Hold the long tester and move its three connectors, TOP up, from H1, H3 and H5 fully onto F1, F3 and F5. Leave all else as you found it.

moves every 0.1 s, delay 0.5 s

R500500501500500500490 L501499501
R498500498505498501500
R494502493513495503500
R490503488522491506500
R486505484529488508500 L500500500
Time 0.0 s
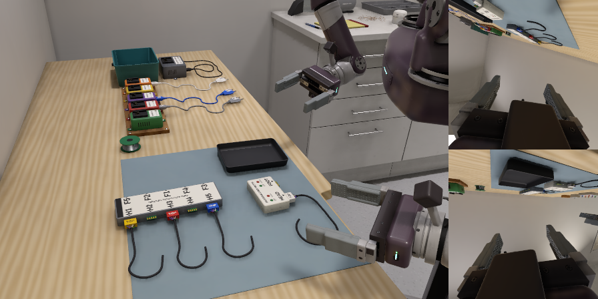C529 R540594484420516443559523423094e566524537 L534592369417510555447517417094e582519323

R484505482532486509500
R483505482533486510500
R482505482534485512500
R481505482533484513500
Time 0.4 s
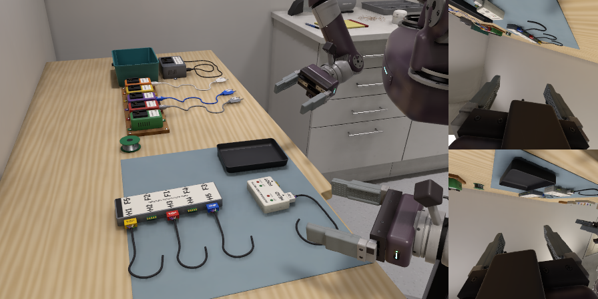C529 R538594482422521441562534429084e564521535 L535592369417510555447517417094e582519323

R481505482533484513500
R480505482533485514500
R479505481532485514500
R477505481532484514500
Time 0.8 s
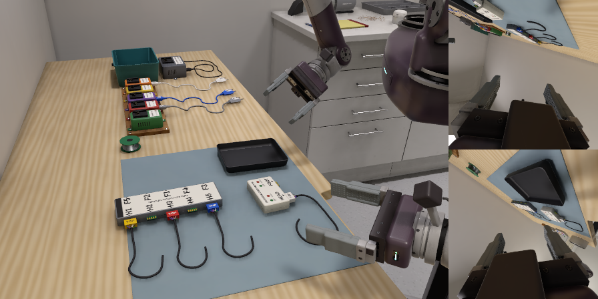C529 R531596474430539441565568467084e555510519 L534592369417510555447517417094e582519323

R476505480532485514500
R474505479533485515500
R473506477533485514500
R471506476534486513500
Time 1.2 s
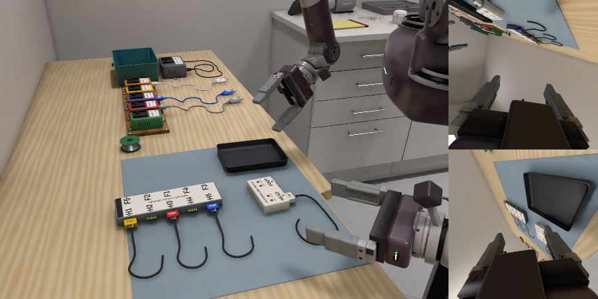C529 R522599466433553447552583518084e552502501 L534592369417510555447517417094e582519323

R466507473534486512500
R463508470534487511500
R460510467533488508500
R459511465530489505500
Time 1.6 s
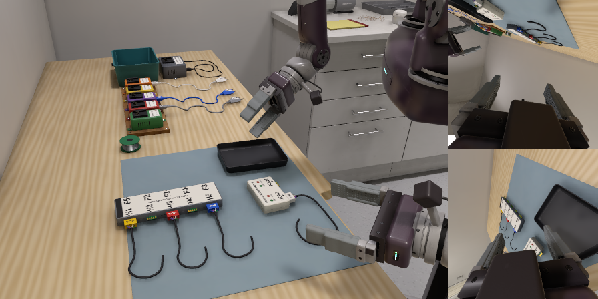C529 R511601457432561460526571565084e552498483 L534592369417510555447517417094e582519323

R460513463523489502500
R460514462517489500500
R462515463511490500500
R463515464505490500500
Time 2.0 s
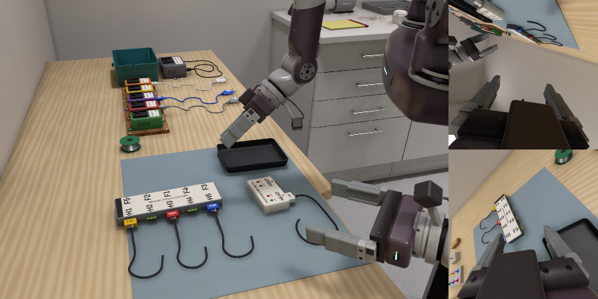C529 R495605444428566477500533595084e553500465 L534592369417510555447517417094e582519323

R470513471501491501500
R477510479499493503500
R486505489498496503500
R494502497
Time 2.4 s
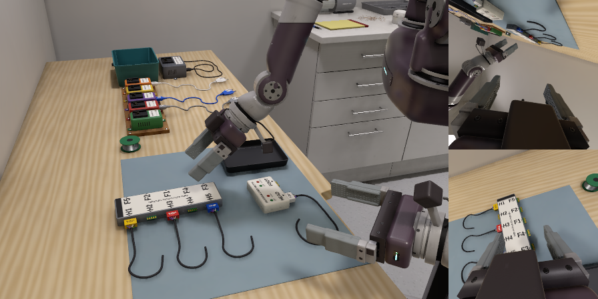C529 R478610428430570487484502599084e552510453 L534592369417511555447517417094e582519323

hold
hold
hold
hold
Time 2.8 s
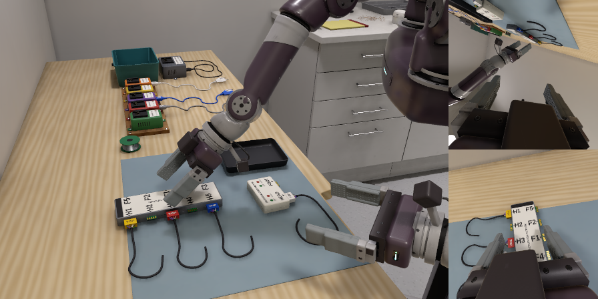C529 R466616416430569481473499596084e550526450 L534592369417511555447517417094e582519323

hold
R501498503
hold
hold
hold
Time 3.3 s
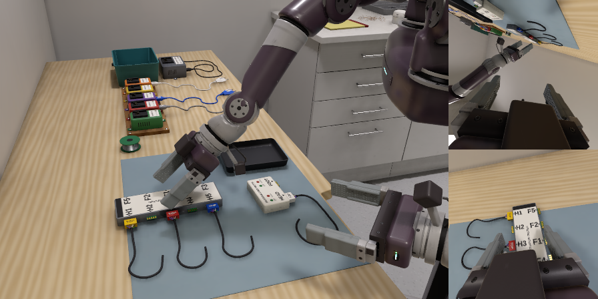C529 R465616415430568480472500596084e550528451 L534592369417510555447517417094e582519323

R495500503
R490501503
R490506503
R493511502500499500500
R497513501
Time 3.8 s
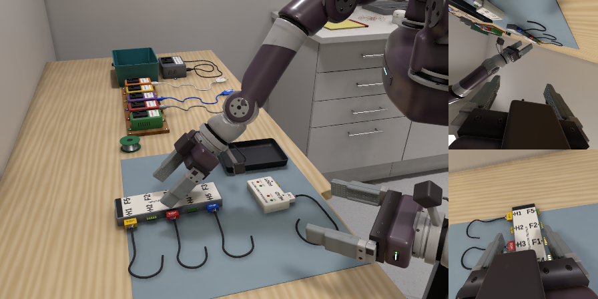C529 R465616416430568480472500596084e550528451 L534592369417510555447517417094e582519323

R500512501
R501509501
R501506501500500501460
R501503501500500501460
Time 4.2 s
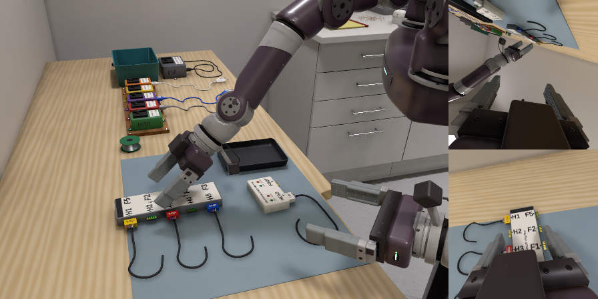C529 R462617416430568480472500596084e549532452 L534592369417510555447517417094e582519323

R502501502500500500460
R502501502500500500490
R502501502500500500490 L499499501499501500460
R502501502500500500490 L494500504495506497460
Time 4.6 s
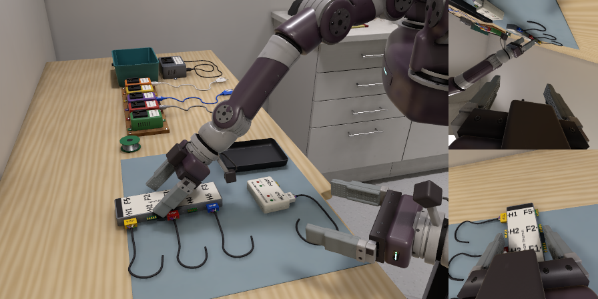C529 R461622416430569479471500596084e549539453 L534592369417510555447517417094e582519323

R502500502 L487501508490512494460
R502492501 L479502512484518491478
R501481501 L474502513478523490500
R500466501 L469503513474524490500
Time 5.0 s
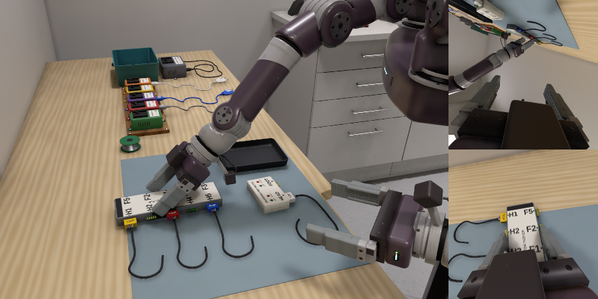C529 R460623416430568479471500596070e550541453 L535592369417510555447517417094e582519323

R503456502 L467503514471524492500
R508451500 L463503514469522494500
R516455498500501500500 L460503512467519496500
R527474494500502500500 L455503512466517497500
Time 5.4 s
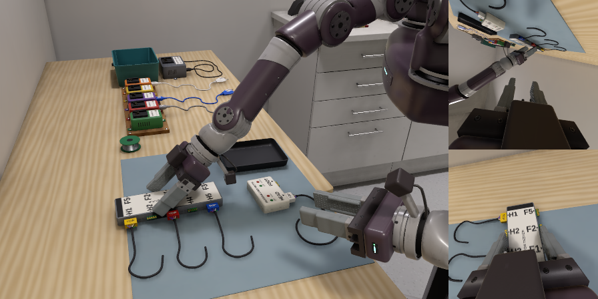C529 R461622416430568479471500596070e550540453 L529593372428524565436511424033e570510326

R535496492500503500500 L451504512464514499500
R528521494 L447506512463511502500
R516536497 L447506512464508503500
R508534500 L458505510471504502500
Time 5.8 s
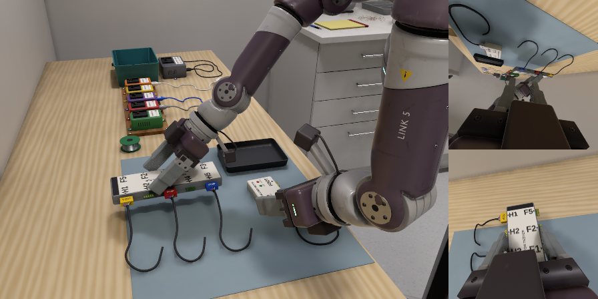C529 R461607416430568479471500596070e549522452 L515595377457560568413494450033e545492343

R503521500 L472504507480501501500
R503514500 L478503504484499501500
R503513500 L479503503485499501500e490509524
R502513500 L478505505485499500500
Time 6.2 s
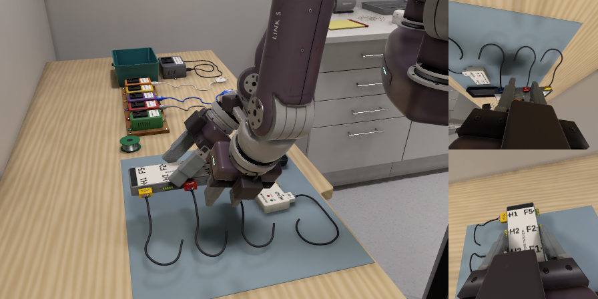C529 R472604413429568482475500597070e553514447 L495598382470588537405477478033e530481370

R501514501 L470514510482495494500e483528533
R501514501 L463523513481490489500e474544537
R501510502 L472528516494487484500e474549522
R503506502 L483529515508487483500
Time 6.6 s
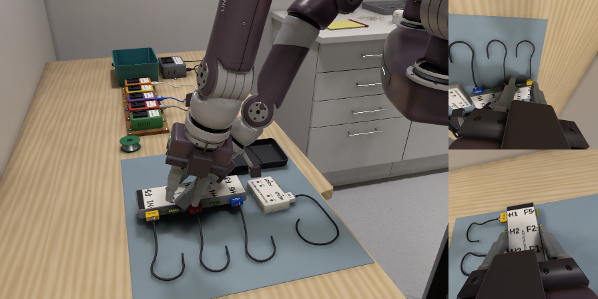C529 R473616413429568481474500597070e552524447 L480601386470595508405470491033e524481387

R504508501500500499500 L493526513516490487500
R505511501500500498500 L498519510516494493500
R505512502 L499511506511497497500
hold
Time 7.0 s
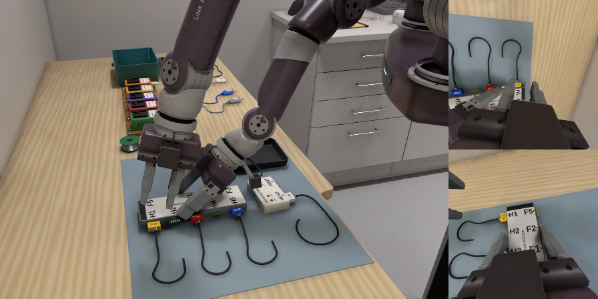C529 R473623412429568481474500597070e553531447 L468607389478596482403476492033e517492400

hold
R505512502501500497500
hold
hold
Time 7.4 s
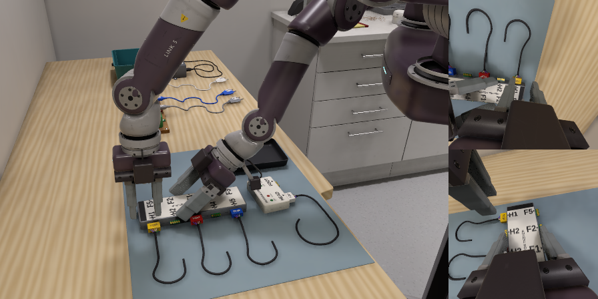C529 R473623413429568481475500597070e553531447 L463617396499600495403498476033e511508399

hold
hold
hold
L500499499
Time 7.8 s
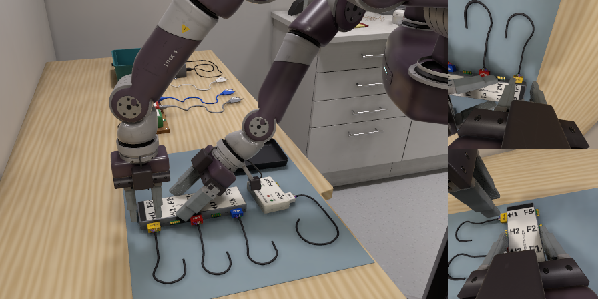C529 R473623413429568481475500597070e553532447 L463618396500600500403500475033e510510397

hold
hold
hold
L504501502
L508505503
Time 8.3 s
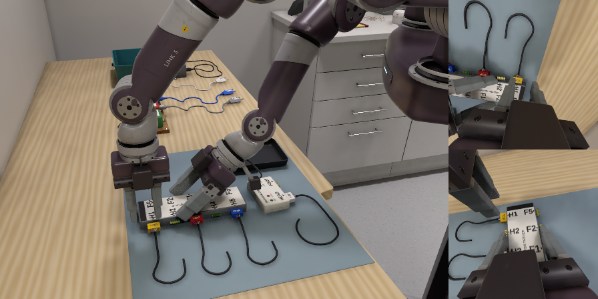C529 R473623413429568481475500597070e553532447 L463618396500600500403500475033e510511397

L508511504501501500500
L506517503
L503519502
L502517501
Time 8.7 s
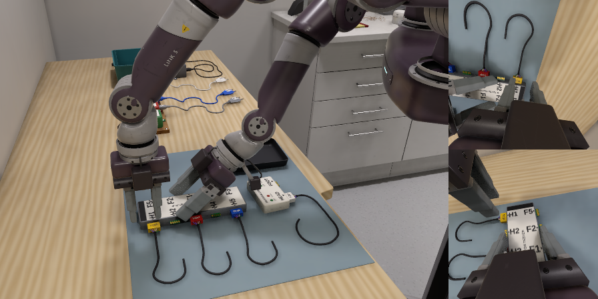C529 R473623413429568482475500597070e553532447 L463618396500600500403500475033e510510397

L501514500
L500510500
hold
L500501500
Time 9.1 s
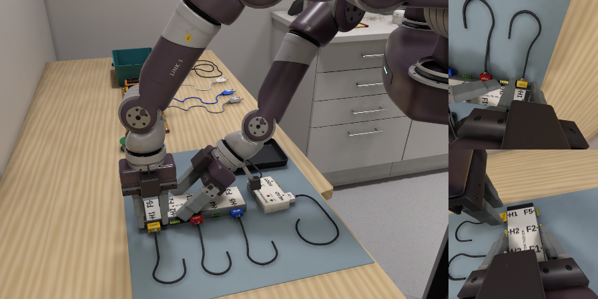C529 R473623413429568482475500597070e553532447 L466623397500600501403500476033e510512398

hold
L500500500500500500467
hold
hold
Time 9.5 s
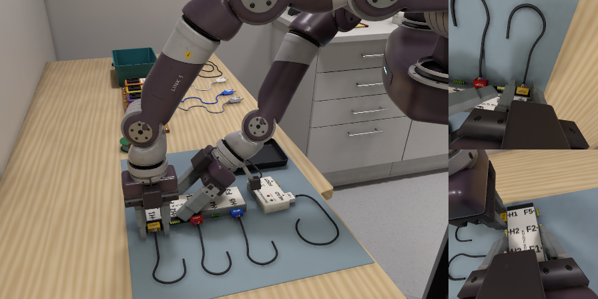C529 R473623413429568482475500597070e553532447 L466629397500600501403500475033e510518398

hold
hold
hold
hold
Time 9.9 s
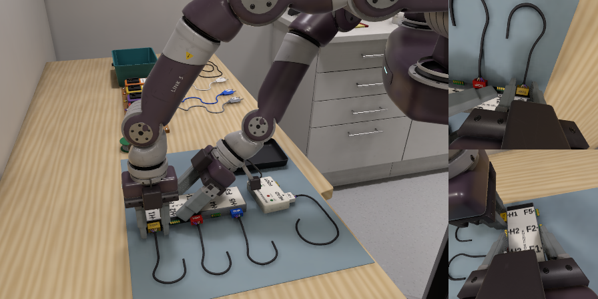C529 R473623413429568482475500597070e553532447 L466629397500600501403500475024e510518398

L501499498
L502499496
L502499494
L503499492
L503499490
R504511503 L503497489
R503507504500502499500 L502486492
R502502503 L501472498500501500500
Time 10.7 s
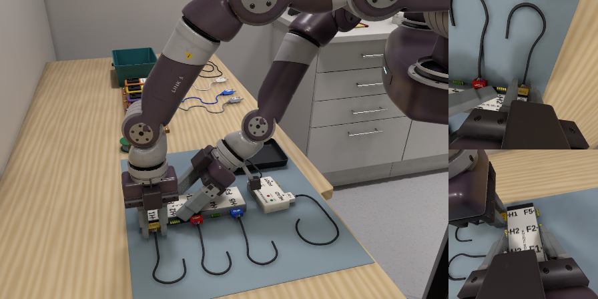C529 R473623413429568482475500597070e553532447 L466629397500600501403500476024e510518397

R502501503500502500500 L500460503500507502500
R501502503500502500511 L500453505499515504500
L499456507498525505500
L499466508498532505500
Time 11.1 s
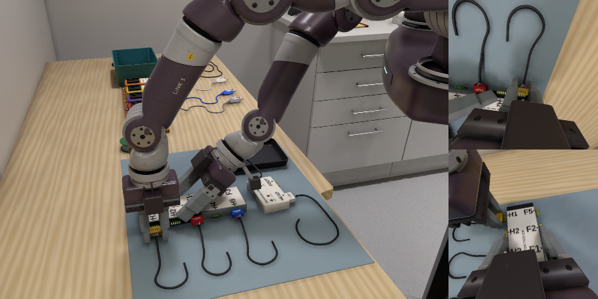C529 R473623412429568480473500596070e553532447 L467628393500600501403500475024e510517395

R502499501500500500500 L499475511497536505500
R503498501 L500479514496537505500
R502493501 L501484517496537505500
R503488502500500500504 L502489519496536504500
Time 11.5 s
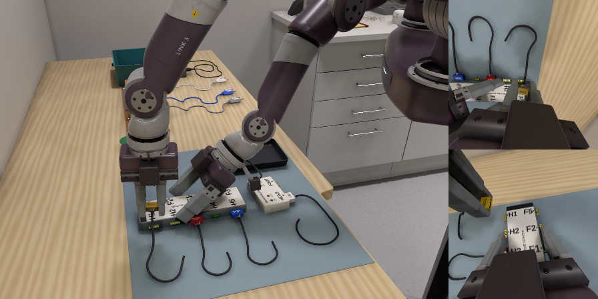C529 R473623412429568481474500597081e553531447 L466612394495600500401495490024e513503396

R511486504 L503494521495537503500
R522489507 L503496522495537503500
R533493509e504474494 L504497522495537502500e502499506
R540497511 L505497521494537502500
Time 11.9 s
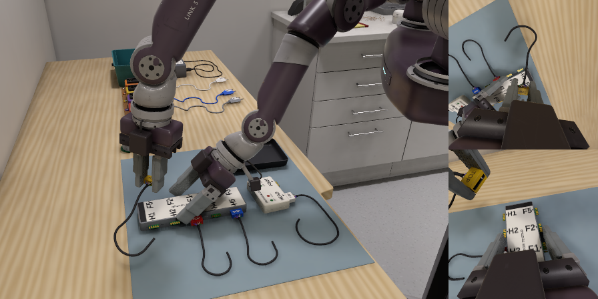C529 R473623412429568481474500597081e553531447 L465602399488599501410489542024e517491399

R538503510 L506498522494537501500
R530508509 L507500522494536501500
R518512505 L507501522494536500500
R508513502500500500460 L508502522494537500500
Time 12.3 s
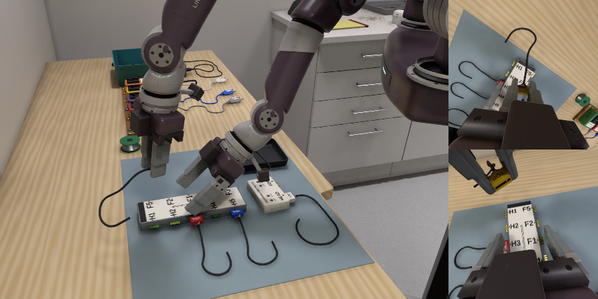C529 R479618414429568481474500597085e553524446 L466600408484599502445489583024e519488403

R502509501500500500460 L509503522495537499500
R501503502500500500460 L510503522495536498500
R501503502500500500490 L510506521495536498500
R501504502500500500490 L511510520495537497500
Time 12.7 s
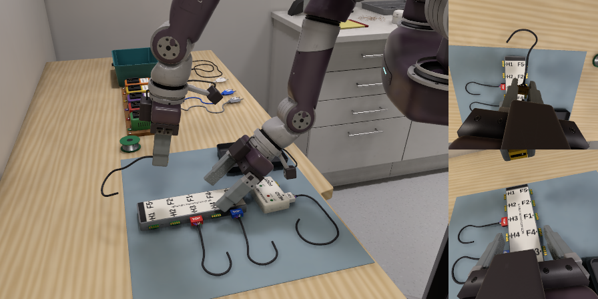C529 R493620418429568481474500597085e556517443 L469600416483599503496497600024e520487408

R502505502500500499490 L511515519495537496500
R502507502 L511519516496537496500
R503509503500500498500 L510527512496536495500
R504512503 L508534508497534494500
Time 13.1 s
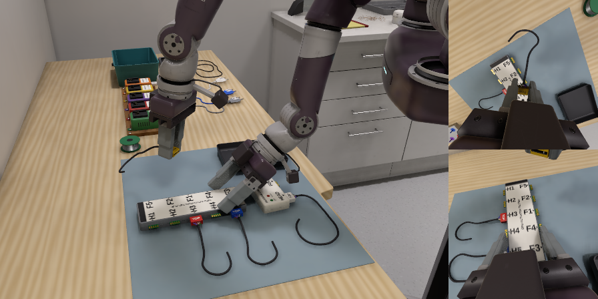C529 R493622418429568481474500597070e556520443 L472601425487599503548504588024e521488414

L504540504498522495500
L502541499499509498500
R504512503501500497500 L503532494
L503519491
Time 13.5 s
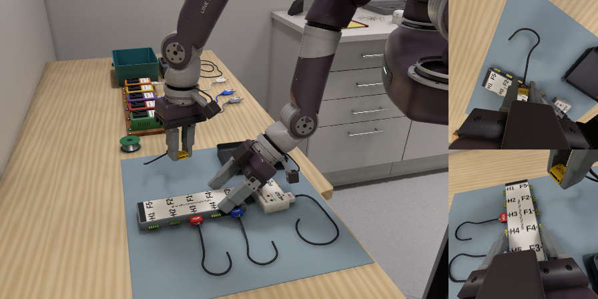C529 R493622418429568481474500597070e556520443 L477608432494600502587504549024e519493419

L501507494
hold
hold
hold
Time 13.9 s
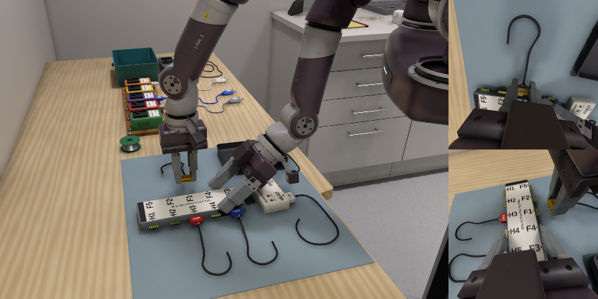C529 R493622418429567481474500597070e556520443 L478625433501600500597499524024e515508422

L499501498
L498502496500500499500
L499502495
L501500494
hold
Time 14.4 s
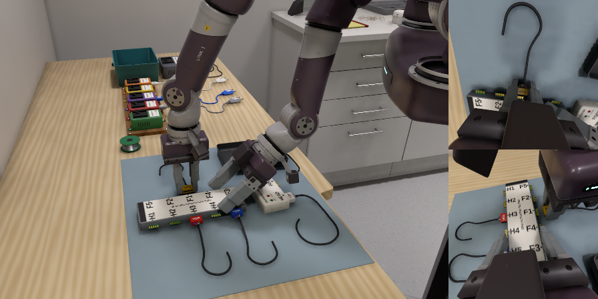C529 R493622418429567481474500597070e556520443 L479628431500600500597500525024e514512421

hold
hold
hold
hold
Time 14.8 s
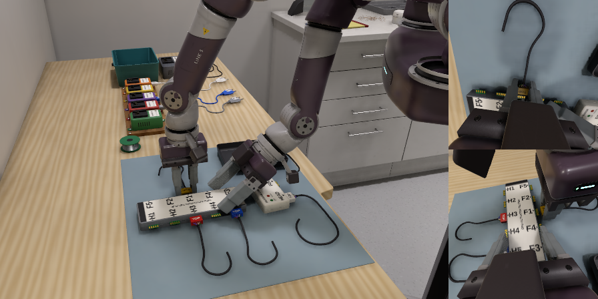C529 R493622418429567481474500597070e556520443 L478629430501600500597499525024e514513420

hold
L500500501
hold
hold
hold
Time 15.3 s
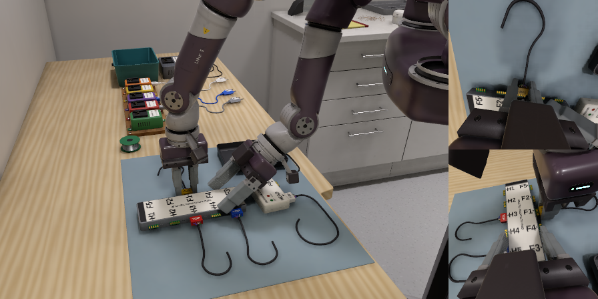C529 R493622418429567481474500597070e556520443 L479629429501600500597499525024e514513419

L500499499500499500500
L500499498500499499500
L501499497
L501500497
R503512505501501497500 L502500496
R503512507501502497500 L503500494499500499500
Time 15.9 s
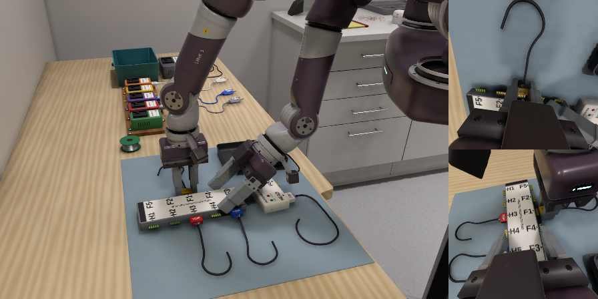C529 R493622418429567481474500597070e556520443 L479629429501600500597499525024e514513420

R503513508 L504500493
R502513509501503497500 L504500492498500499500
L504500491
L504500492
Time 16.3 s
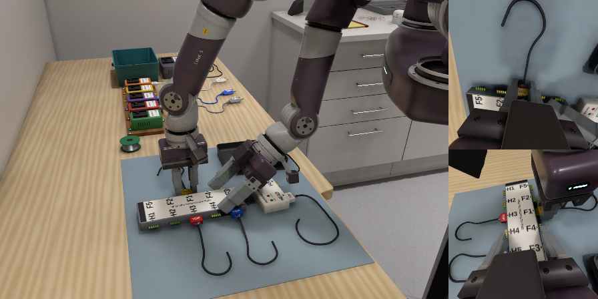C529 R493622418429567481474500597070e556520443 L479629428502600500597498525024e514513419

L504500494
hold
R503512507502502497500 L502500497
R503512504502501497500 L501499499499500499500
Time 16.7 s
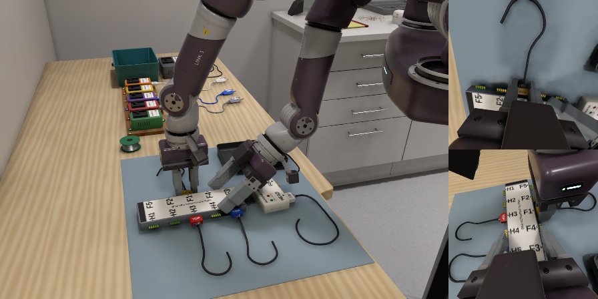C529 R493623418429567481474500597070e556520443 L479629427502600500597498525024e514513418

R504512503502500497500 L500499500500500500500
L500499501
hold
hold
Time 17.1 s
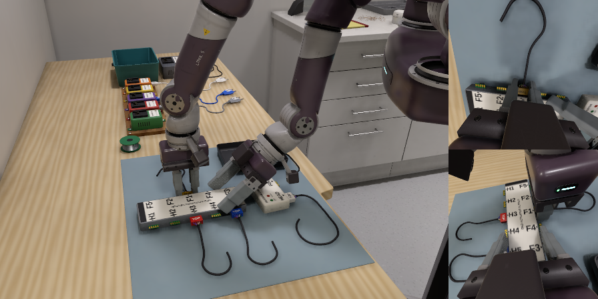C529 R493623418429567481474501597070e556520443 L479629426502600500597498525024e514512418

L500499501500500500510
hold
L500499501
hold
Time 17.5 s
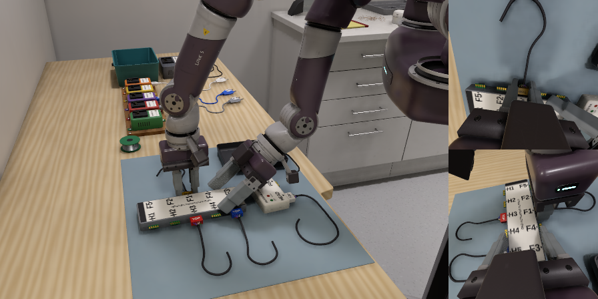C529 R493623418429568481474501597070e556520443 L479629426502600500597498525024e514513418

hold
L500500499500499500500
L501498499
L501494500
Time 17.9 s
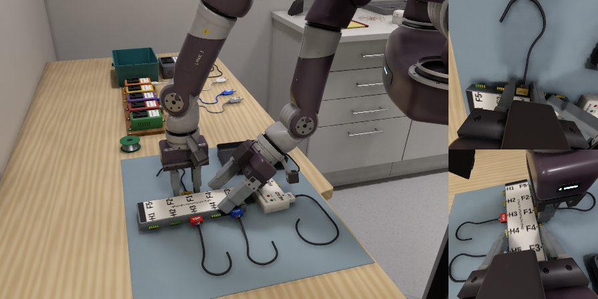C529 R493623418429568481474501597070e556520443 L479629427502600500597498525034e514512418

L500485499
L500475498
L499472495500492500500
L497477492500477500500
L496484490500466499500
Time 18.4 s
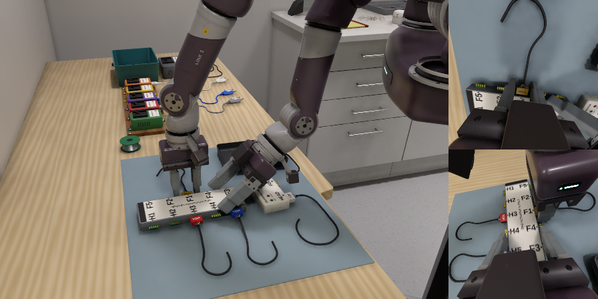C529 R493623418429568481474501597070e556520443 L479629426502600500597498526034e514512418

L495490490500462499500
L496493489500461500500
L497495488500461500500
L498496487500461500500
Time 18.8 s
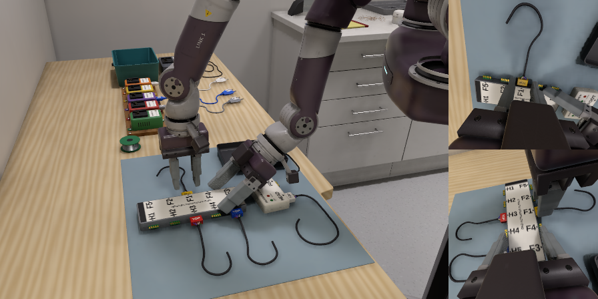C529 R493623418429568481474501597070e556520443 L479620426501600500595499530034e515504417

L498497487500461500500
L500498488500461500500
L501499488500461500500
L502499487500461500500
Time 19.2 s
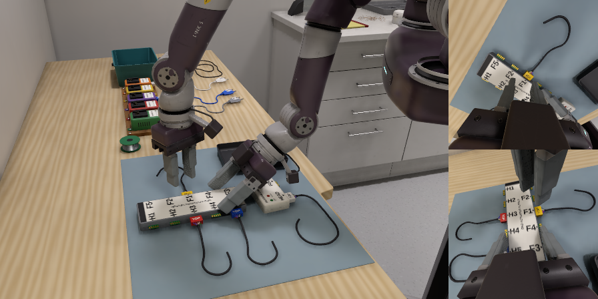C529 R493623418429568481474501597070e556520443 L477615421502600500567499574034e516501413

L503500487500461500500
L504500488500461500500
L505500489500461500500
L506501489500461500500
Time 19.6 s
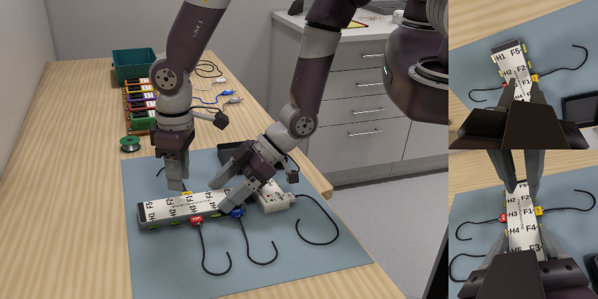C529 R493623418429568481474501597070e556520443 L477614416501600501516499599034e515499410

L507502489500461500500
L507502490500461500500
L508502491500461500500
L509503491500461500500
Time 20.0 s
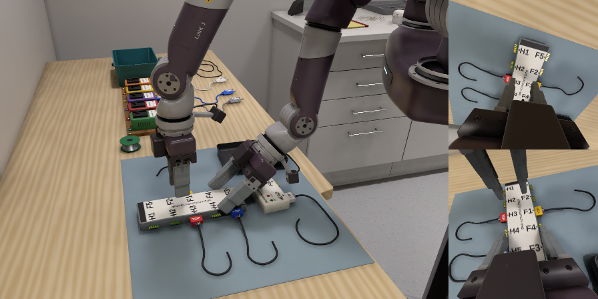C529 R493623418429568481474501597070e556520443 L478614411500600501460499592034e516498406

L510505492500461499500
L509507493500462499500
L508509494500464500500
L507510496500473500500
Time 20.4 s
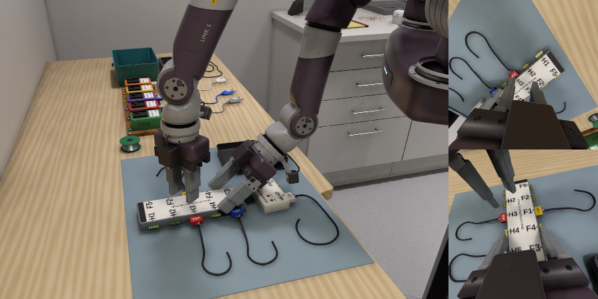C529 R493623418429568481474501597070e556520443 L480614406500600501416499555034e516497404

L505512497500484500500
L503510498500493500500
L501505500
hold
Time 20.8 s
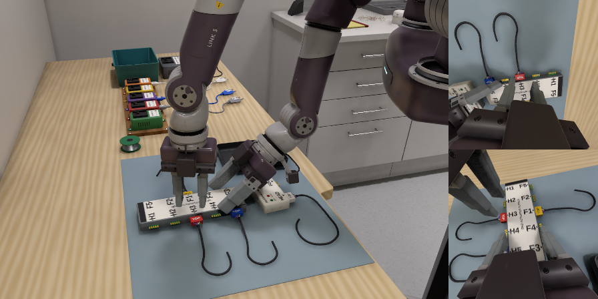C529 R493623418429568481474501597070e556520443 L484616402500600500400500501034e516497401

L500500501500500500500
L500500500
L500502501
L500506502
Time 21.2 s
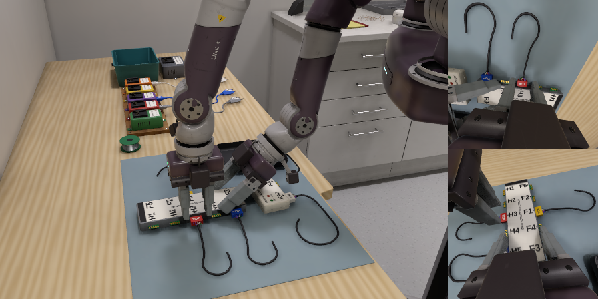C529 R493623418429568481474501597070e556520443 L486621401500600500404500474034e515501400

L500510503
L501514502
L500514501
L500512500
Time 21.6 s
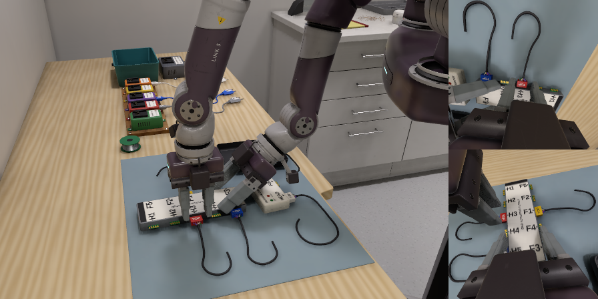C529 R493623418429568481474501597070e556520443 L486621401500600500404500473034e515501400

L500507500
hold
hold
L500499500499500500467
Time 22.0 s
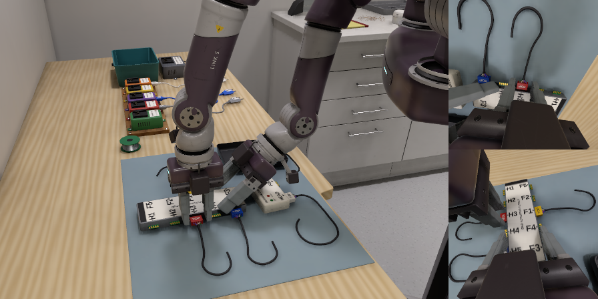C529 R493623418429568481474501597070e556520443 L486625402500600500404500473034e514505401

hold
hold
hold
hold
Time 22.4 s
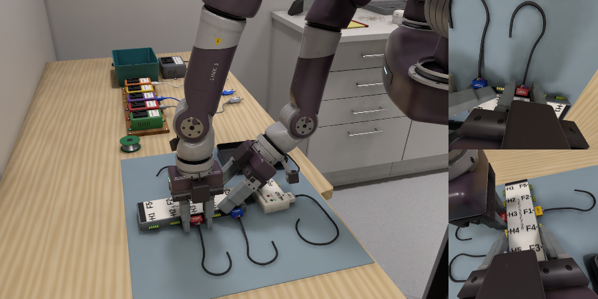C529 R493623418429568481474501597070e556520443 L486629402500600500404500473034e514508401

hold
L501500499
L502500497
L502500495
L503500492
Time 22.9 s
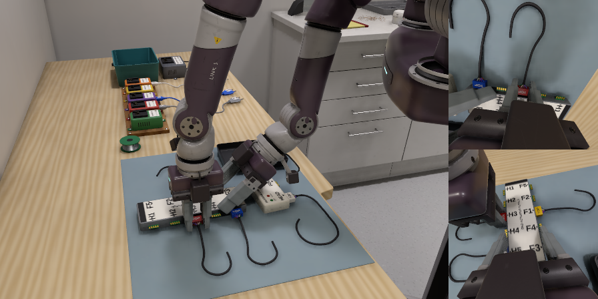C529 R493623418429568481474501597070e556520443 L486629402500600500404500473024e514508401

L503500490
R503510504 L503498489
R502507503501500499500 L502489494
R501503502 L501478499
R501502501 L501468503499501500500
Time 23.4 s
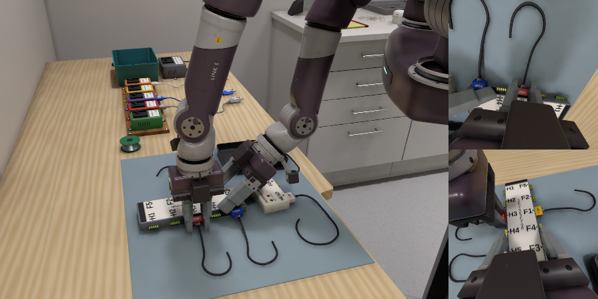C529 R493623418429568481474501597070e556520443 L486629401500600500404500474024e514508401

R501502501501500500511 L501463504499504500500
L500462505499515503500
L499465506499527506500
L498469509498535507500
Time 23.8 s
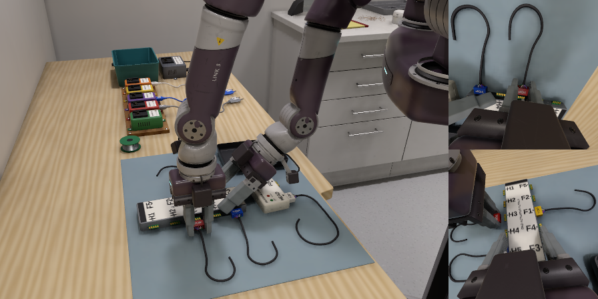C529 R493623418429568481474501597070e556520443 L487627397500600500404500473024e514506398

R502498501 L499474512497538506500
R502493501 L500480516497539505500
R502488502 L500486519496539504500
R507486502499499502500 L501491521495538503500
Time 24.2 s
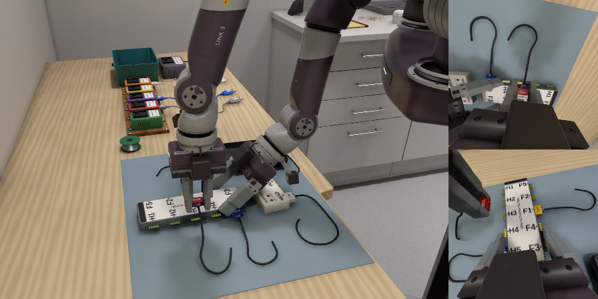C529 R493624418429568481474500597081e556521443 L487613399498600499402497483024e519493400

R514488504498497505460 L502494522495538503500
R519492505497496508460 L503496523495539503500
R521498506497496509460 L504497523495539502500
R517504505498497506460 L505499523495538502500
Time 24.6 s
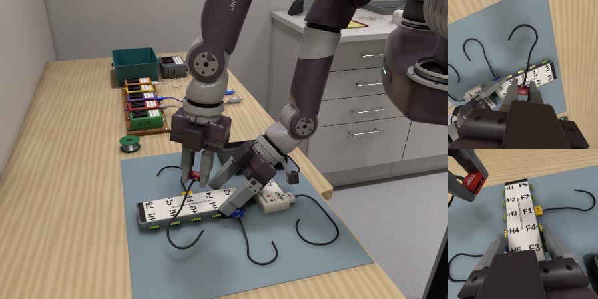C529 R494623418429568481474500597081e556520443 L486602403488599500407488536024e524483402

R511508503499498504500 L506500523494538501500
R506509502 L507501524494539500500
R504509502500499500500 L508502524494539500500
R504509502501500498500 L509503524494539500500
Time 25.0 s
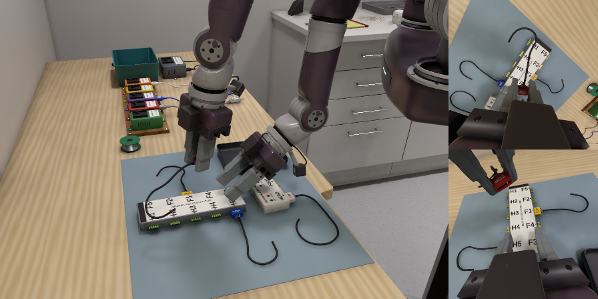C529 R498618419426563477471500596040e557516443 L486600412483599501442489581024e527480408

R505513504502500497500 L510504523494538499500
L510507523495539498500
L510510522495539497500
R503513503501500496500 L510515520495539496500
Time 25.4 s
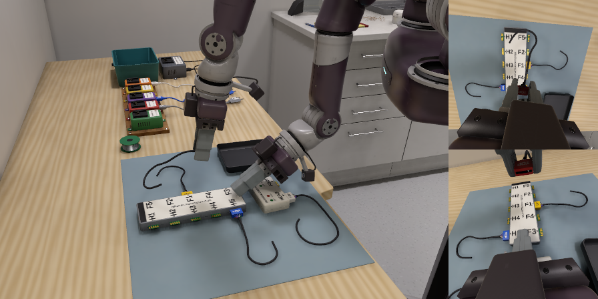C529 R503620420422557474468500595000e558520442 L488600422483599503495496600024e528480413

L510520517495538495500
R504513504 L508525513496536495500
L506529509497532495500
L504533504498521496500
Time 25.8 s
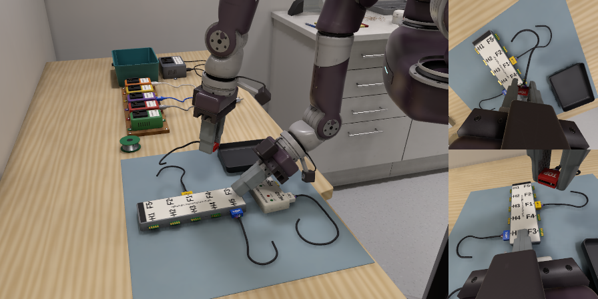C529 R503620420422557473467500595000e558521442 L492602431486599504550504587024e528482420

L502535500499511497500
L502531497
L502524495
L501515494500500501500
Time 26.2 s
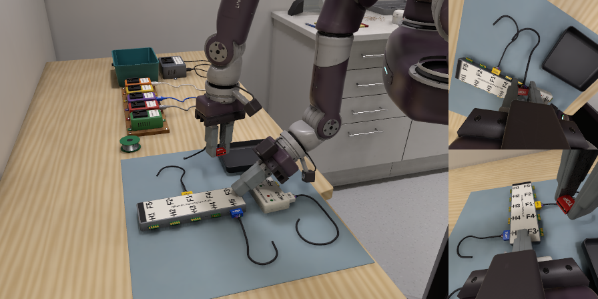C529 R503620420422557473467500595000e558521443 L497610438495600502588504547024e526489426

L501508493
hold
hold
hold
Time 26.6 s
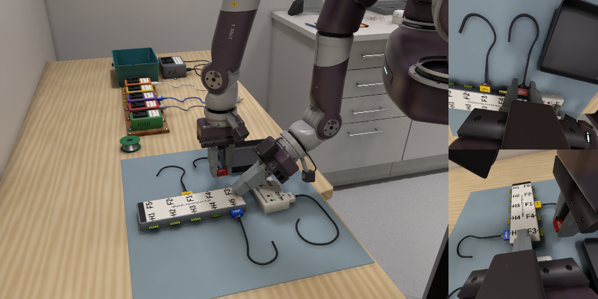C529 R503620420422556473467500595000e558521443 L498624439501600500596499527024e521502428

R504516504 L500501498
R505518504503500495500 L500502497500501499500
L500502496
R505518505 L500501495500500499500
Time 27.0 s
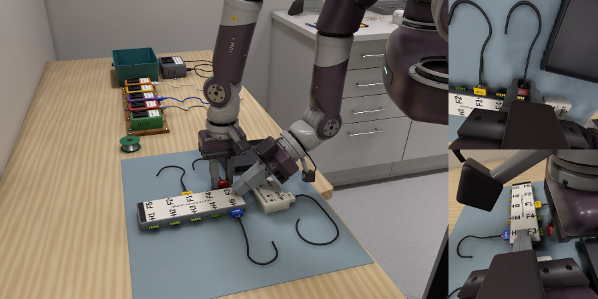C529 R503620420422557473467500595000e558521443 L498628436500600501596500527024e520505427

hold
hold
hold
hold
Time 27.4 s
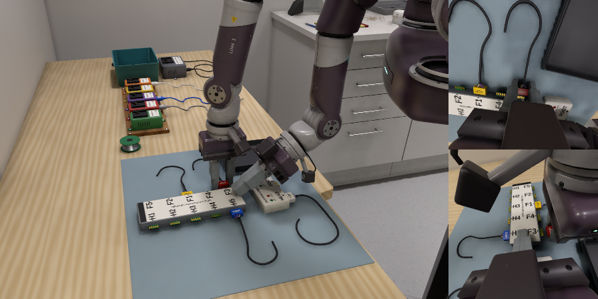C529 R503620420422556473467500595000e558521442 L499629436500600500597500526024e520506427

hold
L498500500
hold
hold
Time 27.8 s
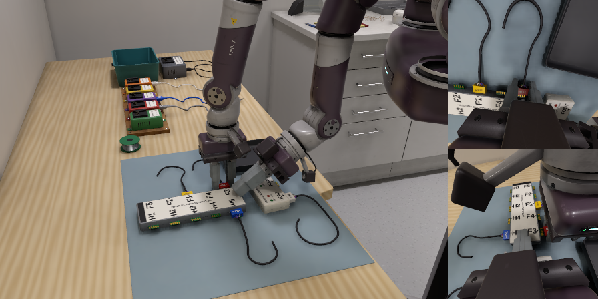C529 R503620420422557473467500595000e558521442 L499629435501600500597499526024e519506426

hold
L499500499
L500500498
L500500497
L500500497
L501500496
L502501494499501499500
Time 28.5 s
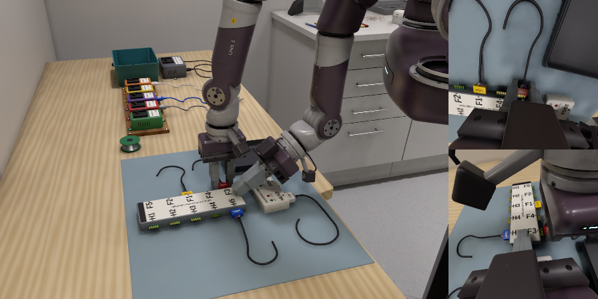C529 R503620420422557473467500595000e558521442 L499629435501600500597499526024e519506426

L503501493
L504501492
L504501491
L505501490
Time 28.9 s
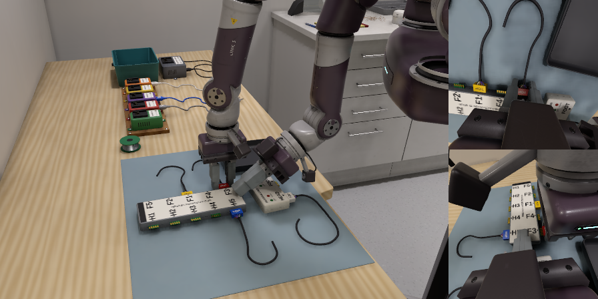C529 R503620420422557473467500595000e558521443 L499629434501600501596499526024e519506425

R505518503
L503501494
L502501496
L500500499499500499500
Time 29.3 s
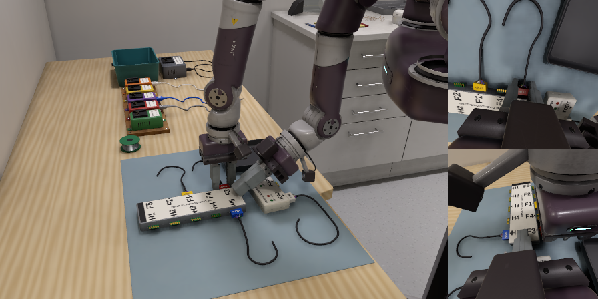C529 R503620421422557473467500595000e558521443 L499629433501600501597499526024e519506425

L499500500500500500500
L498500500
hold
R504518505
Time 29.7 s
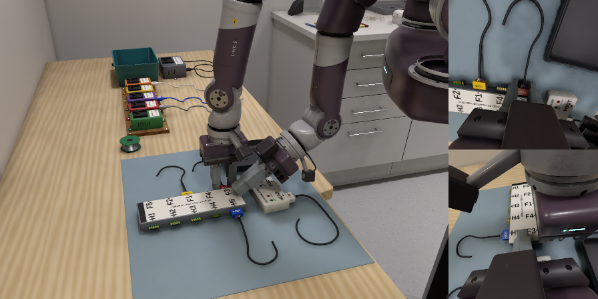C529 R503620421422557473467500595000e558521443 L499629432501600501597499526024e519505424

R504518504
hold
L498500500500500500510
hold
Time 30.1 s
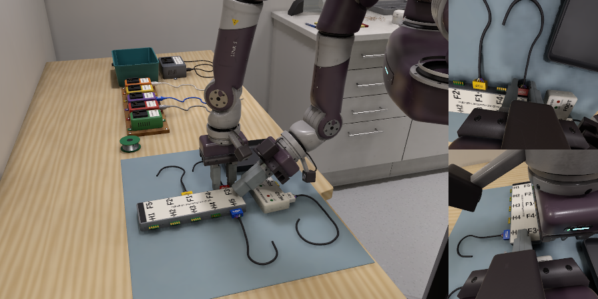C529 R504620420422557473467500595000e558521442 L499629432501600501597499526024e519506424

hold
R504518505
hold
L501500500
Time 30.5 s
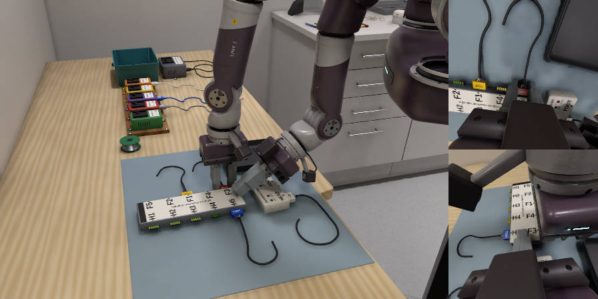C529 R504620420422557473467500595000e558521442 L499629432501600501597499526024e519506424

hold
L500497500
L499492500
L498484499
L496479497500498499500
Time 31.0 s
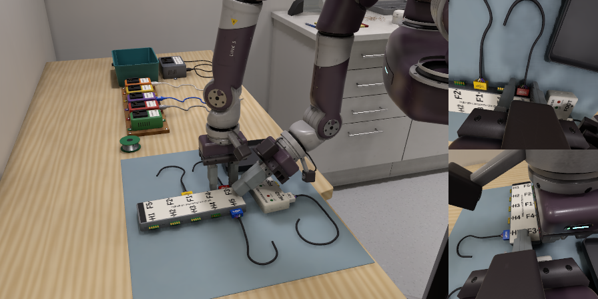C529 R503620420422557473467500595000e558521443 L499629432501600500597499526034e519506424

L491478493500492499500
L486480490501485500500
L485485489501477500500
L483490488501470500500
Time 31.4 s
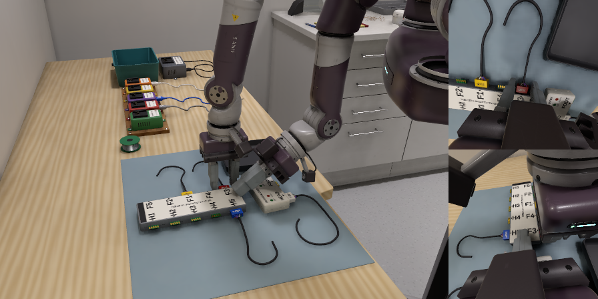C529 R503620420422557473467500595000e558521442 L499626432501600500597499526034e520504424

L484494487500465500500
L484496486500463500500
L485497487501462500500
L486498486501461501500
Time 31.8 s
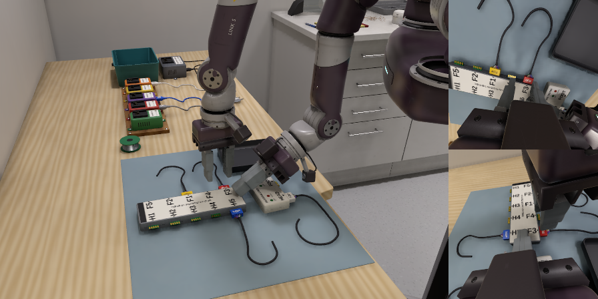C529 R504620420422557473467500595000e558521442 L496617429500600502592499540034e521497421

L489499486500462501500
L491499485500462501500
L494499485500462501500
L497499484500462501500
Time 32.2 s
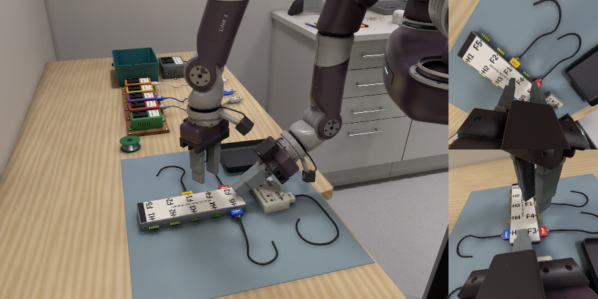C529 R504620420422557473467500595000e558521442 L489615423499600502560499580034e520495416

L502500485500462500500
L507501486500461500500
L511502489500461500500
L513502491499462501500
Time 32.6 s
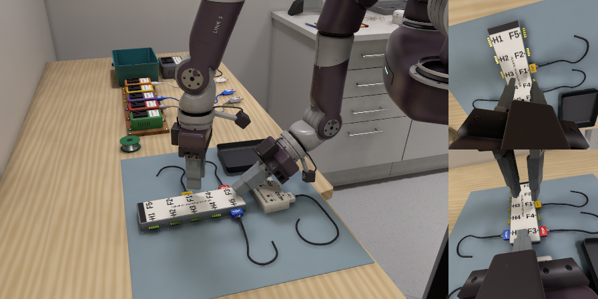C529 R503620420422557473467500595000e558521442 L485614417497600501507499600034e518495412

L514502493499462501500
L515502494500461500500
L516502495500461500500
L517503496499462499500
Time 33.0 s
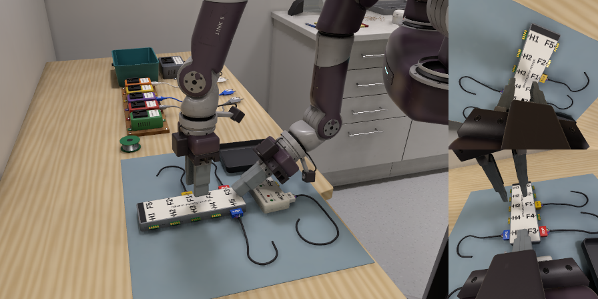C529 R503620420422557473467500595000e558521443 L487614411496600499453499588034e519494408

L517504497499465499500
L516505498500467500500
L516506498500471500500
L515506498500475499500
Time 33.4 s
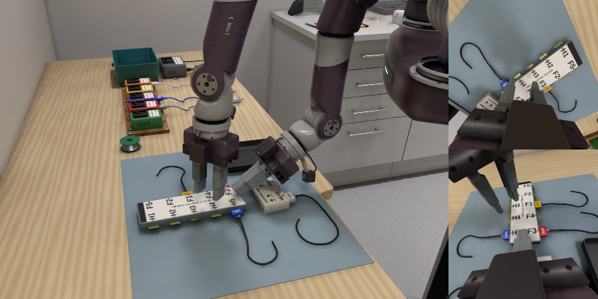C529 R504620420422557473467500595000e558521442 L493615408497600496413499549034e520493407

L513507499499480499500
L510509500499485499500
L507510500500491500500
L503509500
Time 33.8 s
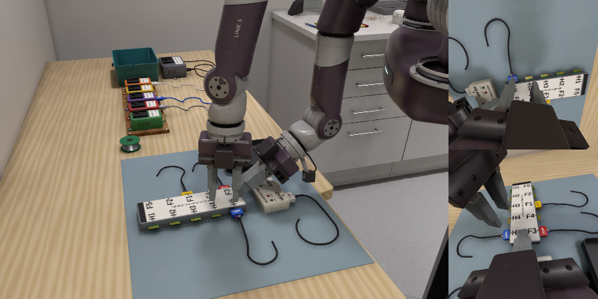C529 R504620420422557473467500595000e558521442 L500616407499600494400499501034e522493408

hold
hold
hold
L500505502
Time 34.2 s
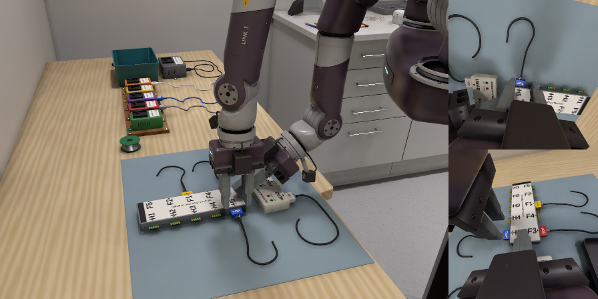C529 R504620420422557473467500595000e558521442 L506619406502600493403500475034e523495408

L500509504499501499500
L499513503
L498515502
L499514500
L499510500
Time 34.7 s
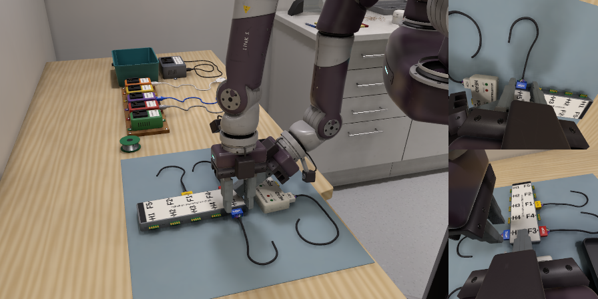C529 R504620420422557473467500595000e558521442 L507621406501600494404500473034e523497408

L500506500
hold
hold
L498500501500500500467
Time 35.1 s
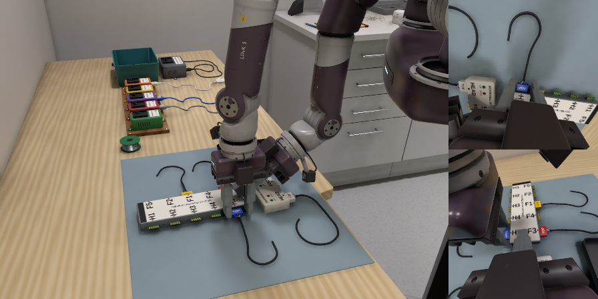C529 R504620420422557473467500595000e558521442 L507626407502600493403500474034e522501409

L499500500
hold
hold
hold
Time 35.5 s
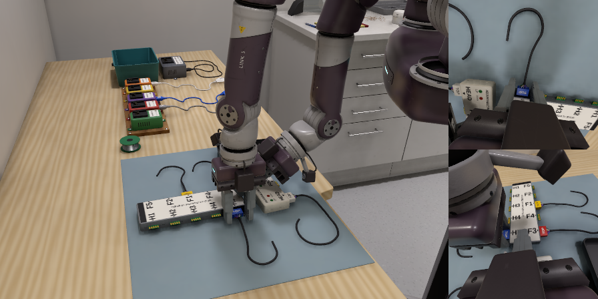C529 R504620420422557473467500595000e558521442 L507629407502600493403500474034e522504409

hold
L500500499
L501501497
L502501495
L502500493
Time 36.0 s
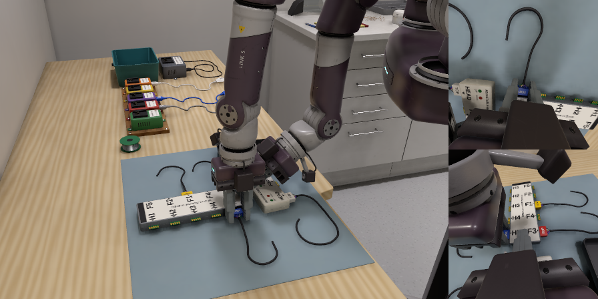C529 R503620420422557473467500595000e558521442 L507629407502600493403500474024e522504409

L503500490
L503498489
L501487493
L497473498499501500500
L492459502499507502500
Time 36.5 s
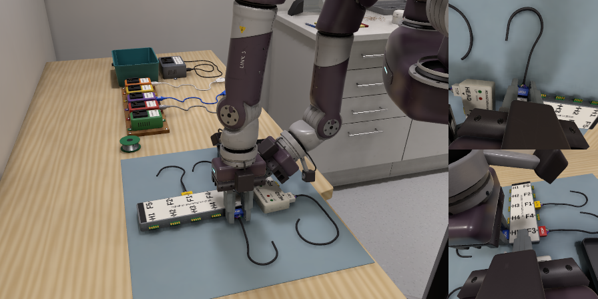C529 R503620421422557473467500595000e558521443 L507629407501600493403500474024e522504408

L488452503500514503500
L483457504500524505500
L478467504499532506500
L473476505497536506500
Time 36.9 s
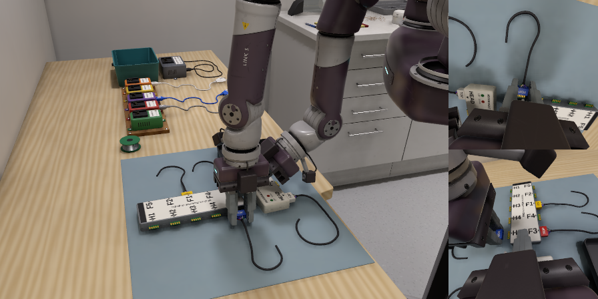C529 R504620420422557473467500594000e558521442 L508625403502600493403500474024e523502406

L471483507496537505500
L470490508496537504500
R504516505 L471494509496537504500
R502508503501500497500 L472496509495537504500
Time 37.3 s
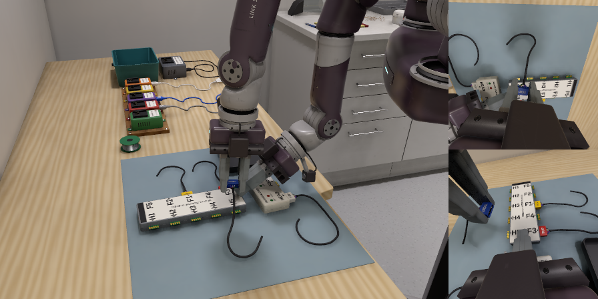C529 R504620420422557473467500595000e558521443 L502607404493600493400493500024e528486406

R498499500500501499540 L473497510494537504500
R487495496500501498540 L475497511494537503500
R477492493501501497540 L478497512494537502500
R469494492502502495540 L480498512494537502500
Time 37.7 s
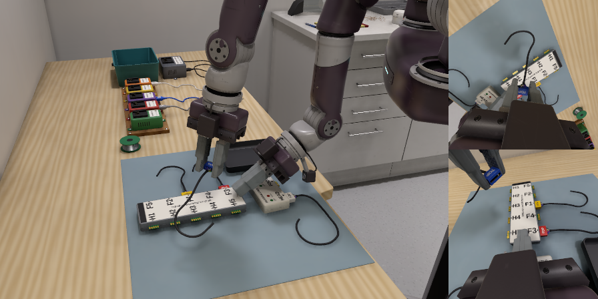C529 R504620420422557473467500595000e558521442 L491601407483598495415488552024e529481407

R464497490502503495540 L480498512494537501500
R460499489502503494516 L481500513494537501500
R459500489502503494500 L482501514493538500500
R464503491501502495500 L482502514493537499500
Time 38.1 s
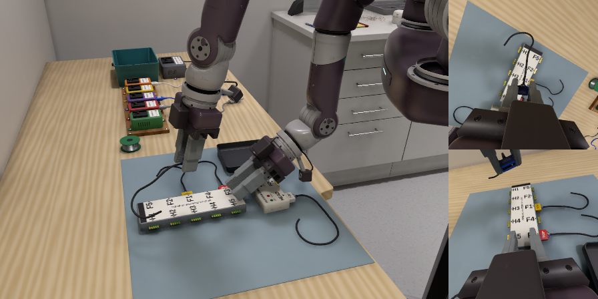C529 R500619419423558474468500595040e558520443 L479600411477597499456491589024e525481408

R473507493501502496500 L482502515494537499500
R485510496 L483505515495537498500
R496511498500500500460 L484507515495538497500
R501507500500500500460 L485512514495537497500
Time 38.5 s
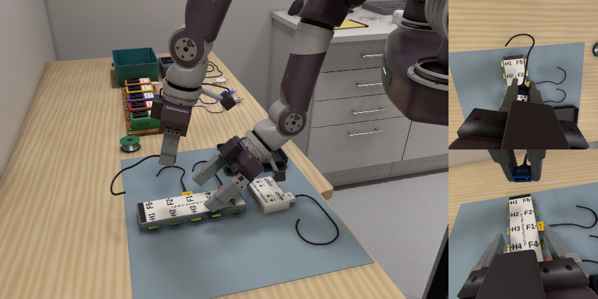C529 R484618415427564479472500596084e555520445 L471600417477597503508499600024e521484409

R502503501500500500460 L486518513496537496500
R502502502500500500490 L490529511497536494500
R502502502500500500490 L494539508497534494500
R502503502500500500490 L499545503498522496500
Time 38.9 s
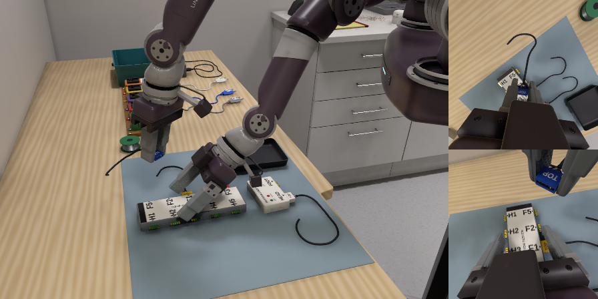C529 R473622412429568481474500597084e552529446 L463602423483598506559505581024e518490411

R502505502500500499500 L502544498499509499500
R502507502 L503533494
R503510502 L503519492
R503510503500500498500 L502509493
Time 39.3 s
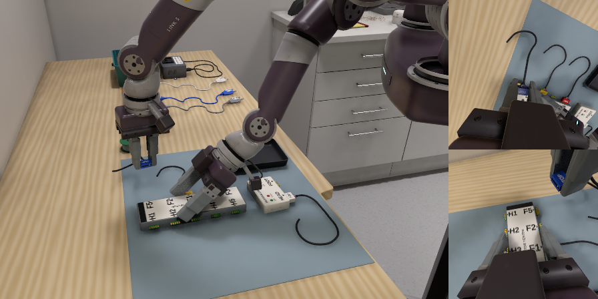C529 R473623412429568481474500597070e552531446 L457611428495600507592501539024e513505414

L501503497
L500500500500500500500
hold
hold
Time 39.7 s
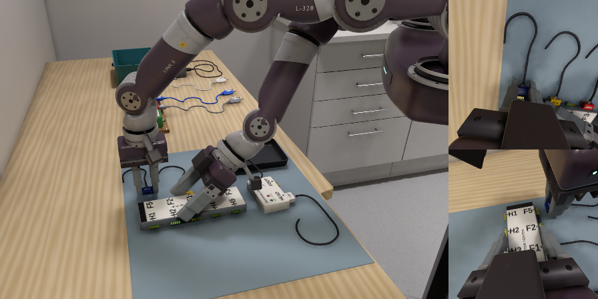C529 R474623412429568481474500597070e552531446 L458627427499600507597499525024e510524414

hold
hold
hold
L501499500
R503510503501500498500
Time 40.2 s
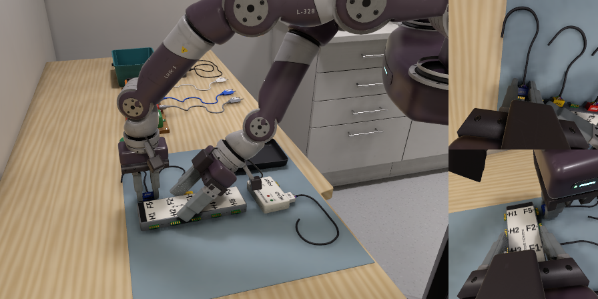C529 R474623412429568481474500597070e552531446 L458628425498600507597500526024e510525413

hold
L500500501
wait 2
L500501498501500499500
L500502497501501499500
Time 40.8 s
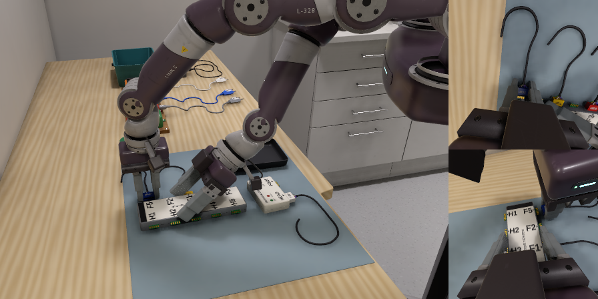C529 R474623412429568481474500597070e552531446 L458628425499600507597500526024e510525413

L501502496
L501501497
L501500498
hold
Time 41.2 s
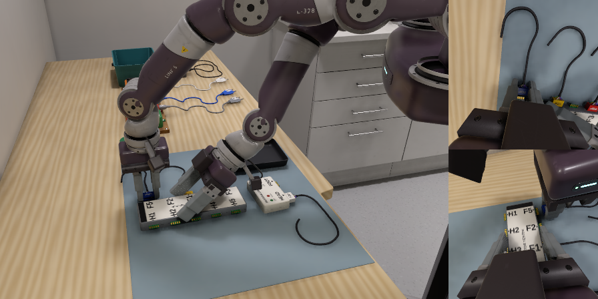C529 R474623412429568481474500597070e552531446 L458628426499600507597500526024e510525413

hold
hold
L500499499499500499500
L500499497
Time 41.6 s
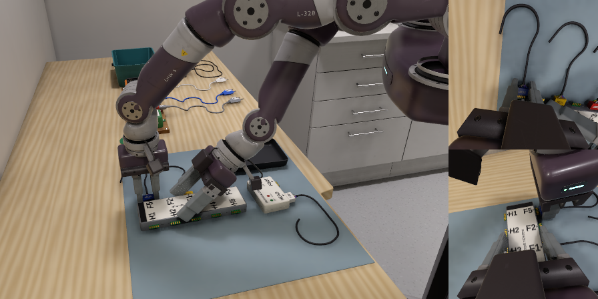C529 R474623412429568481474500597070e552531446 L458629424499600508597499525024e510526412

L500499497
L501499497
R502510504 L502500496
R502510506501501498500 L502500494499500499500
R501510508501502498500 L503500492
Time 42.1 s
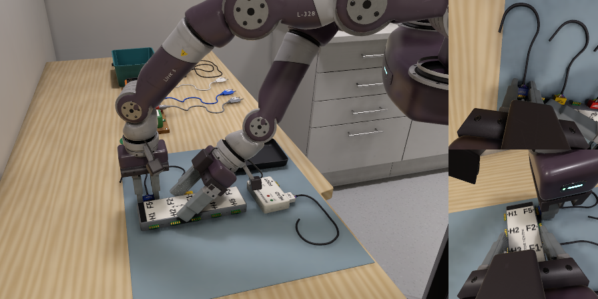C529 R474623412429568481474500597070e552531446 L458629424500600507597498525024e510526412

R501510509 L503500491
R501510509501503499500 L503500490
L503500492498500499500
hold
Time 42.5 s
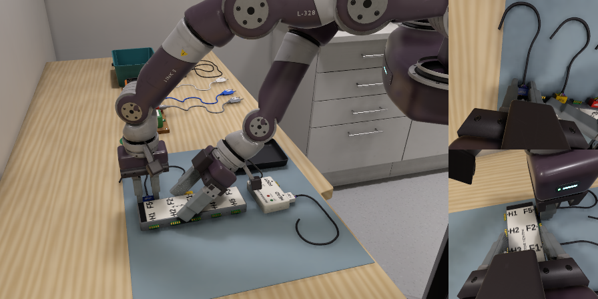C529 R474623412429568481474500597070e552531446 L459629423500600507597498525024e510526411

hold
R502510506501502499500 L502500496499500500500
R503510504501501499500 L501500499
R503510503501500499500 L500499501
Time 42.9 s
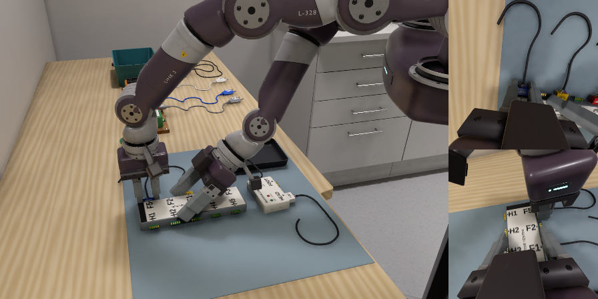C529 R473623412429568481474500596070e552531447 L459629421500600508597498525024e510526410

hold
L500499502
hold
hold
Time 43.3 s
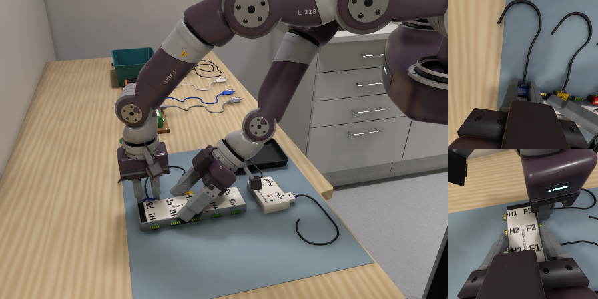C529 R473623412429568480474501596070e552531446 L459629421500600508597498525024e510525410

L500500500
hold
hold
hold
L500500501500500500510
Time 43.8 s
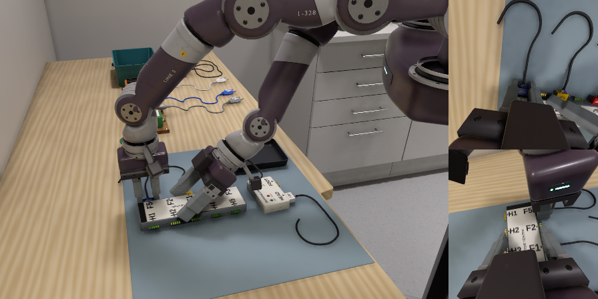C529 R473623412429568480474501596070e552531447 L459629421501600506597498525024e510526410

hold
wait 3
L500499500
L500498500
L500494500
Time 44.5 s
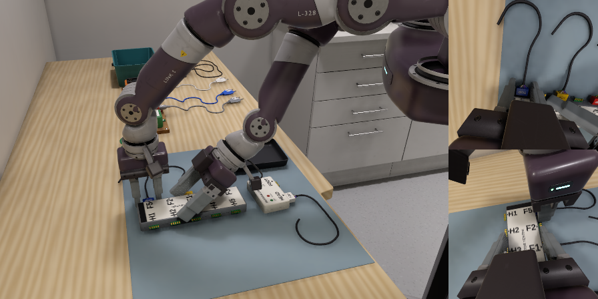C529 R473623412429568480474501596070e552531447 L459629421501600507597498525034e510526410

L500488500
L500480500
L500471500
L500458500
L501452497501497501540
L502457489501488504540
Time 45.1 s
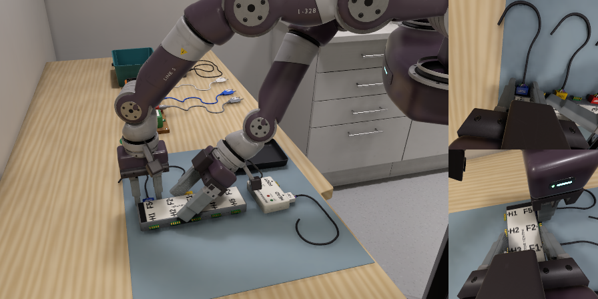C529 R473623412429568480474501596070e552531447 L459627421500600507597498525034e510525410

R503508503 L505468479501480506540
R502504502501500499500 L509479469501474508512
R501498502 L512486460501471509500
R501489502501500500500 L515489453501472509500
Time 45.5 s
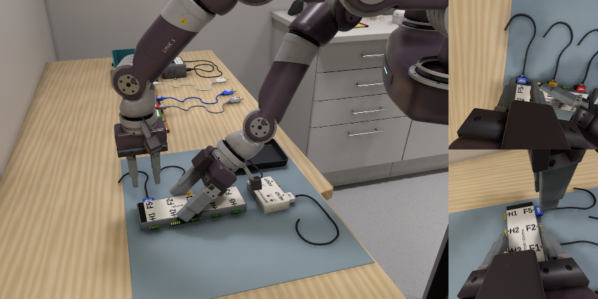C529 R473623412429568480474501596070e552531447 L459613421500600507597499525034e510513410

R501477501 L517490450501474508500
R502463500 L519491448500478507500
R500454502 L521493448500483506500
R494452504 L521495449500488504500
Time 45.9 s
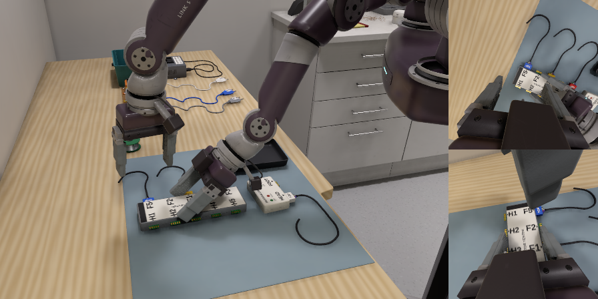C529 R473623412429568480474501596070e552531446 L461602411487599507584508554084e515495405

R485461506 L519496451499492502500
R473482510500500500500 L516497459499496501500
R469506511 L512498471
R479528509 L507500486
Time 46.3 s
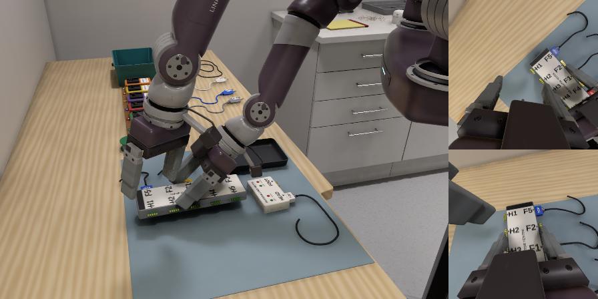C529 R473613412429568481473500596070e552522446 L468598390474597501559515579084e521485394

R491539505
R499541502 L503499500500499500500
R502535501
R503526500 L502499500
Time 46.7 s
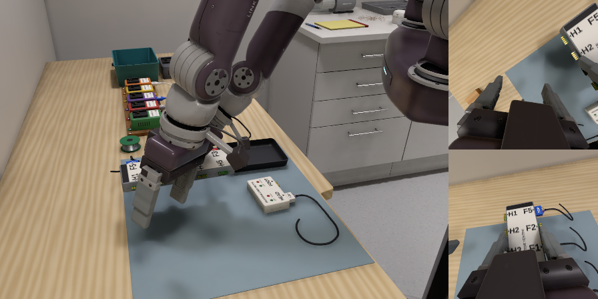C529 R465601415430569481473500596070e551513450 L474596371471596499550517585084e526481383

R502515500
R502506501500499500500
R502502502500499500511
R503502502
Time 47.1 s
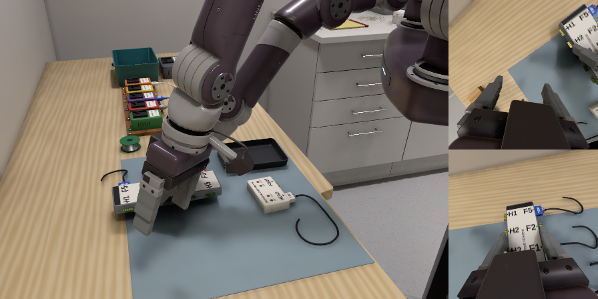C529 R461617417430568481473500596070e549531452 L475596369471596498550517585084e527481381

hold
hold
hold
hold
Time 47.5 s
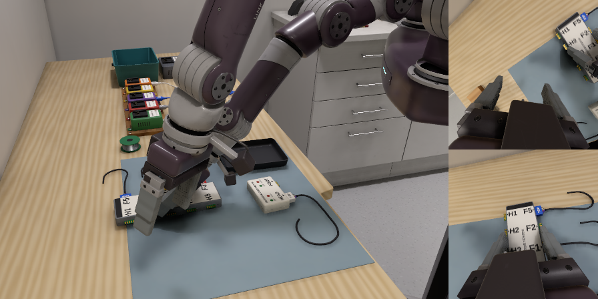C529 R461623416430568480473501596070e550540452 L475596369471596498549517585084e527481380

R503498501
R503492501
R503484502500501500504
R505475503
R510470506500500500500
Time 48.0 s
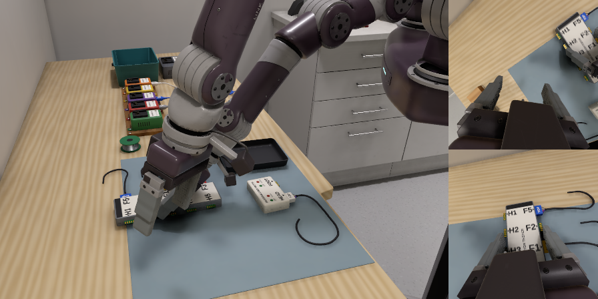C529 R461623416430568480472500596081e550541453 L475597369471596498549516585084e527481380

R517466512
R523465517
R528466520
R530469522e506451507 Le500501499
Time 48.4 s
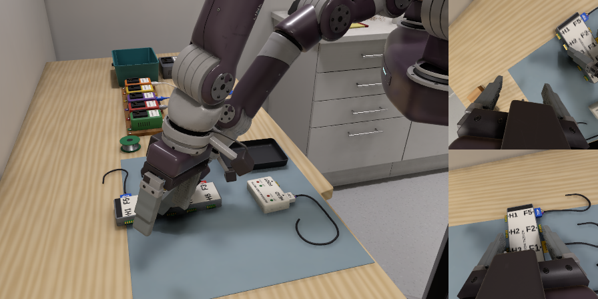C529 R461620417429568480473500596085e549537452 L475597369471596498549516585084e527481381

R529473522
R525478519
R520485515
R514490511
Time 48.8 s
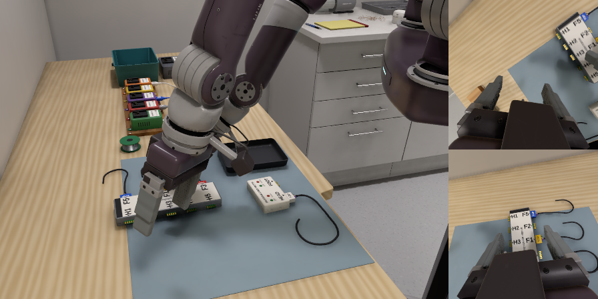C529 R468606421429568480472500596085e550518453 L475597369471596498549516585084e527481380

R507494506500500500500
hold
hold
hold
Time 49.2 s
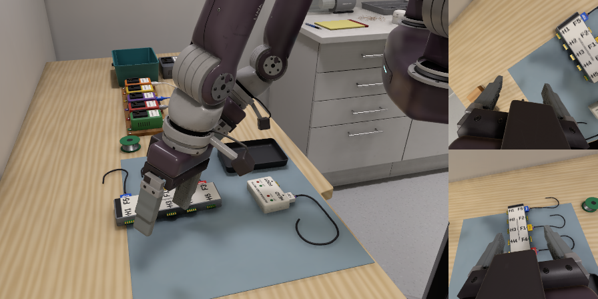C529 R479596429429568480473500596085e553499456 L475597369471596498549516585084e527482380

R502499501
hold
L503498501
hold
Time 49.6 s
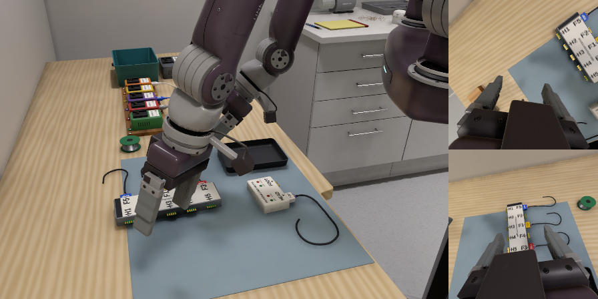C529 R482594431429568480473500596085e554495457 L475597369471596498549516585084e527482380

hold
hold
hold
hold
hold
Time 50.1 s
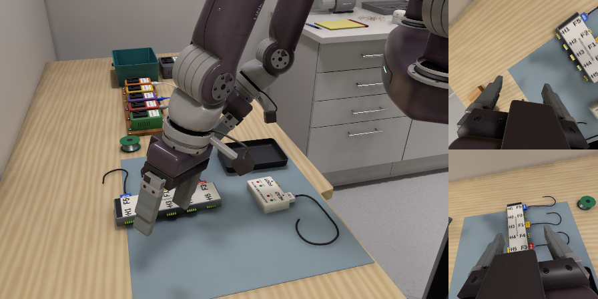C529 R482594431430568480473500596085e554495457 L475597369471596498549516585084e527481381

hold
hold
hold
hold
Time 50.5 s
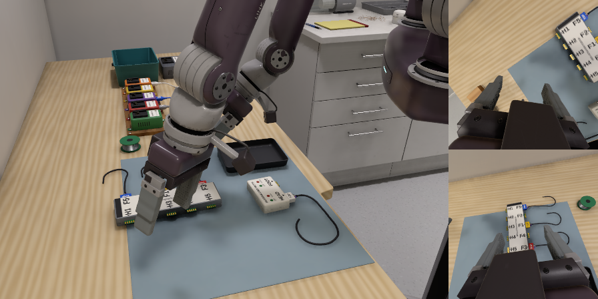C529 R482594431430568480473500596085e554495457 L476596369471596498549516585084e527481381

hold
hold
hold
hold
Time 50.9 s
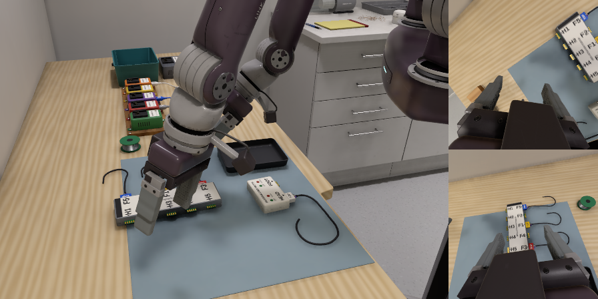C529 R482594431430568480473500596085e554495457 L476596369471596498549516585084e527481381

done
